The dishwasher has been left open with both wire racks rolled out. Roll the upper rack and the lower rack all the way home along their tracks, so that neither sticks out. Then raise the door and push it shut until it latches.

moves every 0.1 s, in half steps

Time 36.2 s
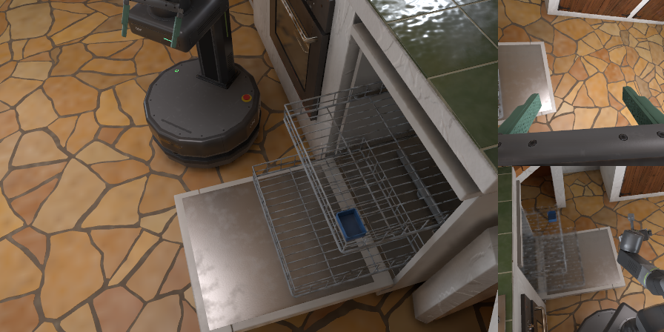C557 R431661448473575439409460490110e426557548

R500500500500500500492
R511506493502494501500
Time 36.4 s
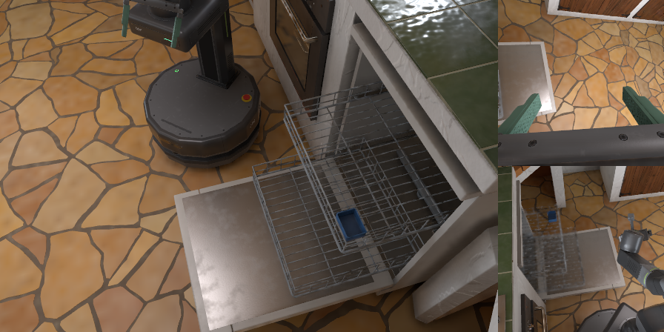C557 R431661448474575439409459489110e426557548

R526518483503486502478
R544534471506478502500
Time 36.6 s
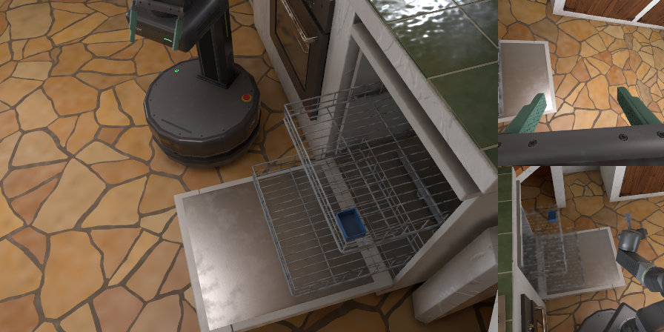C557 R435663445477576439411459483088e427557545

R559546465506470502478
R567552461508466503500
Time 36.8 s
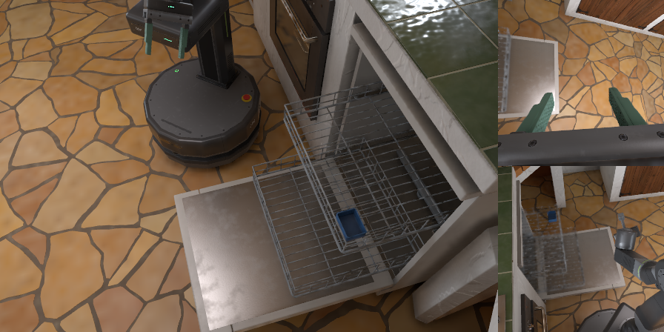C557 R442669441483577438414458471073e430558538

R568554462509464502486
R570556464510464500500
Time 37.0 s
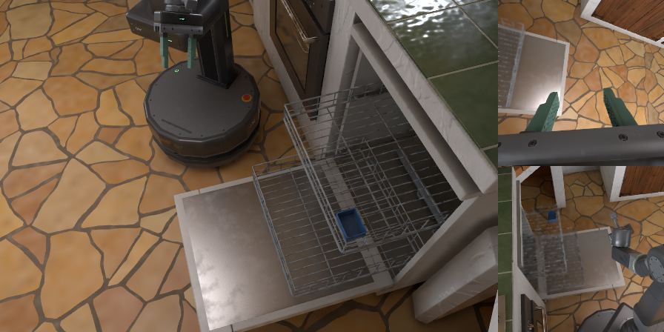C557 R450675437491579440419459458059e434560530

R570558466508466499485
R570562469508466499500
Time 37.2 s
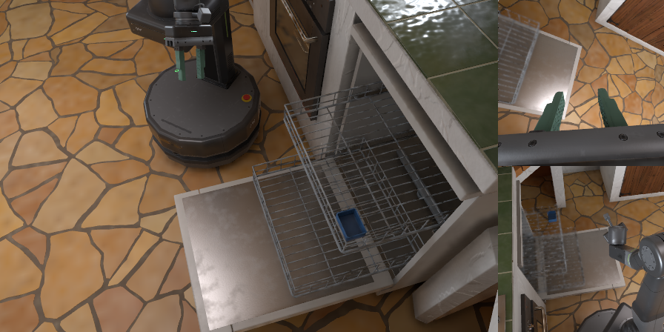C557 R458682433498581442425460447044e438563522

R569564471508464499485
R570564474510464497500
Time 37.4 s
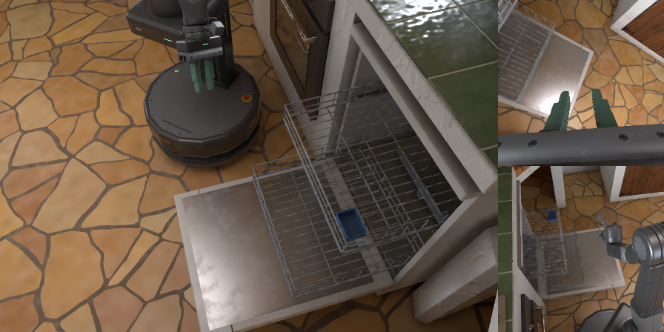C557 R465689430506583445433462436029e441567514

R570566476509466495486
R570566479509464495500
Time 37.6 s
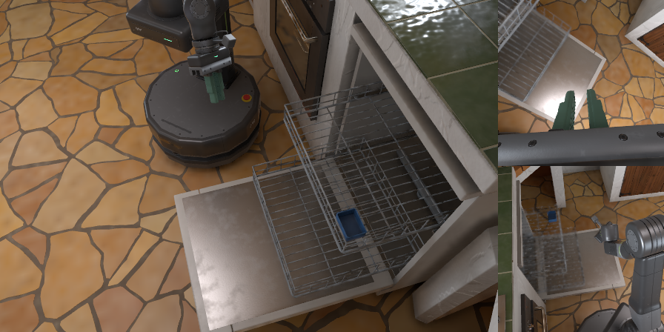C557 R473697427514585449441466426015e445571506

R566568481508464496485e519548428
R566570484508466496500e525552430
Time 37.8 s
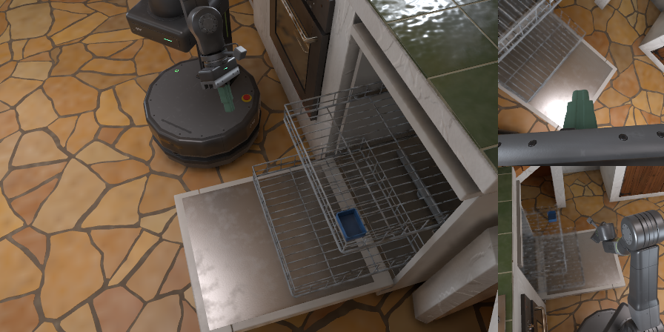C557 R481705425521586454452469418000e448577499

R564572487508466493500
R566570488509464492500
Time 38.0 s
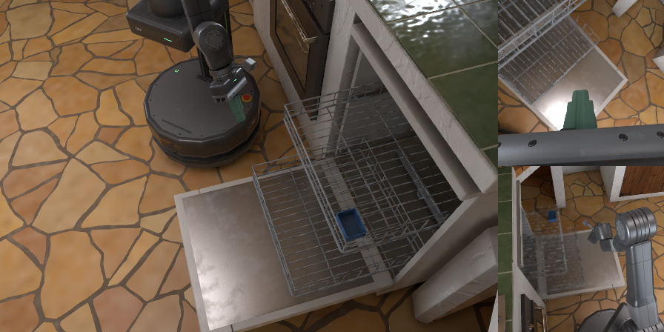C557 R488713424529587461462473411000e451583491

R563572491507466491500
R561574495506466492500
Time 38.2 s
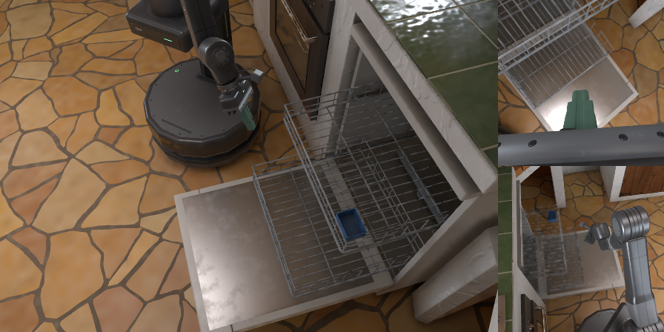C557 R495721423537587468473477407000e454590484

R561572497506466492500
R558574500506466492500
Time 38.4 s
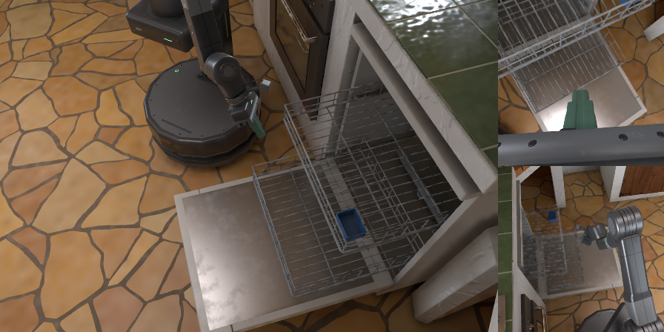C557 R502730422542587475485479403000e457598478

R556574504507466491500
R555574505507466491500
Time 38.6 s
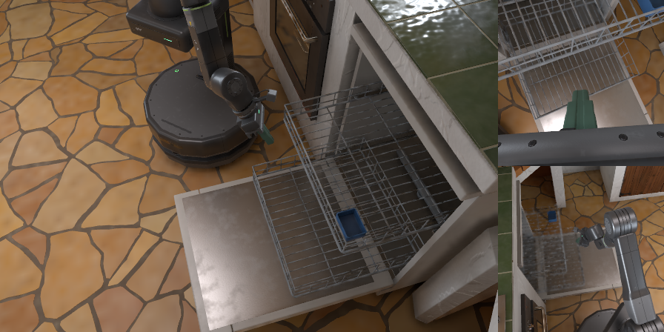C557 R508738423548586484497483402000e459606473

R549572506505466491500
R541562507503470492500
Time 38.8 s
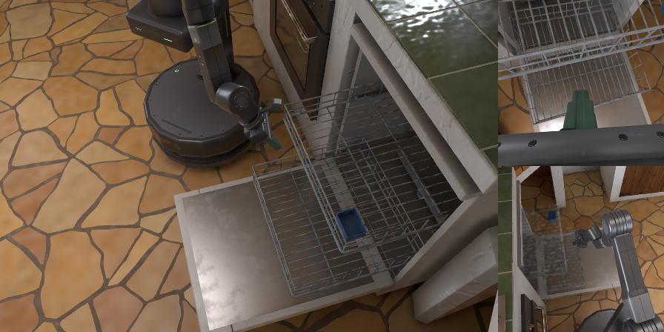C557 R514746423552585491509484402000e461615468

R532548508503478492500
R518528507502486494500
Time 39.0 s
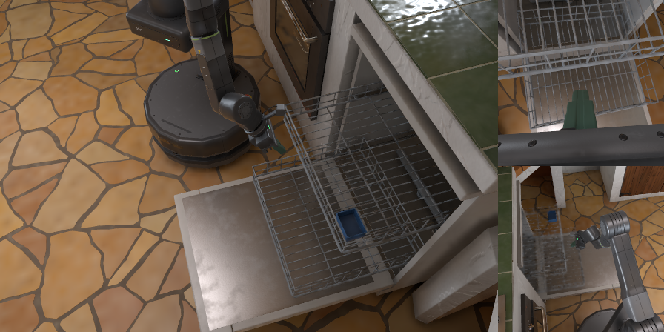C557 R517751424555584497516485402000e462622465

R506510505
hold
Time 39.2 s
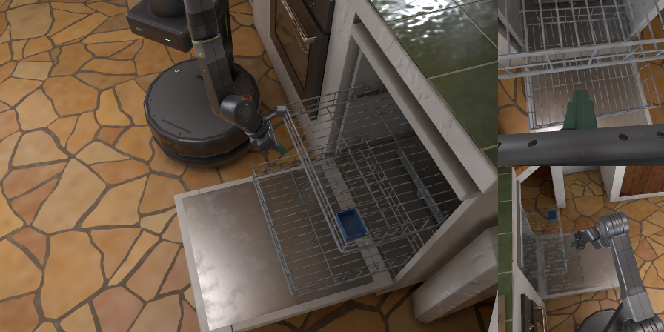C557 R517752424555583497518485403000e462624464

hold
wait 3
R499496502
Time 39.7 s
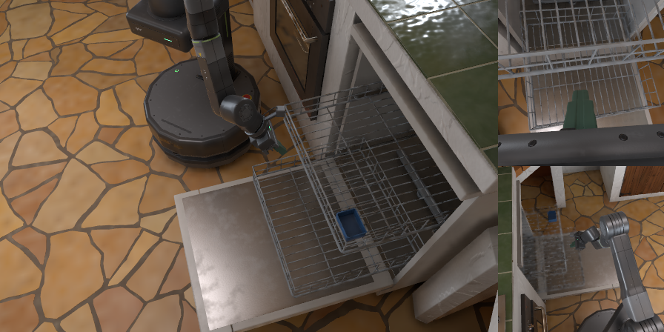C557 R517752424555583497517485403000e462624464

hold
R499496502
hold
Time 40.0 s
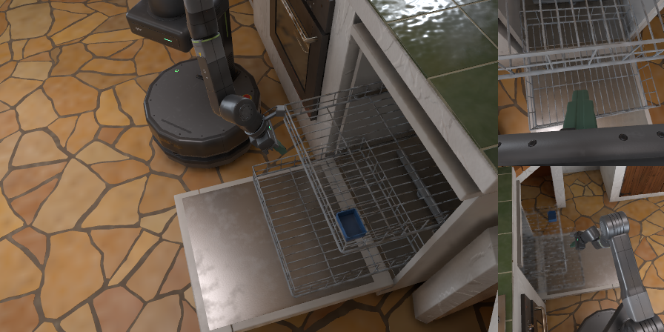C557 R517751424555583497517485403000e462623464

hold
R527498508
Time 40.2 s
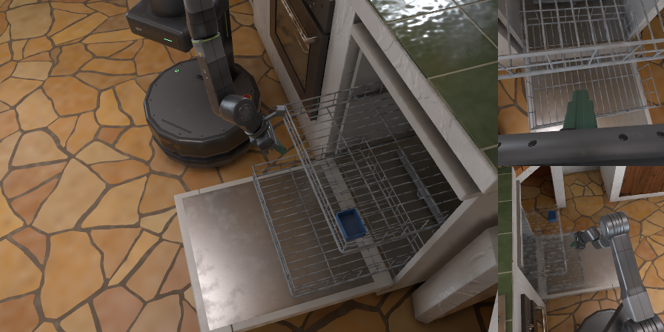C557 R517751424555583497517485403000e462623464

R553498517
R561500520
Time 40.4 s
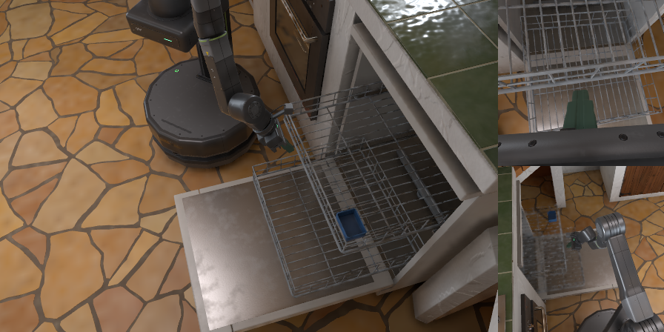C557 R524752426555583497518485403000e466624466

R555500518
R555498518500500497500
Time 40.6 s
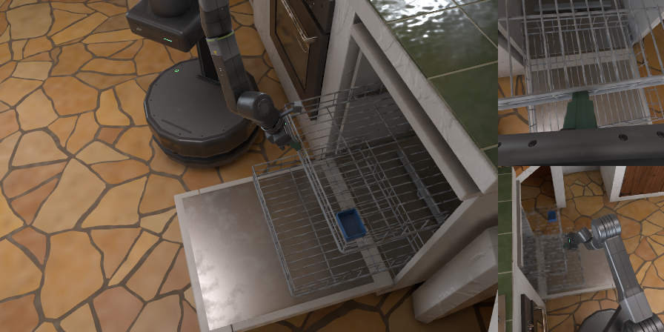C557 R531752428555583497517485403000e470625467

R562498519502500494500
R583496525504498488500
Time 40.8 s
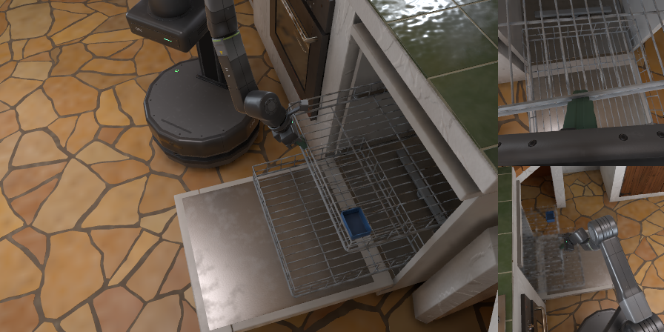C557 R537752430557582498517486402000e474626469

R603496531505496484500
R617496537507496482500
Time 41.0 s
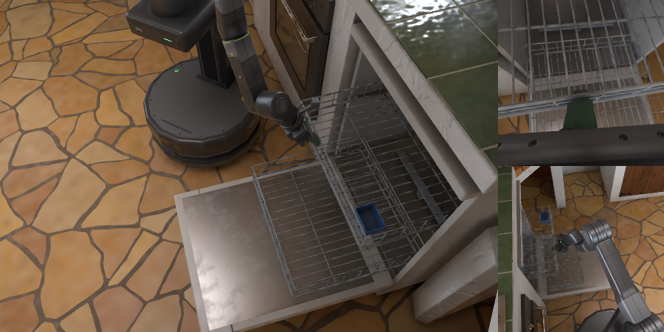C557 R548752433562578501517487402000e479629471

R619494536508498481500
R616494534508498481500
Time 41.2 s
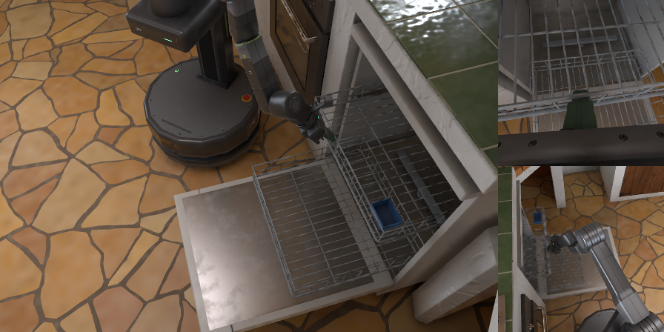C557 R561752436567574503517489402000e485633474

R613494534508496481500
R615492535508496481500
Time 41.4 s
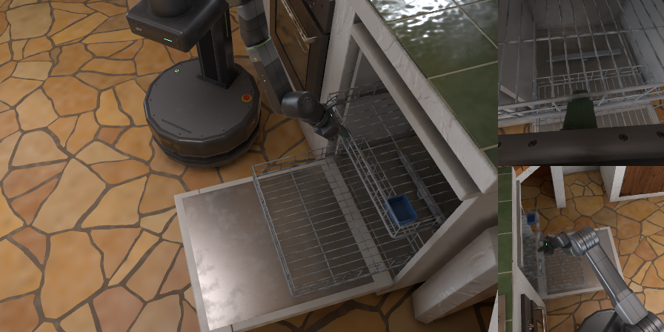C557 R572752440572569507517491402000e491639476

R615492535507496482500
R613492534505498481500
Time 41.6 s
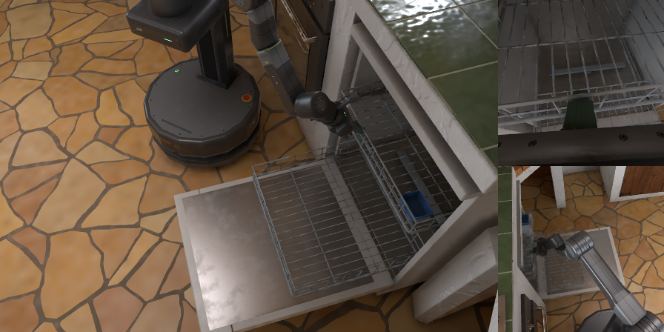C557 R584752443576564509518493402000e496644479

R605490532507498482500
R583490525506498487500
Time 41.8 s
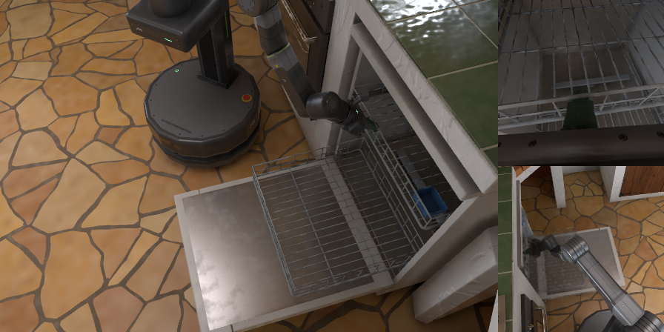C557 R595752446580560511518494402000e500651482

R559490519502498491500
R544490515
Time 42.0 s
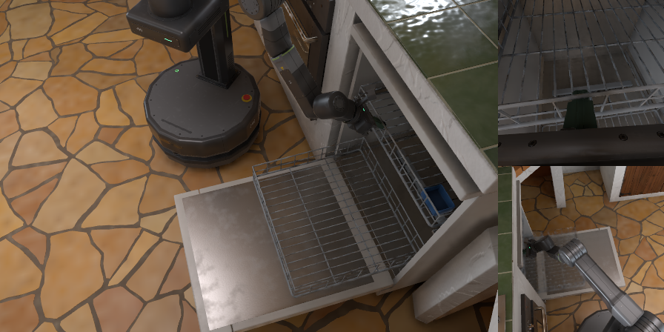C557 R600752447581558511518494402000e502654484

R538492513
R524492509
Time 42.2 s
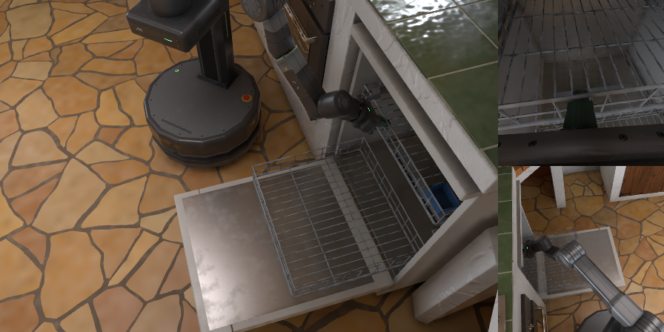C557 R603752448581558511518494402000e504657485

hold
hold
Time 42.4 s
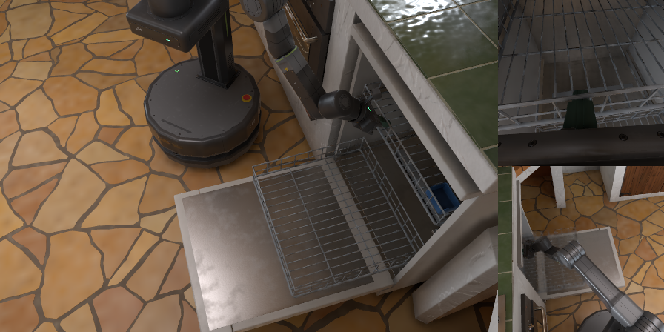C557 R603752448581558511518494402000e504657485

R480490497
R450490489
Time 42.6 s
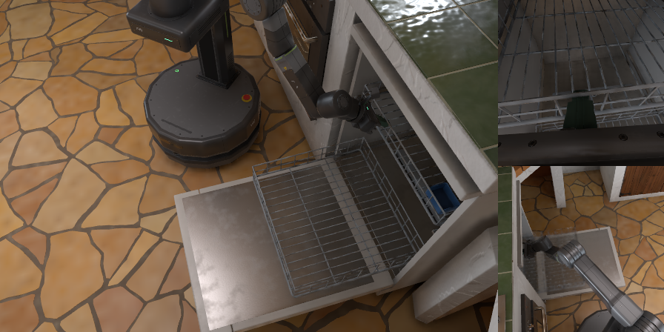C557 R600751448581557512518494402000e503656485

R421496478498500503500
R403502474498500506500
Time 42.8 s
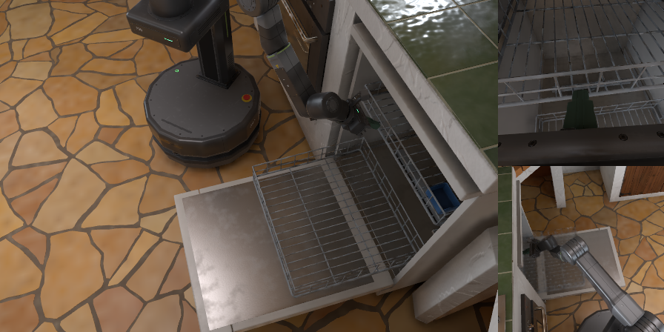C557 R591751445580559511518493402000e501651482

R394500469498502506500
R393502471498502506500
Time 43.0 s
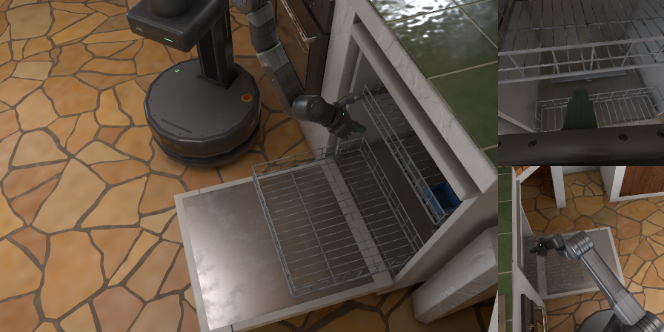C557 R579751442579560510517493402000e496646479

R396502473498500509500
R397504472496500512500
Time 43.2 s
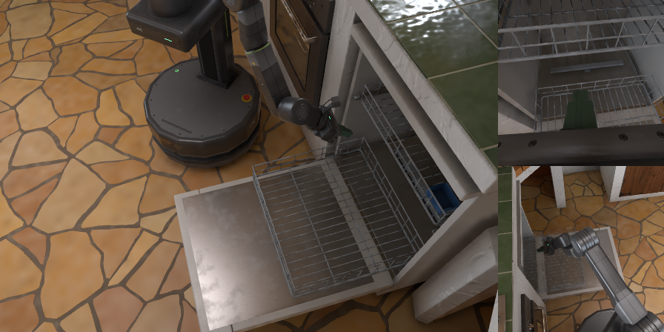C557 R568752439577563509518492402000e490642475

R396504471494500513500
R394506472494502513500
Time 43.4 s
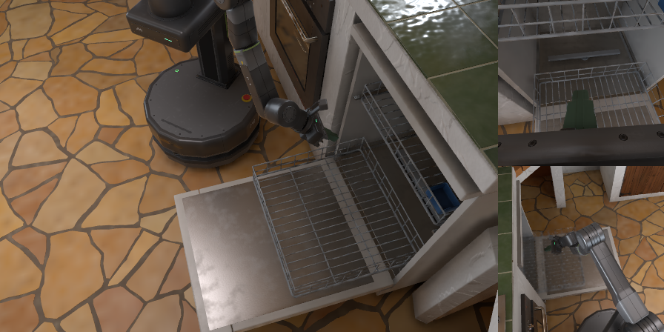C557 R556752435574567507518491402000e485638472

R394504472494502513500
R394506472496500515500
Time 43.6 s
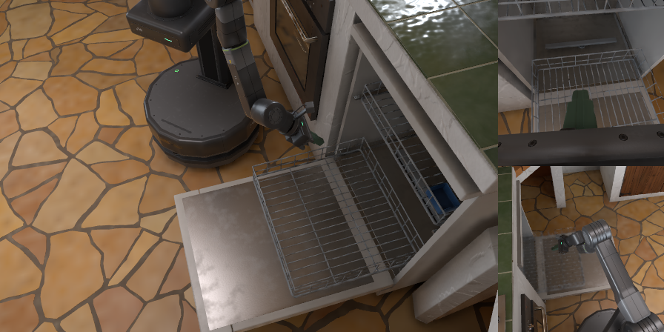C557 R545753432570571505517490402000e479634469

R394506472496500515500
R394506472494502513500
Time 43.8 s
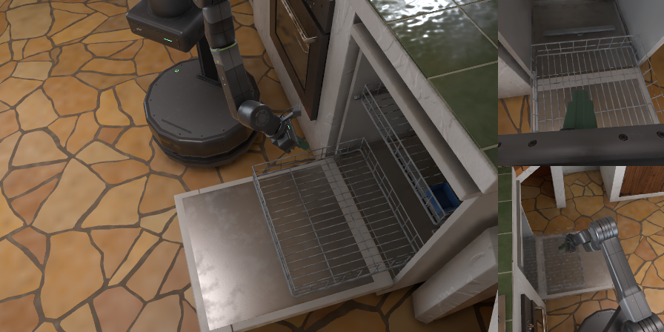C557 R533754429567575504518489402000e472632466

R394504472493502515500
R394506472493502515500
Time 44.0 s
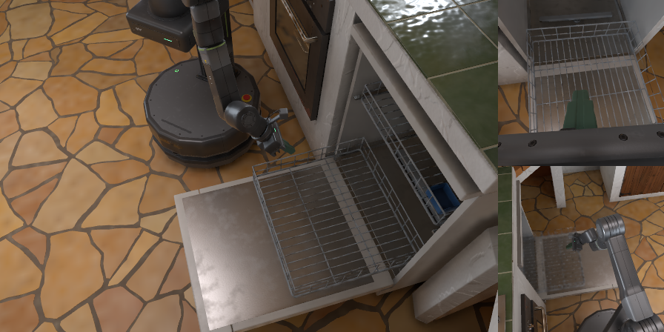C557 R521754426562578501517488402000e466629463

R396506473494502513500
R397504472496500515500
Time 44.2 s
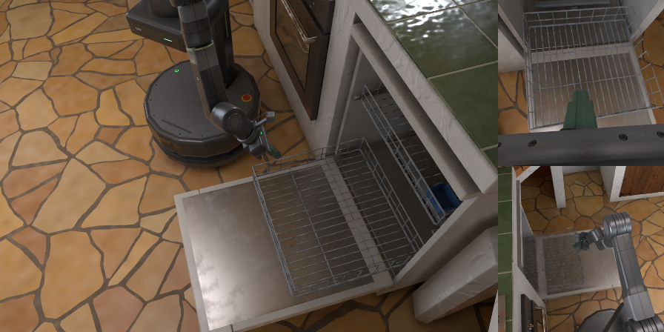C557 R510755422559581499517487402000e459628461

R396504473495500516500
R400504474494502513500
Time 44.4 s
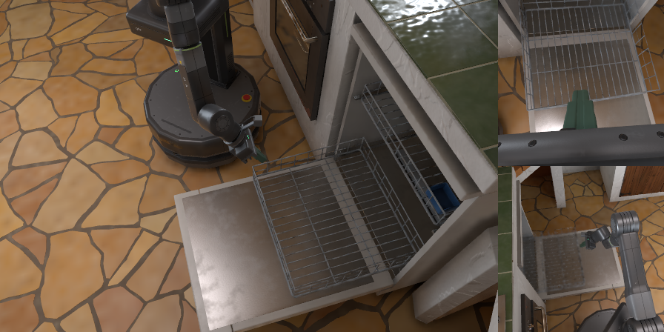C557 R498756419554584497518486403000e451626459

R419504479496502512500
R440502486497500510500
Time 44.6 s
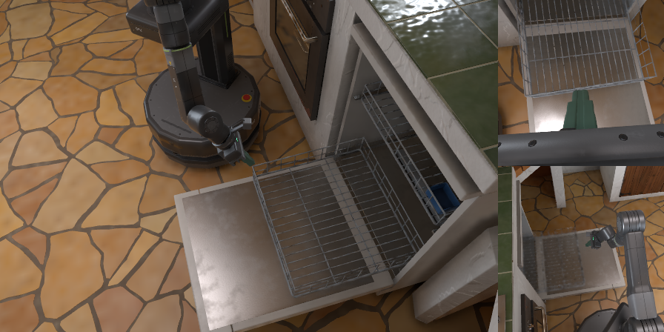C557 R490757417550586496518485403000e446625458

R468500492
hold
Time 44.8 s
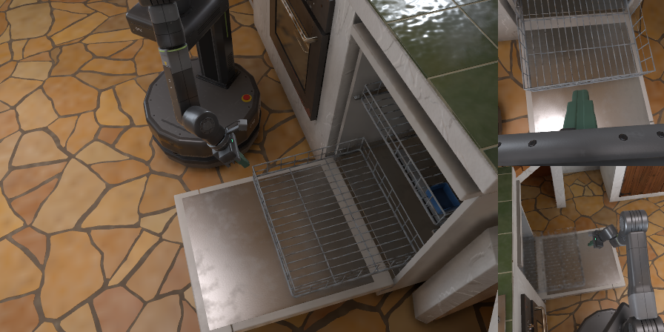C557 R488757416549587496519485403000e443625457

hold
hold
hold
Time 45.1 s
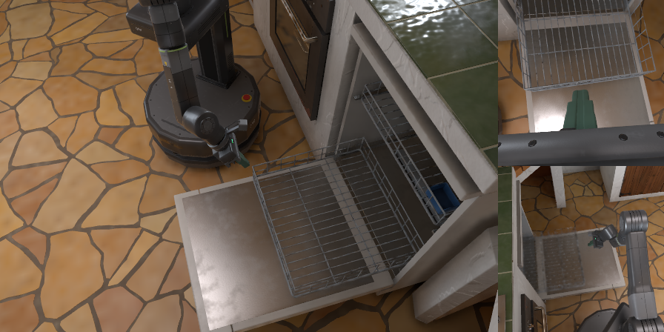C557 R488757416549587496519485403000e443625457

R499502502
R499510502e500512500
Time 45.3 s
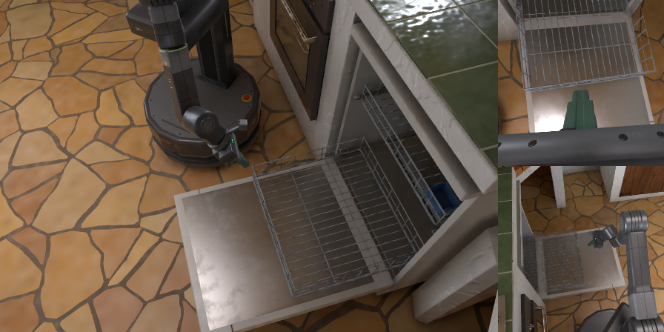C557 R488757416549587496519485403000e443625457

R499518502e502522501
R500524503e502528501
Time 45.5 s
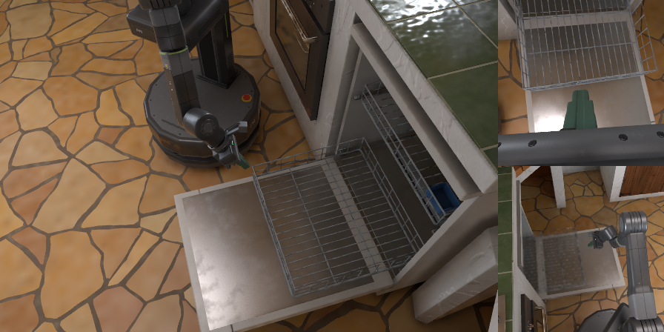C557 R488759416549587496519485403000e443628457

R500530503e502534501
R499540502e501542498
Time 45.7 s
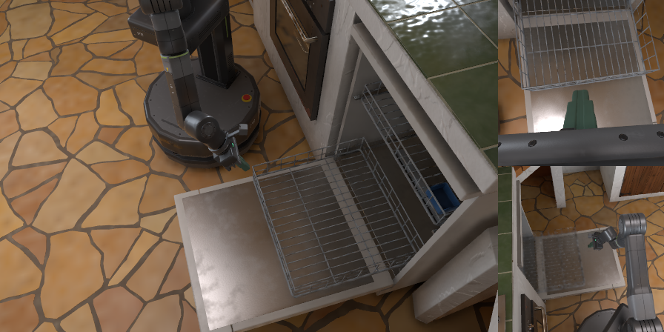C557 R488763416549587496519485403000e443631457

R500548500e502548497
R500544500e502546497
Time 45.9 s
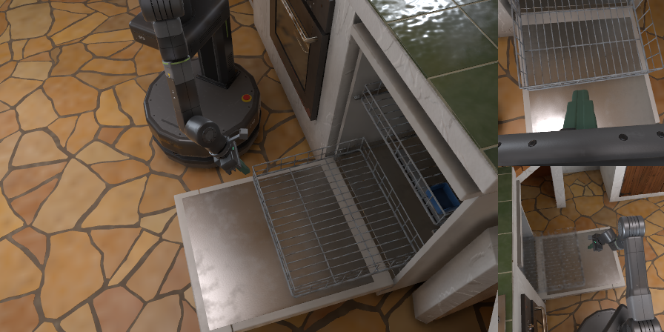C557 R488768416549587496519485403000e443637457

R500536503e502538501
R499534502e502538501
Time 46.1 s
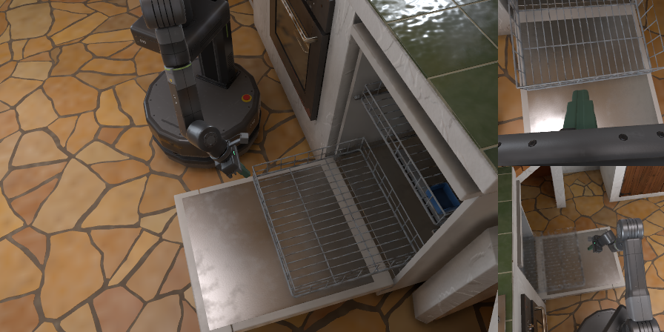C557 R488773416549587496519485403000e443641457

R499538502e500540500
R499536502e500540500
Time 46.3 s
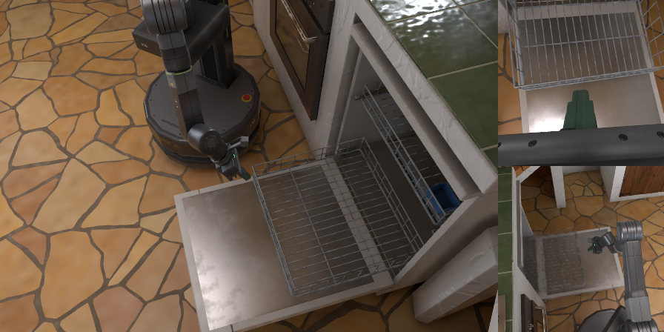C557 R488777416549587496519485403000e443645457

R500536503e502540501
R502538501e502542501
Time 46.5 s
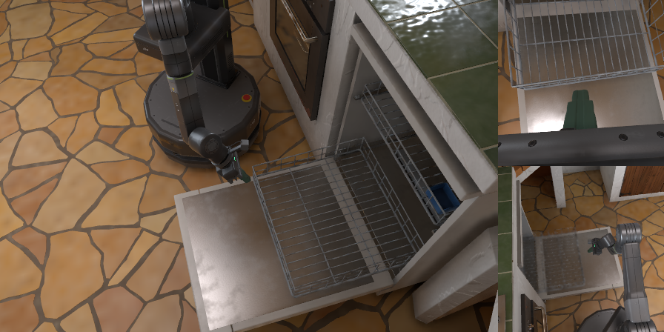C557 R488782416549587496519485403000e443650457

R500542500e500544500
R499542502e501544498
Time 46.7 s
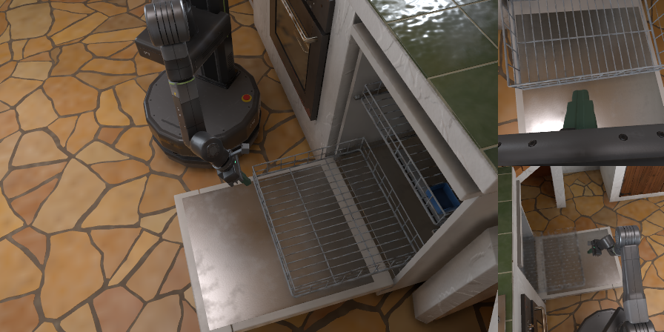C557 R488786416549587496519485403000e443655457

R499536502e500538500
R500536500e500540500
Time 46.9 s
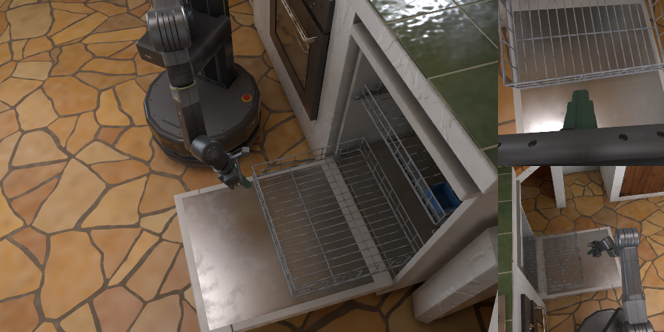C557 R488791416549587496519485403000e443659457

R500538500e500542500
R499540502e500542500
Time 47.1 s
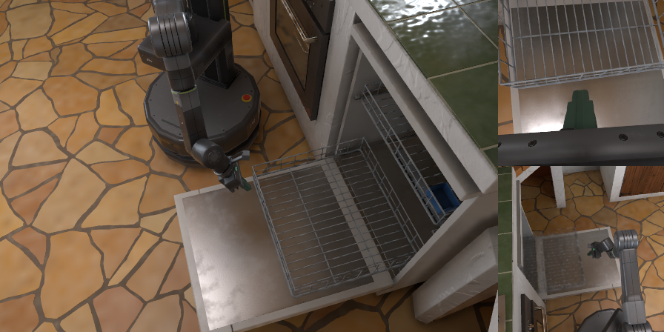C557 R488795416549587496519485403000e443663457

R500538503e502540501
R500540503e502542501
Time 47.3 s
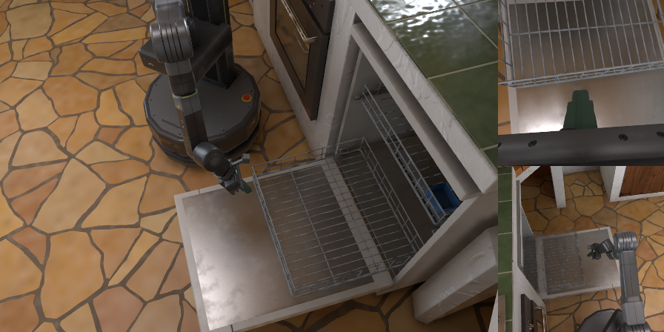C557 R488800416549587496519485403000e443668457

R500542500e500544500
R500542500e500544500
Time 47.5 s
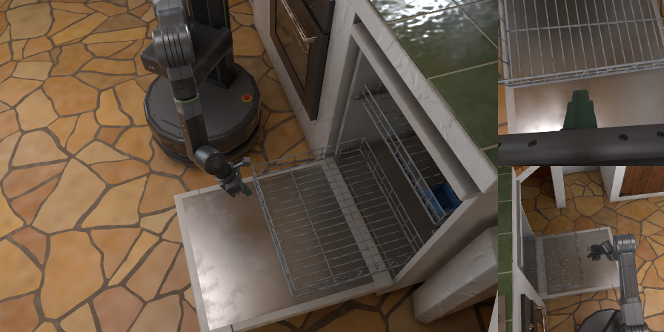C557 R488805416549587496519485403000e443673457

R499540502e500542500
R499538502e500540500
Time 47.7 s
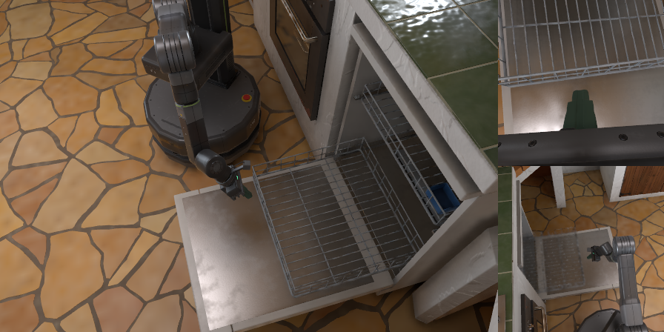C557 R488810416549587496519485403000e443678457

R500538500e500540500
R500536500e500540500
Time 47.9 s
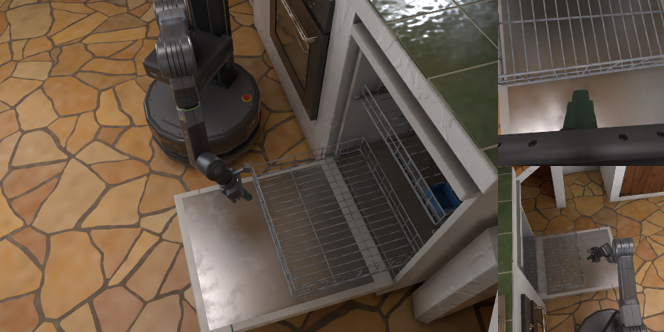C557 R488814416549587496519485403000e443682457

R500538503e500540500
R499538502e500540500
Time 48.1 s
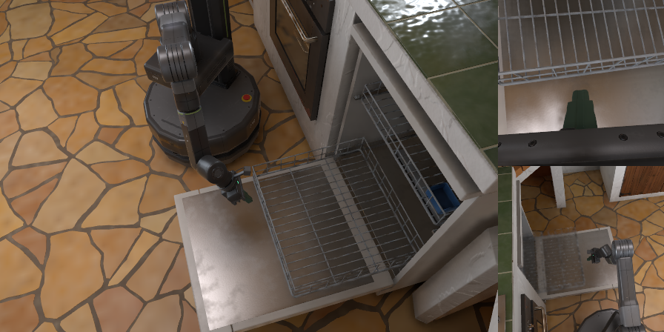C557 R488818416549587496519485403000e443686457

R499538502e500540500
R500538500e500540500
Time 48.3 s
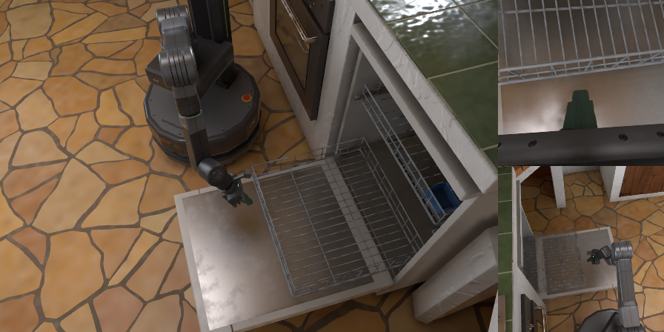C557 R488823416549587496519485403000e443691457

R500536500e502540501
R500532500e500536503
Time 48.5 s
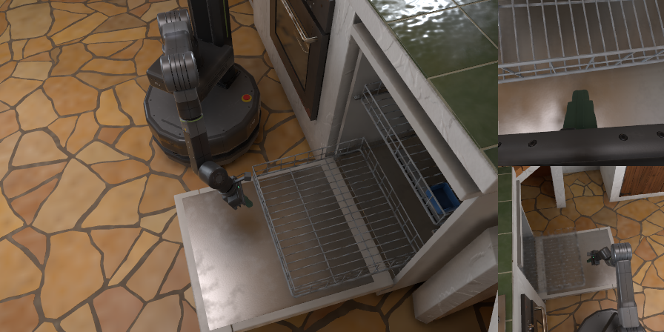C557 R488827416549587496519485403000e443695457

R499526502e499530504
R500518503e500522503
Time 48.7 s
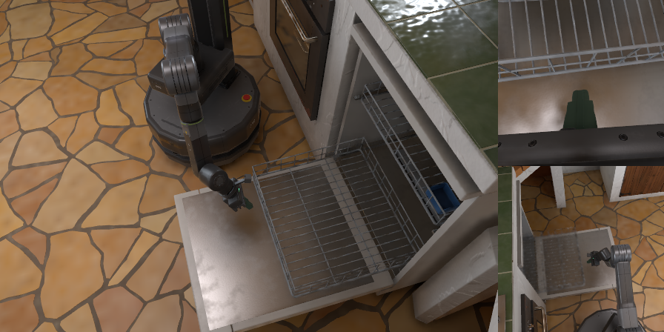C557 R488830416549587496519485403000e443699457

R502508501
R500502500
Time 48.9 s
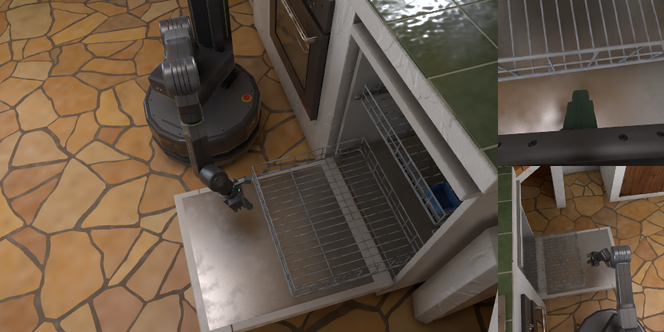C557 R488831416549587496519485403000e443700458

hold
hold
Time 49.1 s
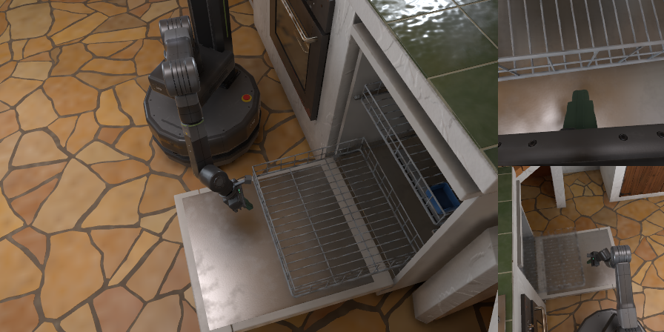C557 R488831416549587496519485403000e443700457

hold
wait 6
R524498509
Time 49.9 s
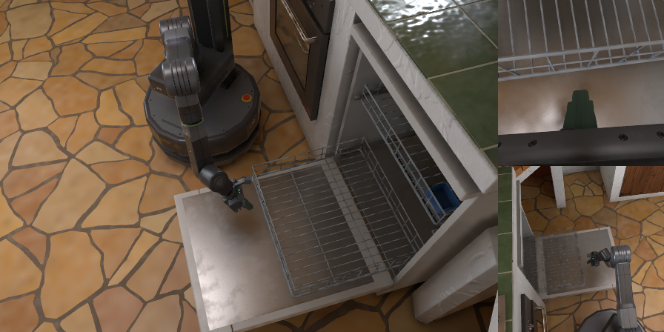C557 R488832416549587496519485403000e443700457

R549498516
R558500518
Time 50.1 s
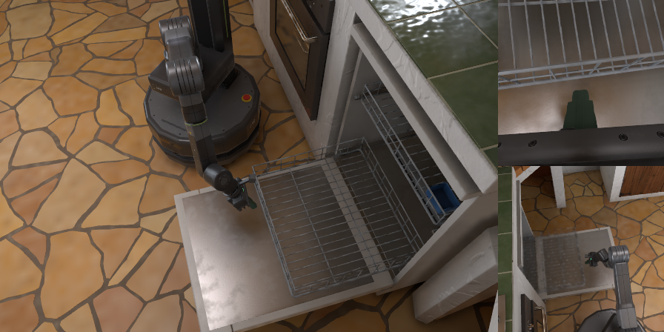C557 R493832418549587496519485403000e447700458

R553500517
R552498515
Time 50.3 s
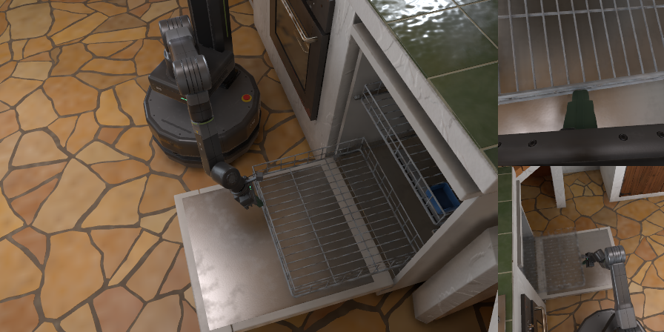C557 R499832420549587496519485403000e452700460

R556496516500500497500
R577496523501500496500
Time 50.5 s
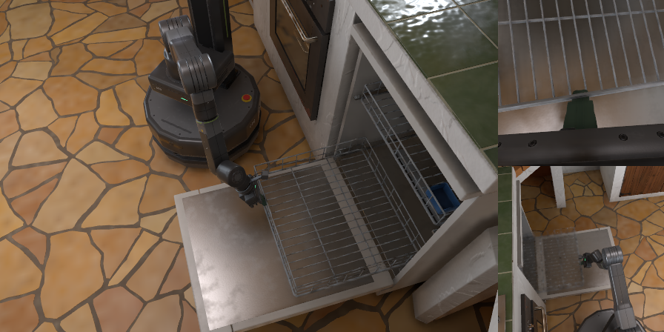C557 R503832421549587496518485403000e455700461

R598496527502498494500
R610496532502496494500
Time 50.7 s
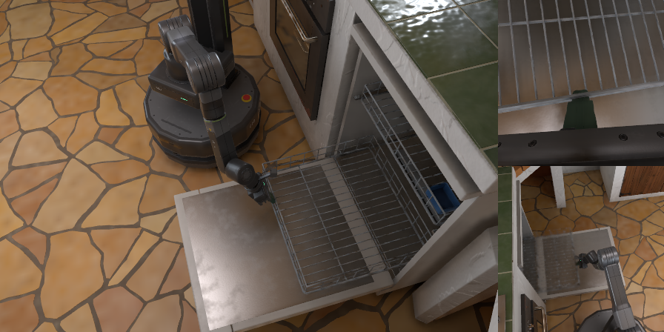C557 R513832424551586497518485403000e461701463

R613496531504498495500
R613494531505498494500
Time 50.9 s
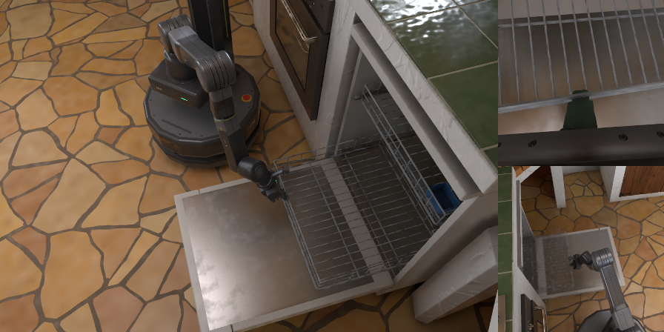C557 R525832427552586498518487403000e469703465

R609494530503498492500
R610494532502498494500
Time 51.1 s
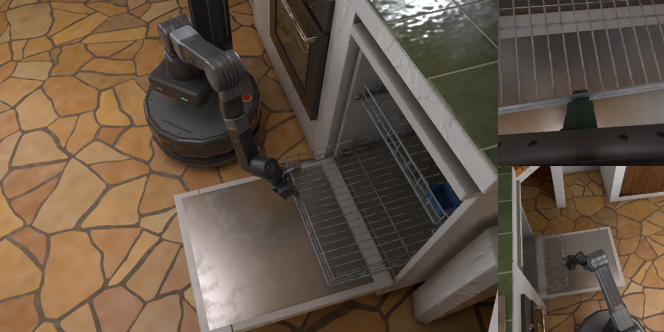C557 R536832430554584499519488403000e475705468

R612494533502498494500
R612494533503498492500
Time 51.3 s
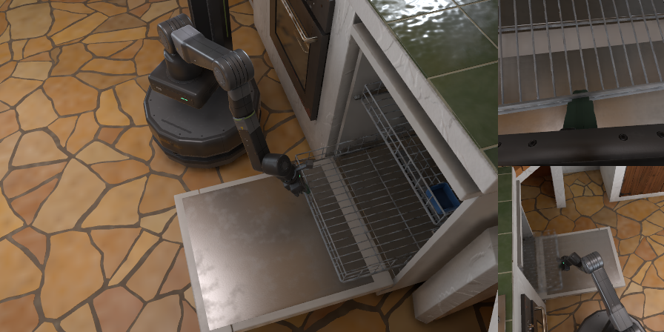C557 R547832433555584500519488402000e481708471

R610492532503498492500
R612492533503498492500
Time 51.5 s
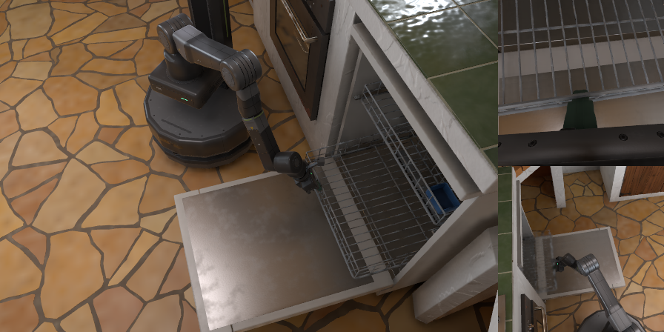C557 R558832436556583502519489402000e487711474

R613492531503498492500
R612492533502496494500
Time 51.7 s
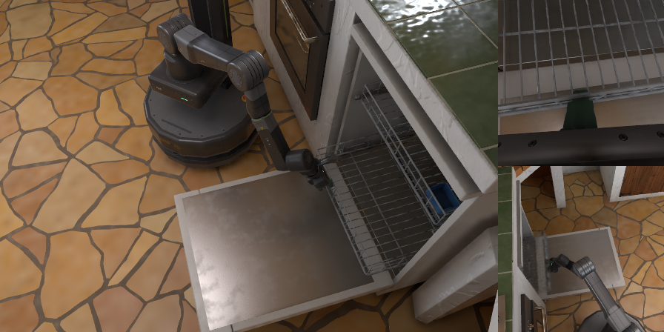C557 R570832439558581503519490402000e492715477

R610492532502498494500
R606490531503498492500
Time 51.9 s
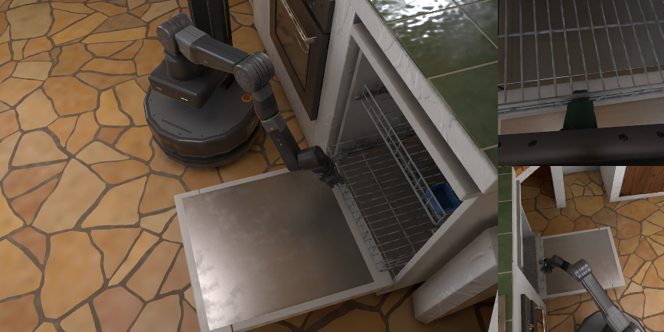C557 R581832442559581504519491402000e496719480

R597490529
R578490524501498496500
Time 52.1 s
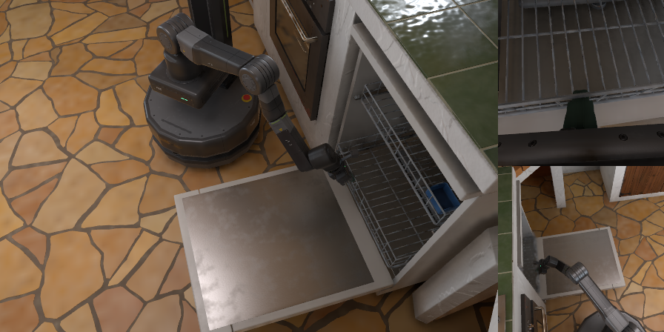C557 R591832445560580505520491402000e500725482

R558490518501498496500
R544490512
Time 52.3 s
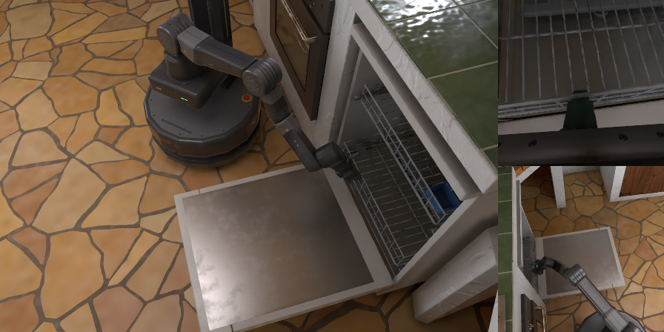C557 R596832447561579506520492402000e502728483

R538490513
R527490508
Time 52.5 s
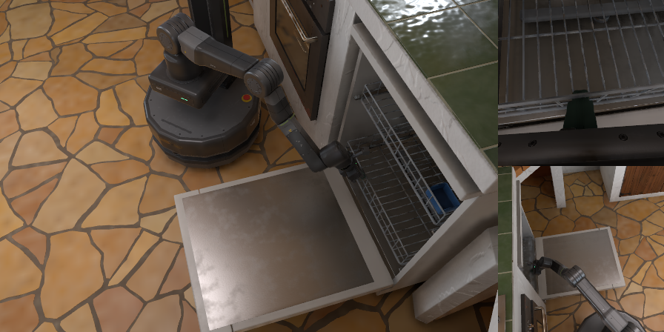C557 R600832448561579506520492402000e503731484

hold
hold
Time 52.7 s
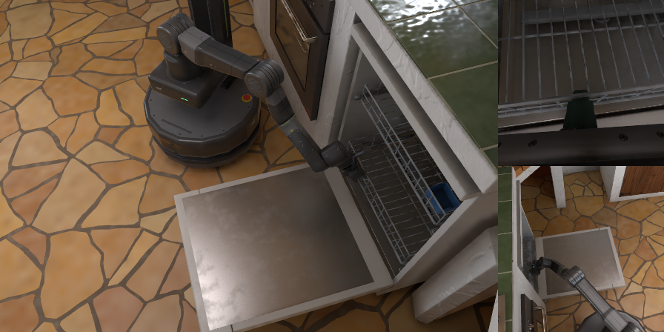C557 R600832448561579506520492402000e503731485

R481490495
R452490487499500502500
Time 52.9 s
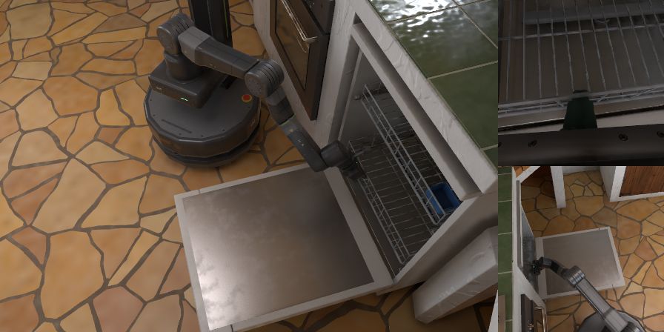C557 R599831448562579506521492403000e503729484

R419498477498502503500
R403502474498502503500
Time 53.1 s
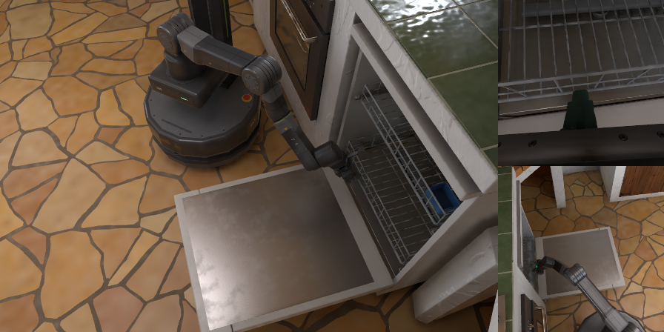C557 R591831446561579505520491402000e500724482

R394502472498500503500
R393502474499500504500
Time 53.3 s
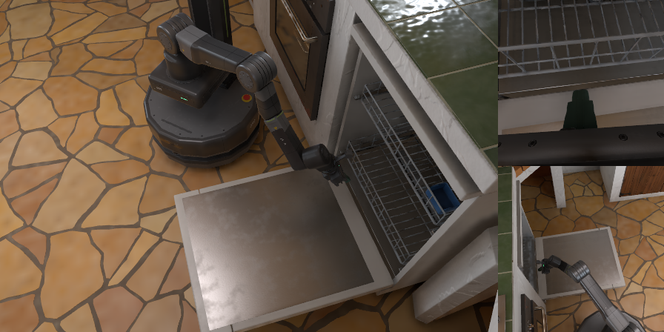C557 R580831442560580504520490402000e496718479

R394504479501500506500
R396504483
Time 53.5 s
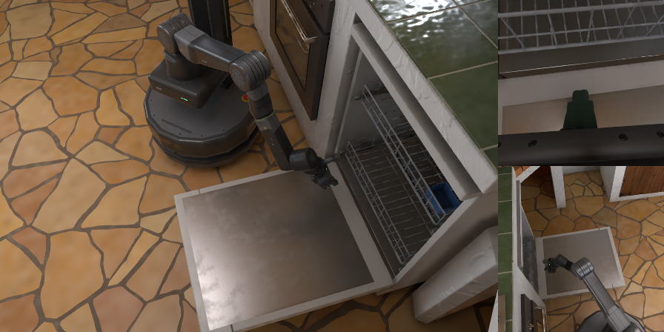C557 R568832440558581504520491402000e491714476

R396506486502498504500
R396508486502496504500
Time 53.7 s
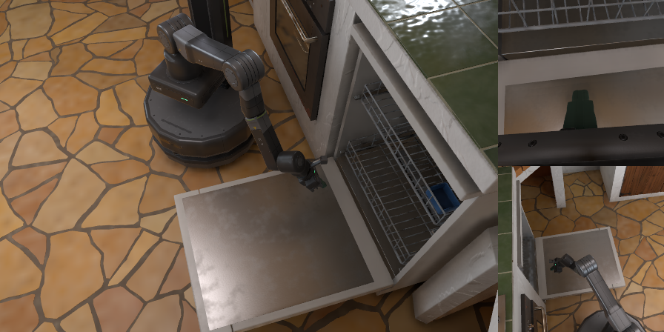C557 R556832438557582505520491402000e486711473

R395510488502496504500
R395508488505498504500
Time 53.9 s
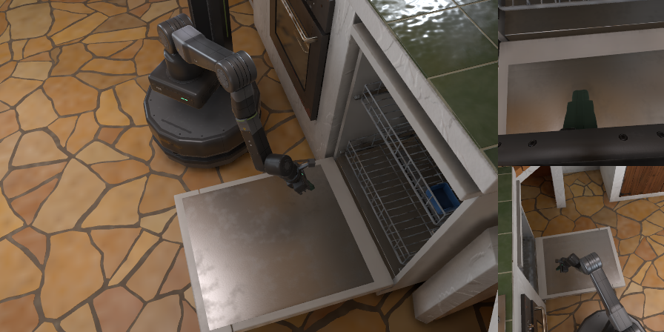C557 R545834437556582506522492403000e480709470

R395508491505498504500
R395510491503498502500
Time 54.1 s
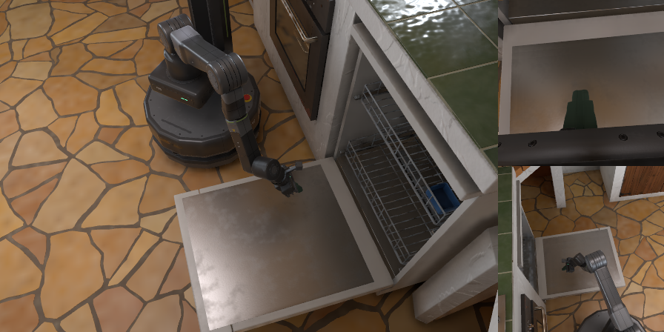C557 R533835435555583508523494403000e473707466

R395510488503498502500
R395508488503498502500
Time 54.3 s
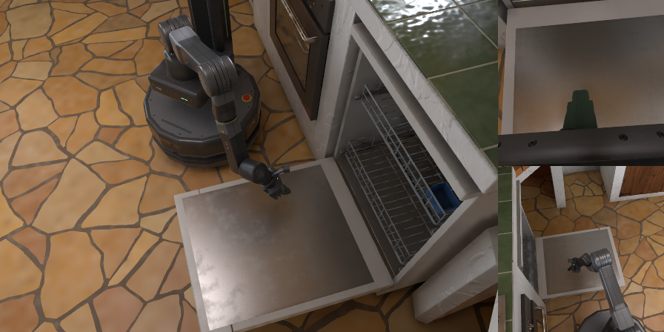C557 R522836434555583509523496403000e466706463

R396508489
R396510489502498501500
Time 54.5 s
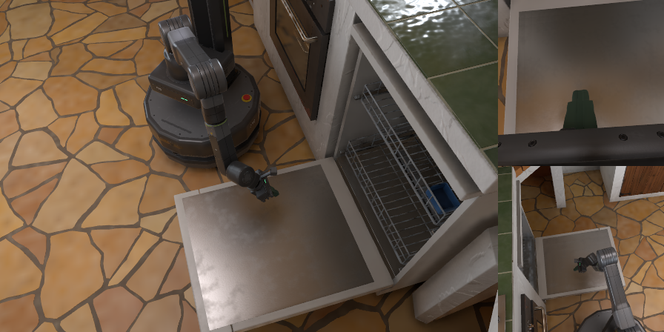C557 R510837433554583510524496403000e459706460

R395512488503498500500
R395510488
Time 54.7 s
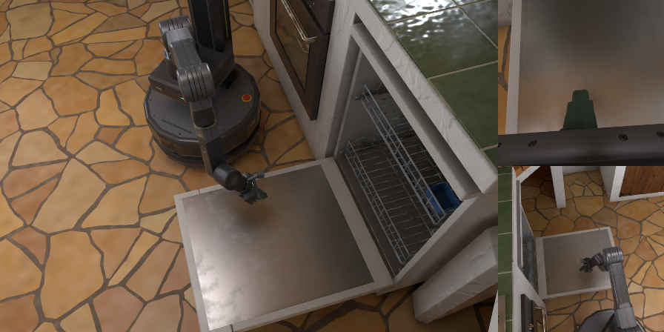C557 R499838431555583512525497403000e450706457

R396510489500500497500
R398510488501502496500
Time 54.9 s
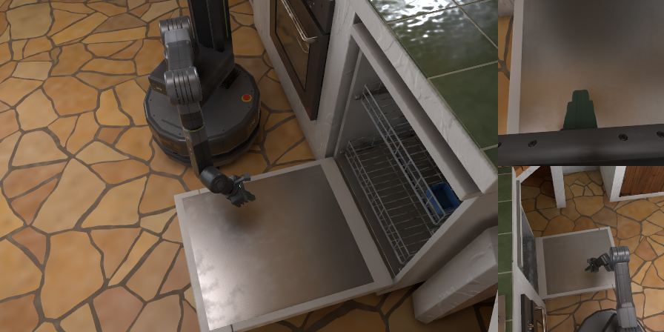C557 R487839430556582512525497403000e441707454

R398512488502502494500
R398512488501502493500
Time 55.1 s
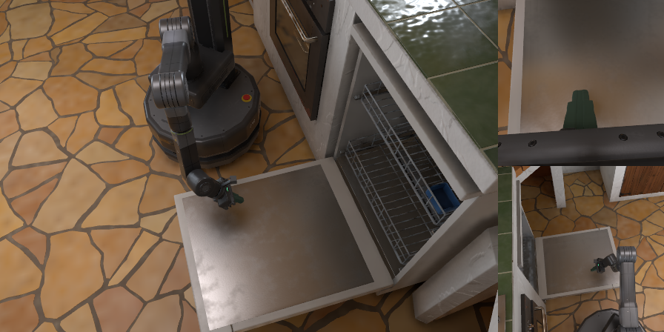C557 R476841428558581512524497403000e431709453

R398512488499502492500
R399512486499502492500
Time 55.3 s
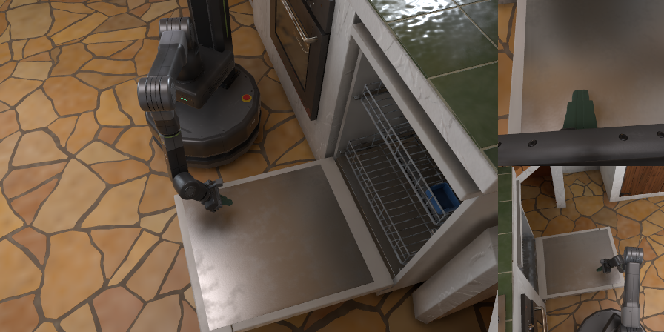C557 R464842427560579511523496403000e421711452

R400512487497502490500
R400512487497504490500
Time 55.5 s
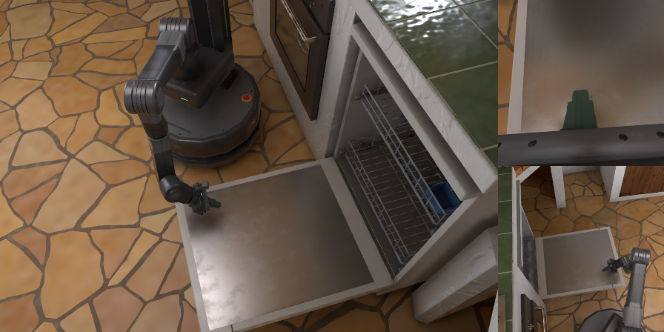C557 R453844425563577510522495403000e411714451

R398512488499504489500
R398512488499504489500
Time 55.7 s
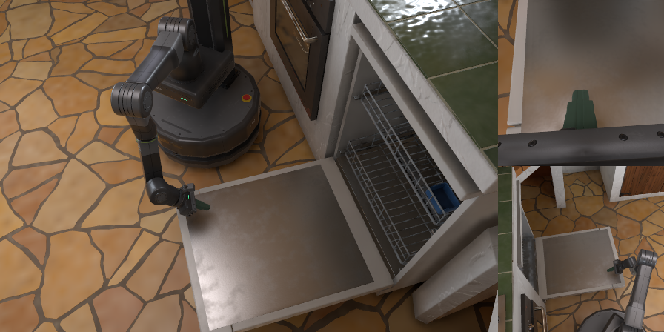C557 R442845424567574509520493402000e400718452

R399512486499504489500
R400512487497504490500
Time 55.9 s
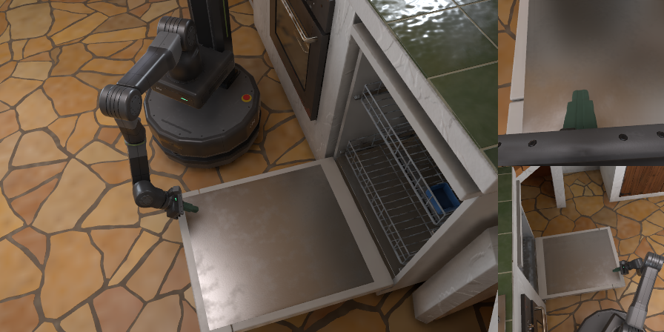C557 R431847422570571507518492402000e390722454

R399514486497504490500
R400518487499504489500
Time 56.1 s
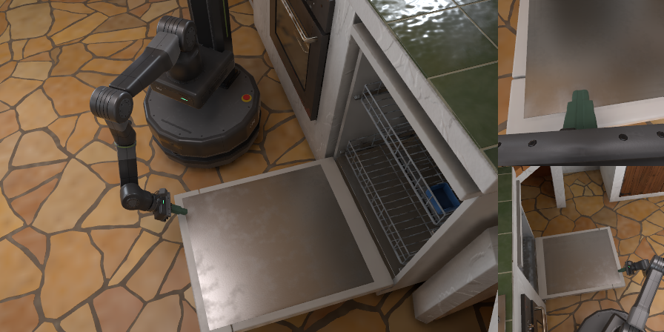C557 R420848421573568505516490402000e381726457

R413538490500504487500
R429560492500502487500
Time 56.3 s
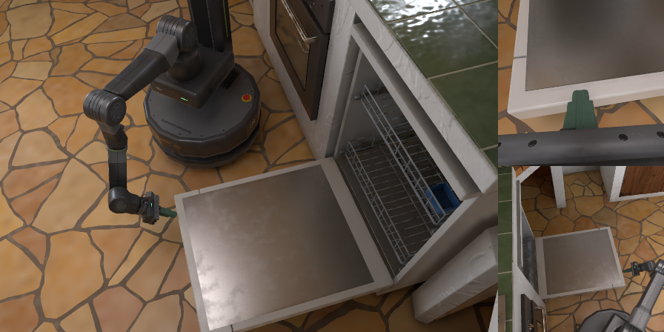C557 R410852419576565504514490402000e374734460

R460580496502502488500
R489588501502502491500
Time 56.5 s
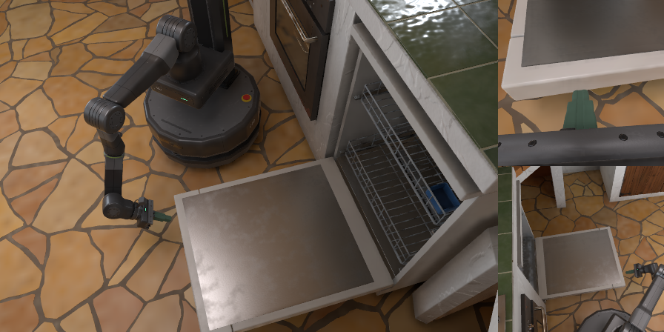C557 R404861419579561504513490401000e370747462

R506578502501500493500
R507558501
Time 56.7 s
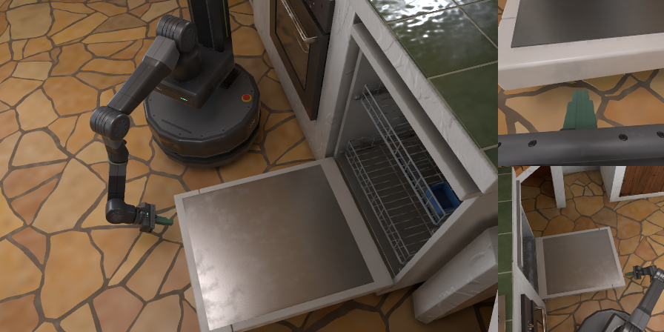C557 R405870419581558505513490401000e370759463

R504530501
hold
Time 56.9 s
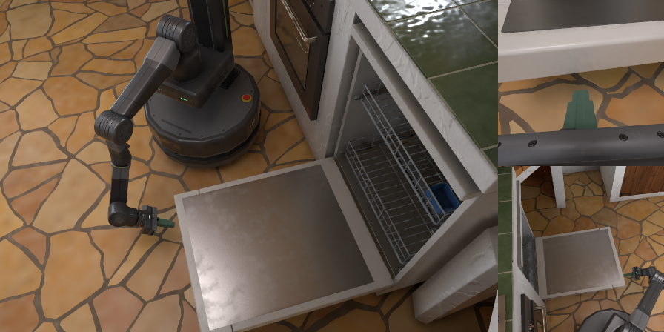C557 R405874419581558505513490401000e371763464

hold
R522512505
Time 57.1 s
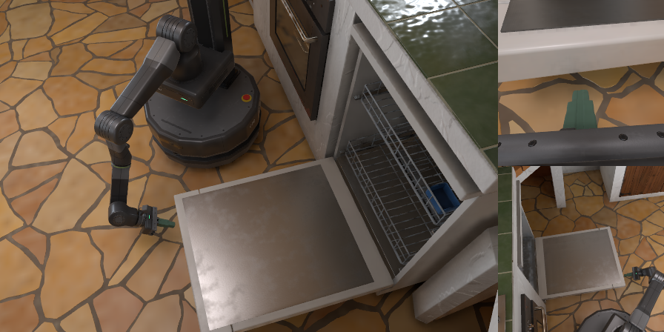C557 R405874419581558504513490401000e371763464

R544522512
R549516516
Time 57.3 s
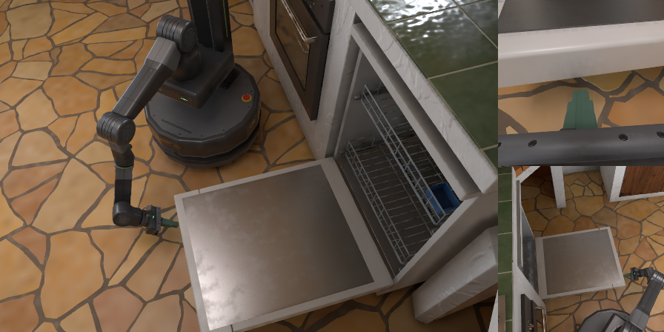C557 R410877421581558505513490401000e373764463

R541496512
R528474507
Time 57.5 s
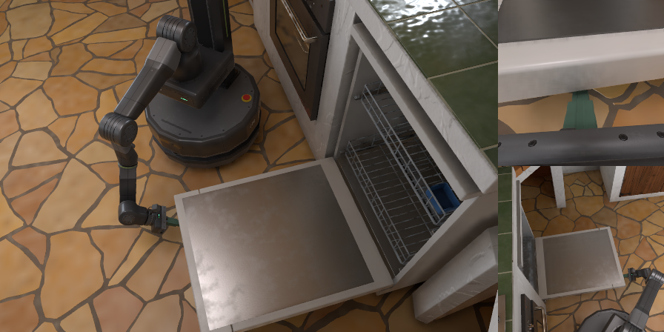C557 R415877422581558504513490401000e376762461

R515452504
R510424503501500498500
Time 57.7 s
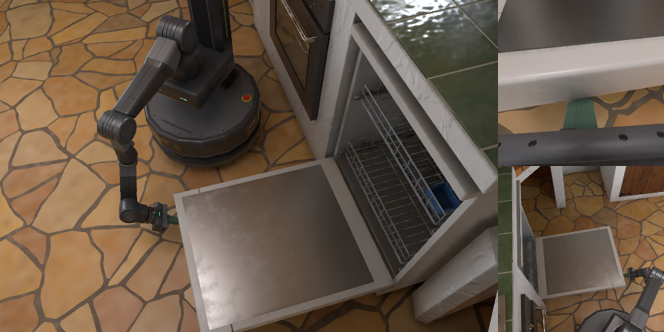C557 R415872422581558504512489401000e376757460

R512406504
R515394504
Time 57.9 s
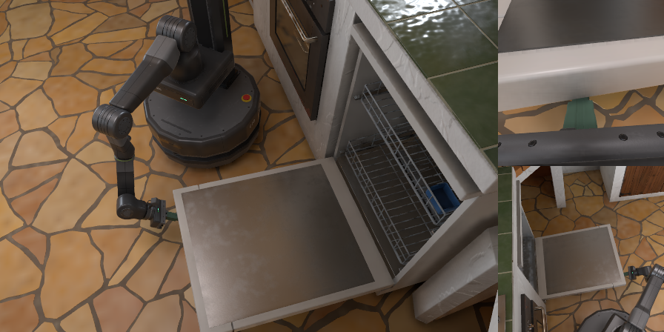C557 R416863422581558504512490401000e375746459

R521390506
R523388506
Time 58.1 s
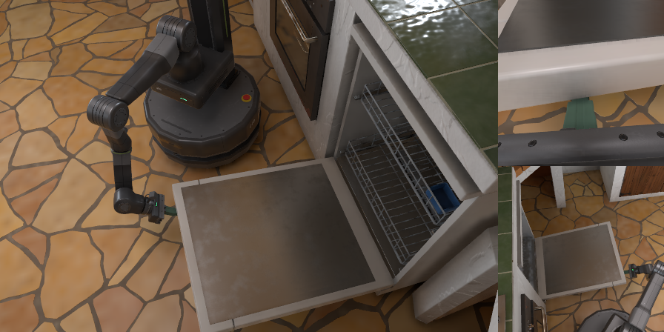C557 R417851423581558504512490401000e376734458

R525388507
R527388508
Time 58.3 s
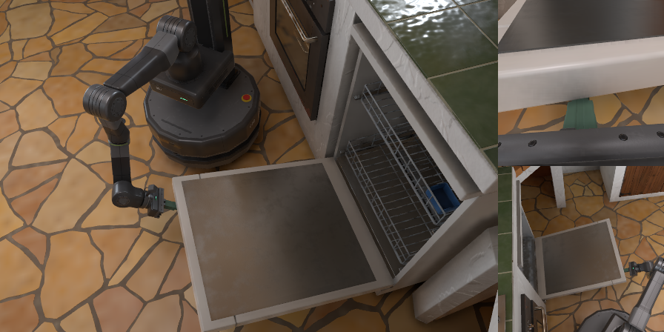C557 R420839423581558504512490401000e378722459

R529388508
R534390509501498498500
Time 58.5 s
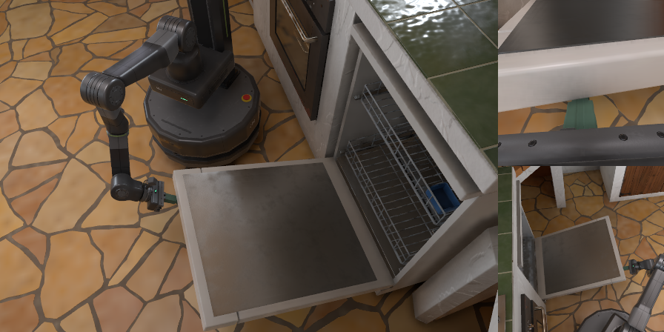C557 R423828424581558504512490401000e381711460

R535390510
R540392511500498500500
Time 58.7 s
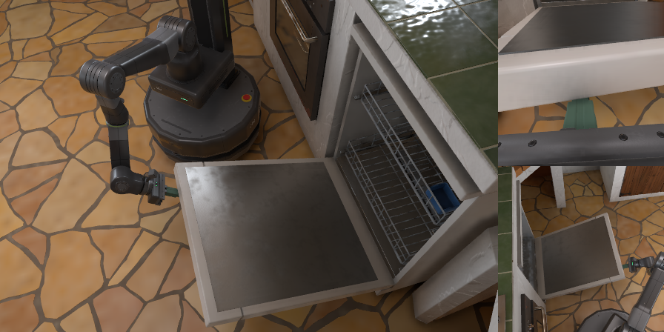C557 R426816425581558505513490401000e384701463

R543394511502498501500
R544396512
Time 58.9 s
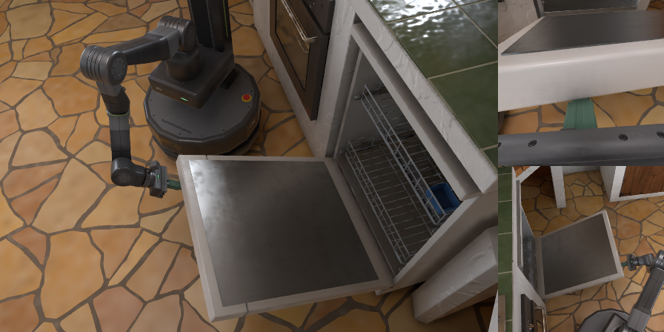C557 R431805427581558506514491401000e389690466

R547396512501498498500
R548398513
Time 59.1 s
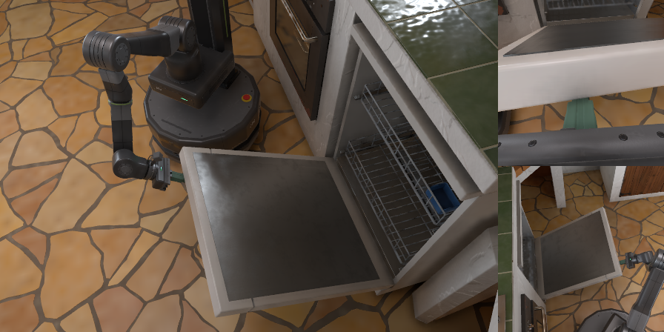C557 R436794428581558506514491401000e393681470

R552400515500498500500
R556404516
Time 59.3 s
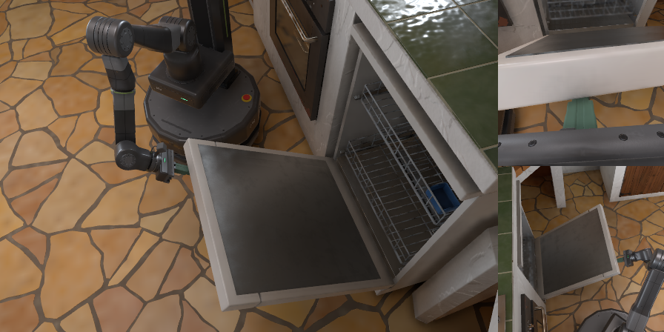C557 R442783429581558507515491401000e398672474

R560406517501498498500
R562410519
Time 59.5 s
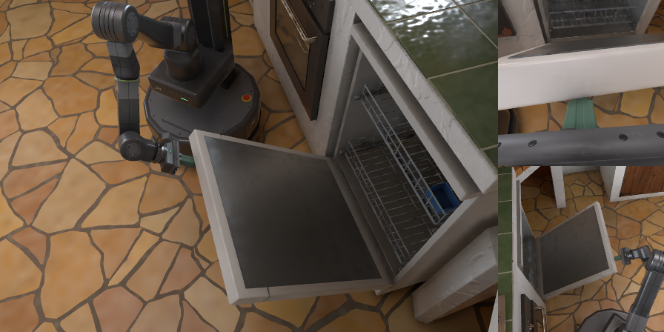C557 R448773431581558507515491402000e404665480

R566412519501498498500
R571414520502498497500
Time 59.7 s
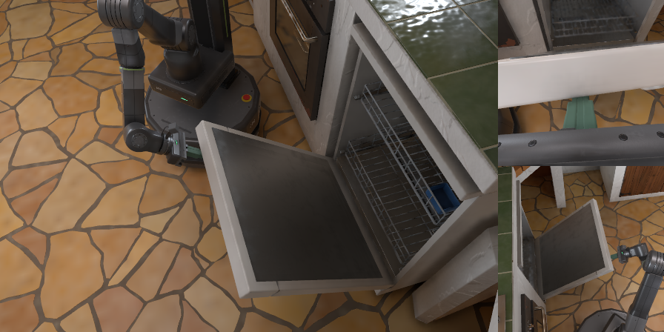C557 R455764433581558508516492402000e409659485

R572416522
R575420521501498496500
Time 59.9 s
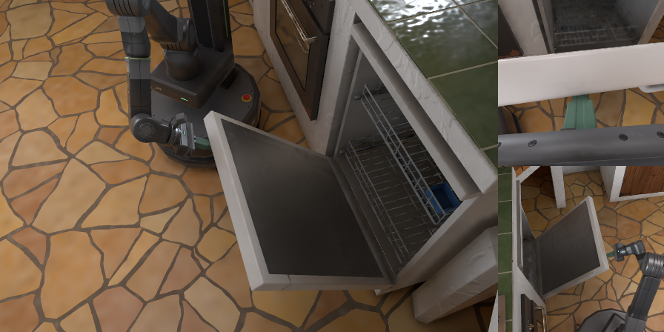C557 R463755435581558509516493402000e414654491

R578422524502498494500
R581426523
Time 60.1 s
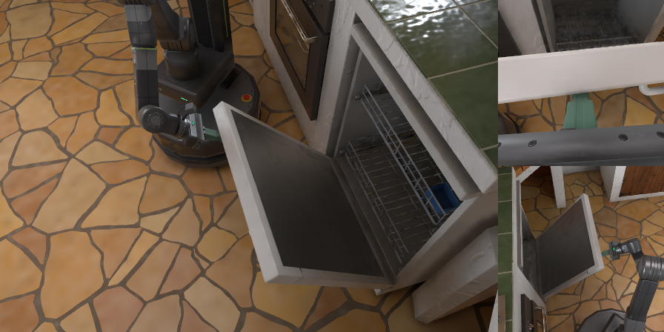C557 R472747438582556510517493402000e419649496

R583430525502498497500
R585434524
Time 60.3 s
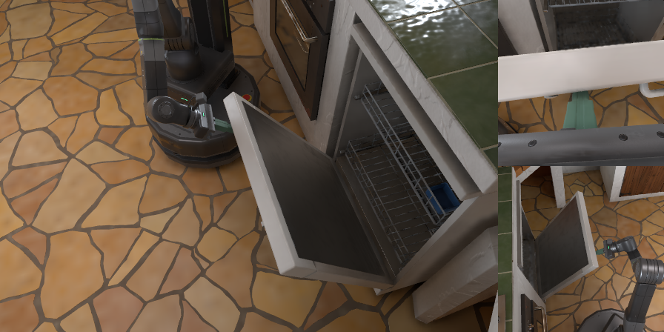C557 R481739440583555511517494402000e423646501

R587436526501498496500
R588438527
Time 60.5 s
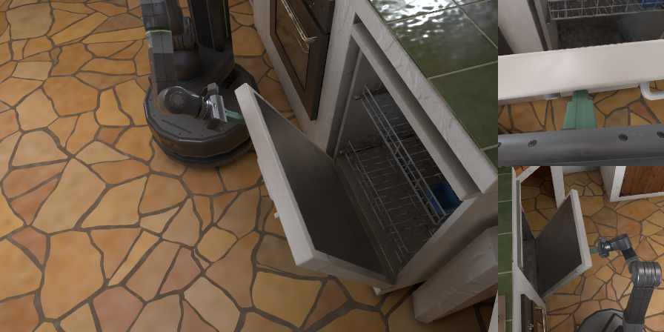C557 R490732443583555511518494402000e427644506

R591442527501498496500
R593446528502498494500
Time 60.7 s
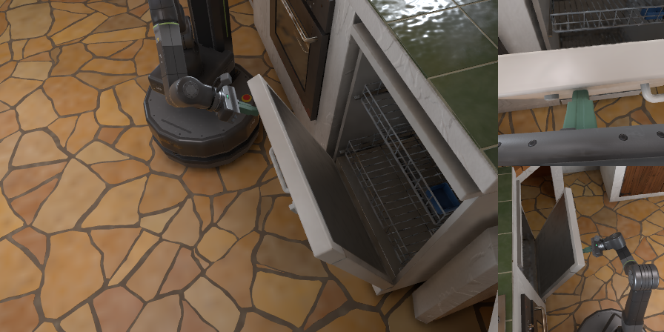C557 R500726446583554512518494402000e431642509

R596450528
R597454529502500497500
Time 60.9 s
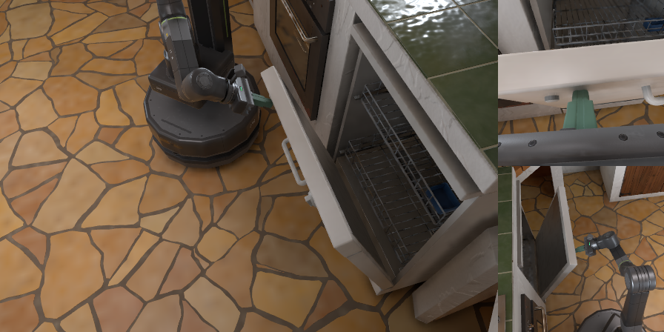C557 R511721448584552513518495402000e435641512

R597456529502498497500
R597462529501498496500
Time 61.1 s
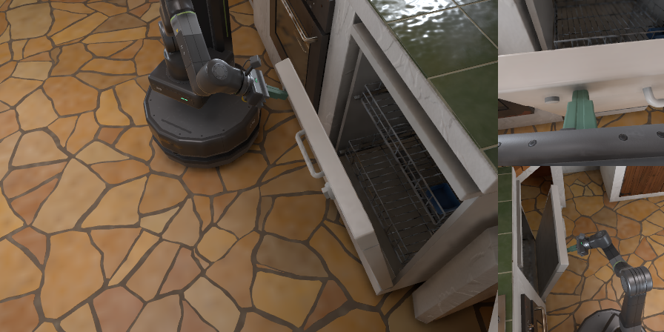C557 R522716451584552514519496402000e438641514

R600464528
R602468530501500496500
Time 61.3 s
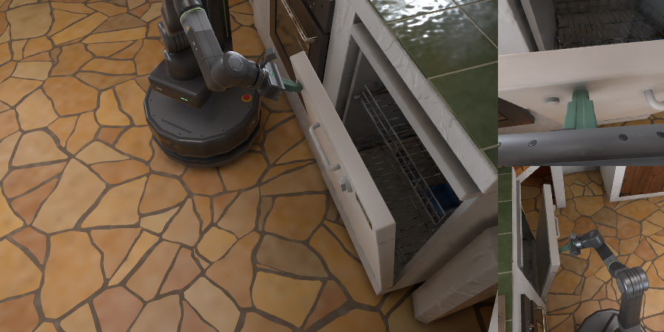C557 R533712454585551514519495402000e442641516

R602472530
R602476530501500496500
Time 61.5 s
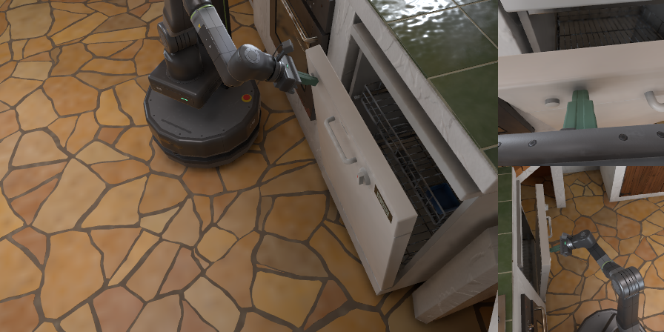C557 R544709458586550515519496402000e447642516

R599480530
R584486526
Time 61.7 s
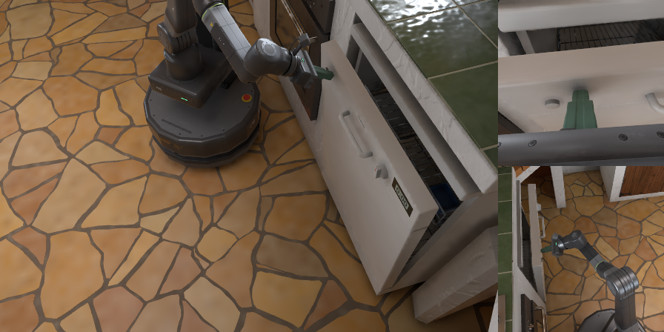C557 R555707461586549515519496402000e451643516

R568490521500500497500
R553492517
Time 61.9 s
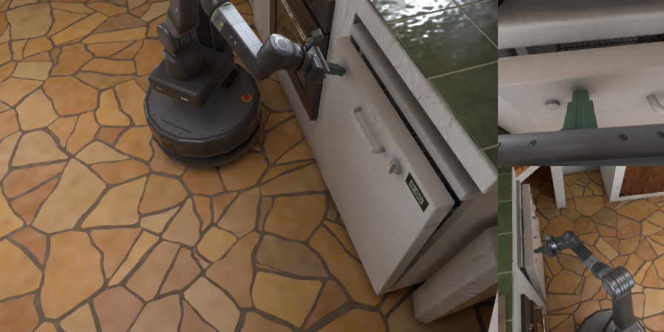C557 R563706463586548515519496402000e455644516

R546494513500500497500
R540496511501500498500
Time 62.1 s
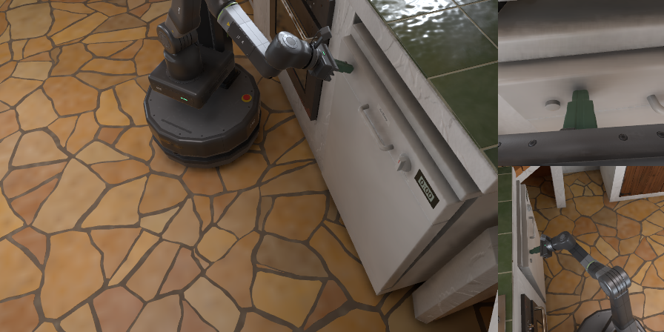C557 R569706465587548515519495402000e458645516

R535496510501500498500
R519498508
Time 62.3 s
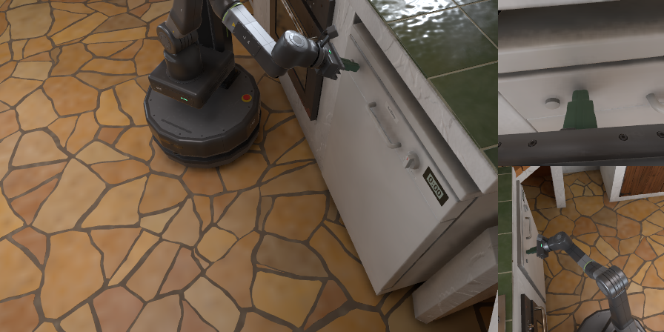C557 R573706466587547515519496402000e460646515

hold
R502498501
hold
R497498500500500500510
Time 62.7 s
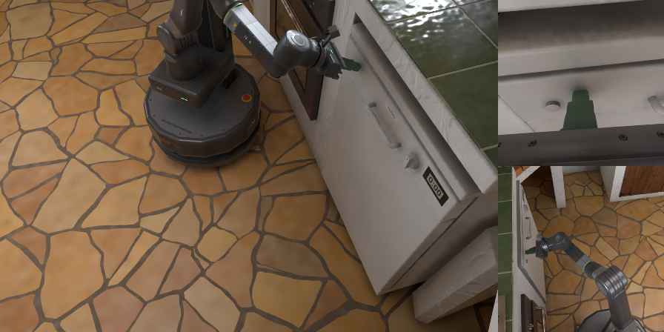C557 R573706466587547515519496402000e460647515

R481498495500500500508
R456498488500500500524
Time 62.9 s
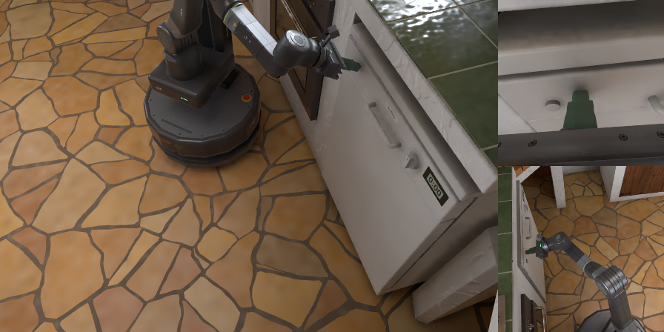C557 R572706465587547515519496402000e459646515

R431498481498500503500
R415502478495500509540
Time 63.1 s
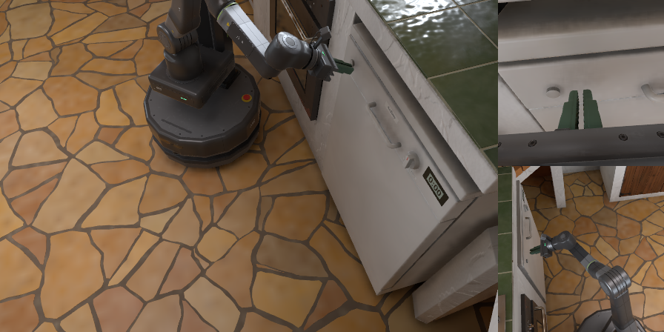C557 R565706463586548515519496402007e456645516

R406502477496500518540
R405504475494500523540
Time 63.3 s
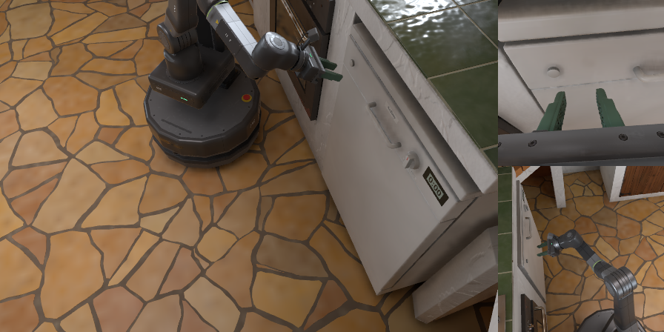C557 R555706461583553514520495402050e450642517

R407504475493500525540
R413504477493500525540
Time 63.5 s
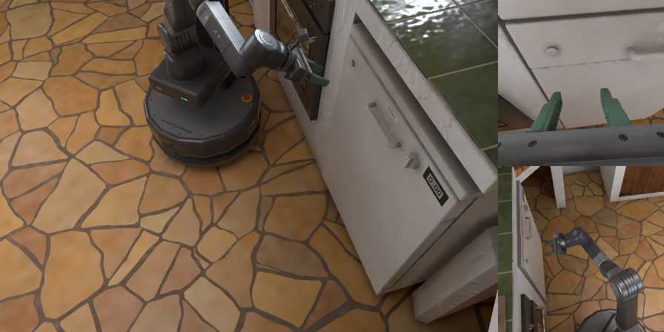C557 R544707458578561512520494402062e446641518

R430504482495500522540
R449502487496500515527
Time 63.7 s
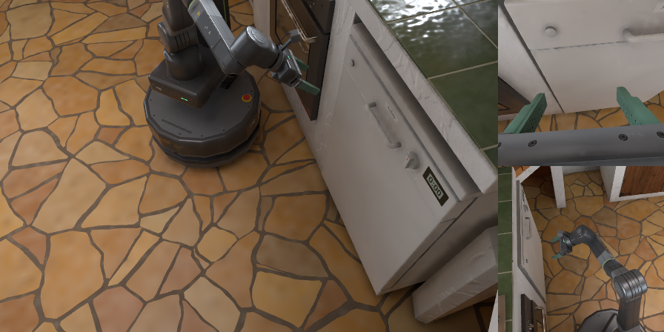C557 R536707456573568511520494402102e443640519

R472502493498500509500
hold
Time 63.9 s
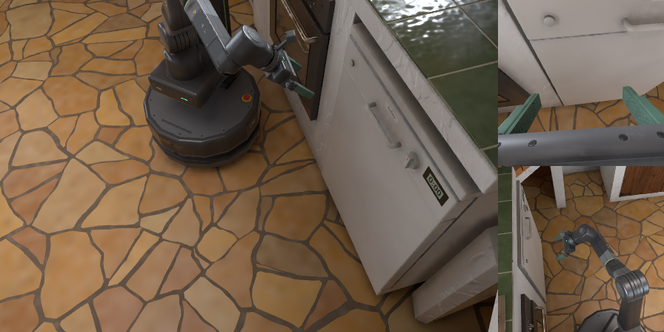C557 R533707455570570510520494402110e441639520

hold
hold
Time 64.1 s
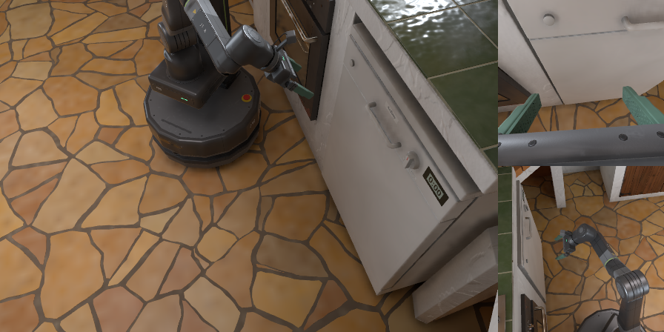C557 R533708455570571510520494402110e442639520

hold
hold
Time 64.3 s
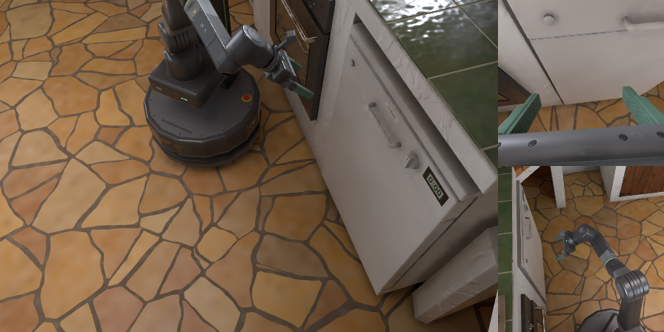C557 R533708455570571510520494402110e442639520

hold
hold
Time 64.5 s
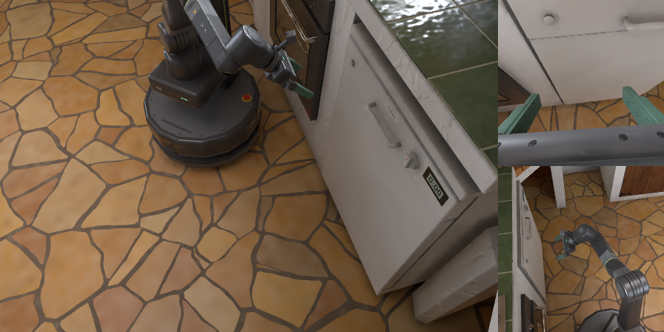C557 R533708455570571510520494402110e442639520

hold
hold
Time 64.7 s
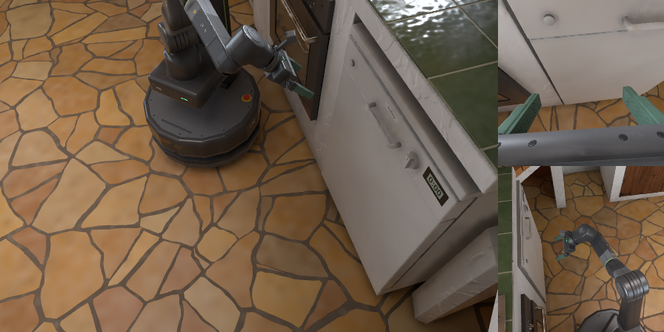C557 R533708455570571510520494402110e442639520

done
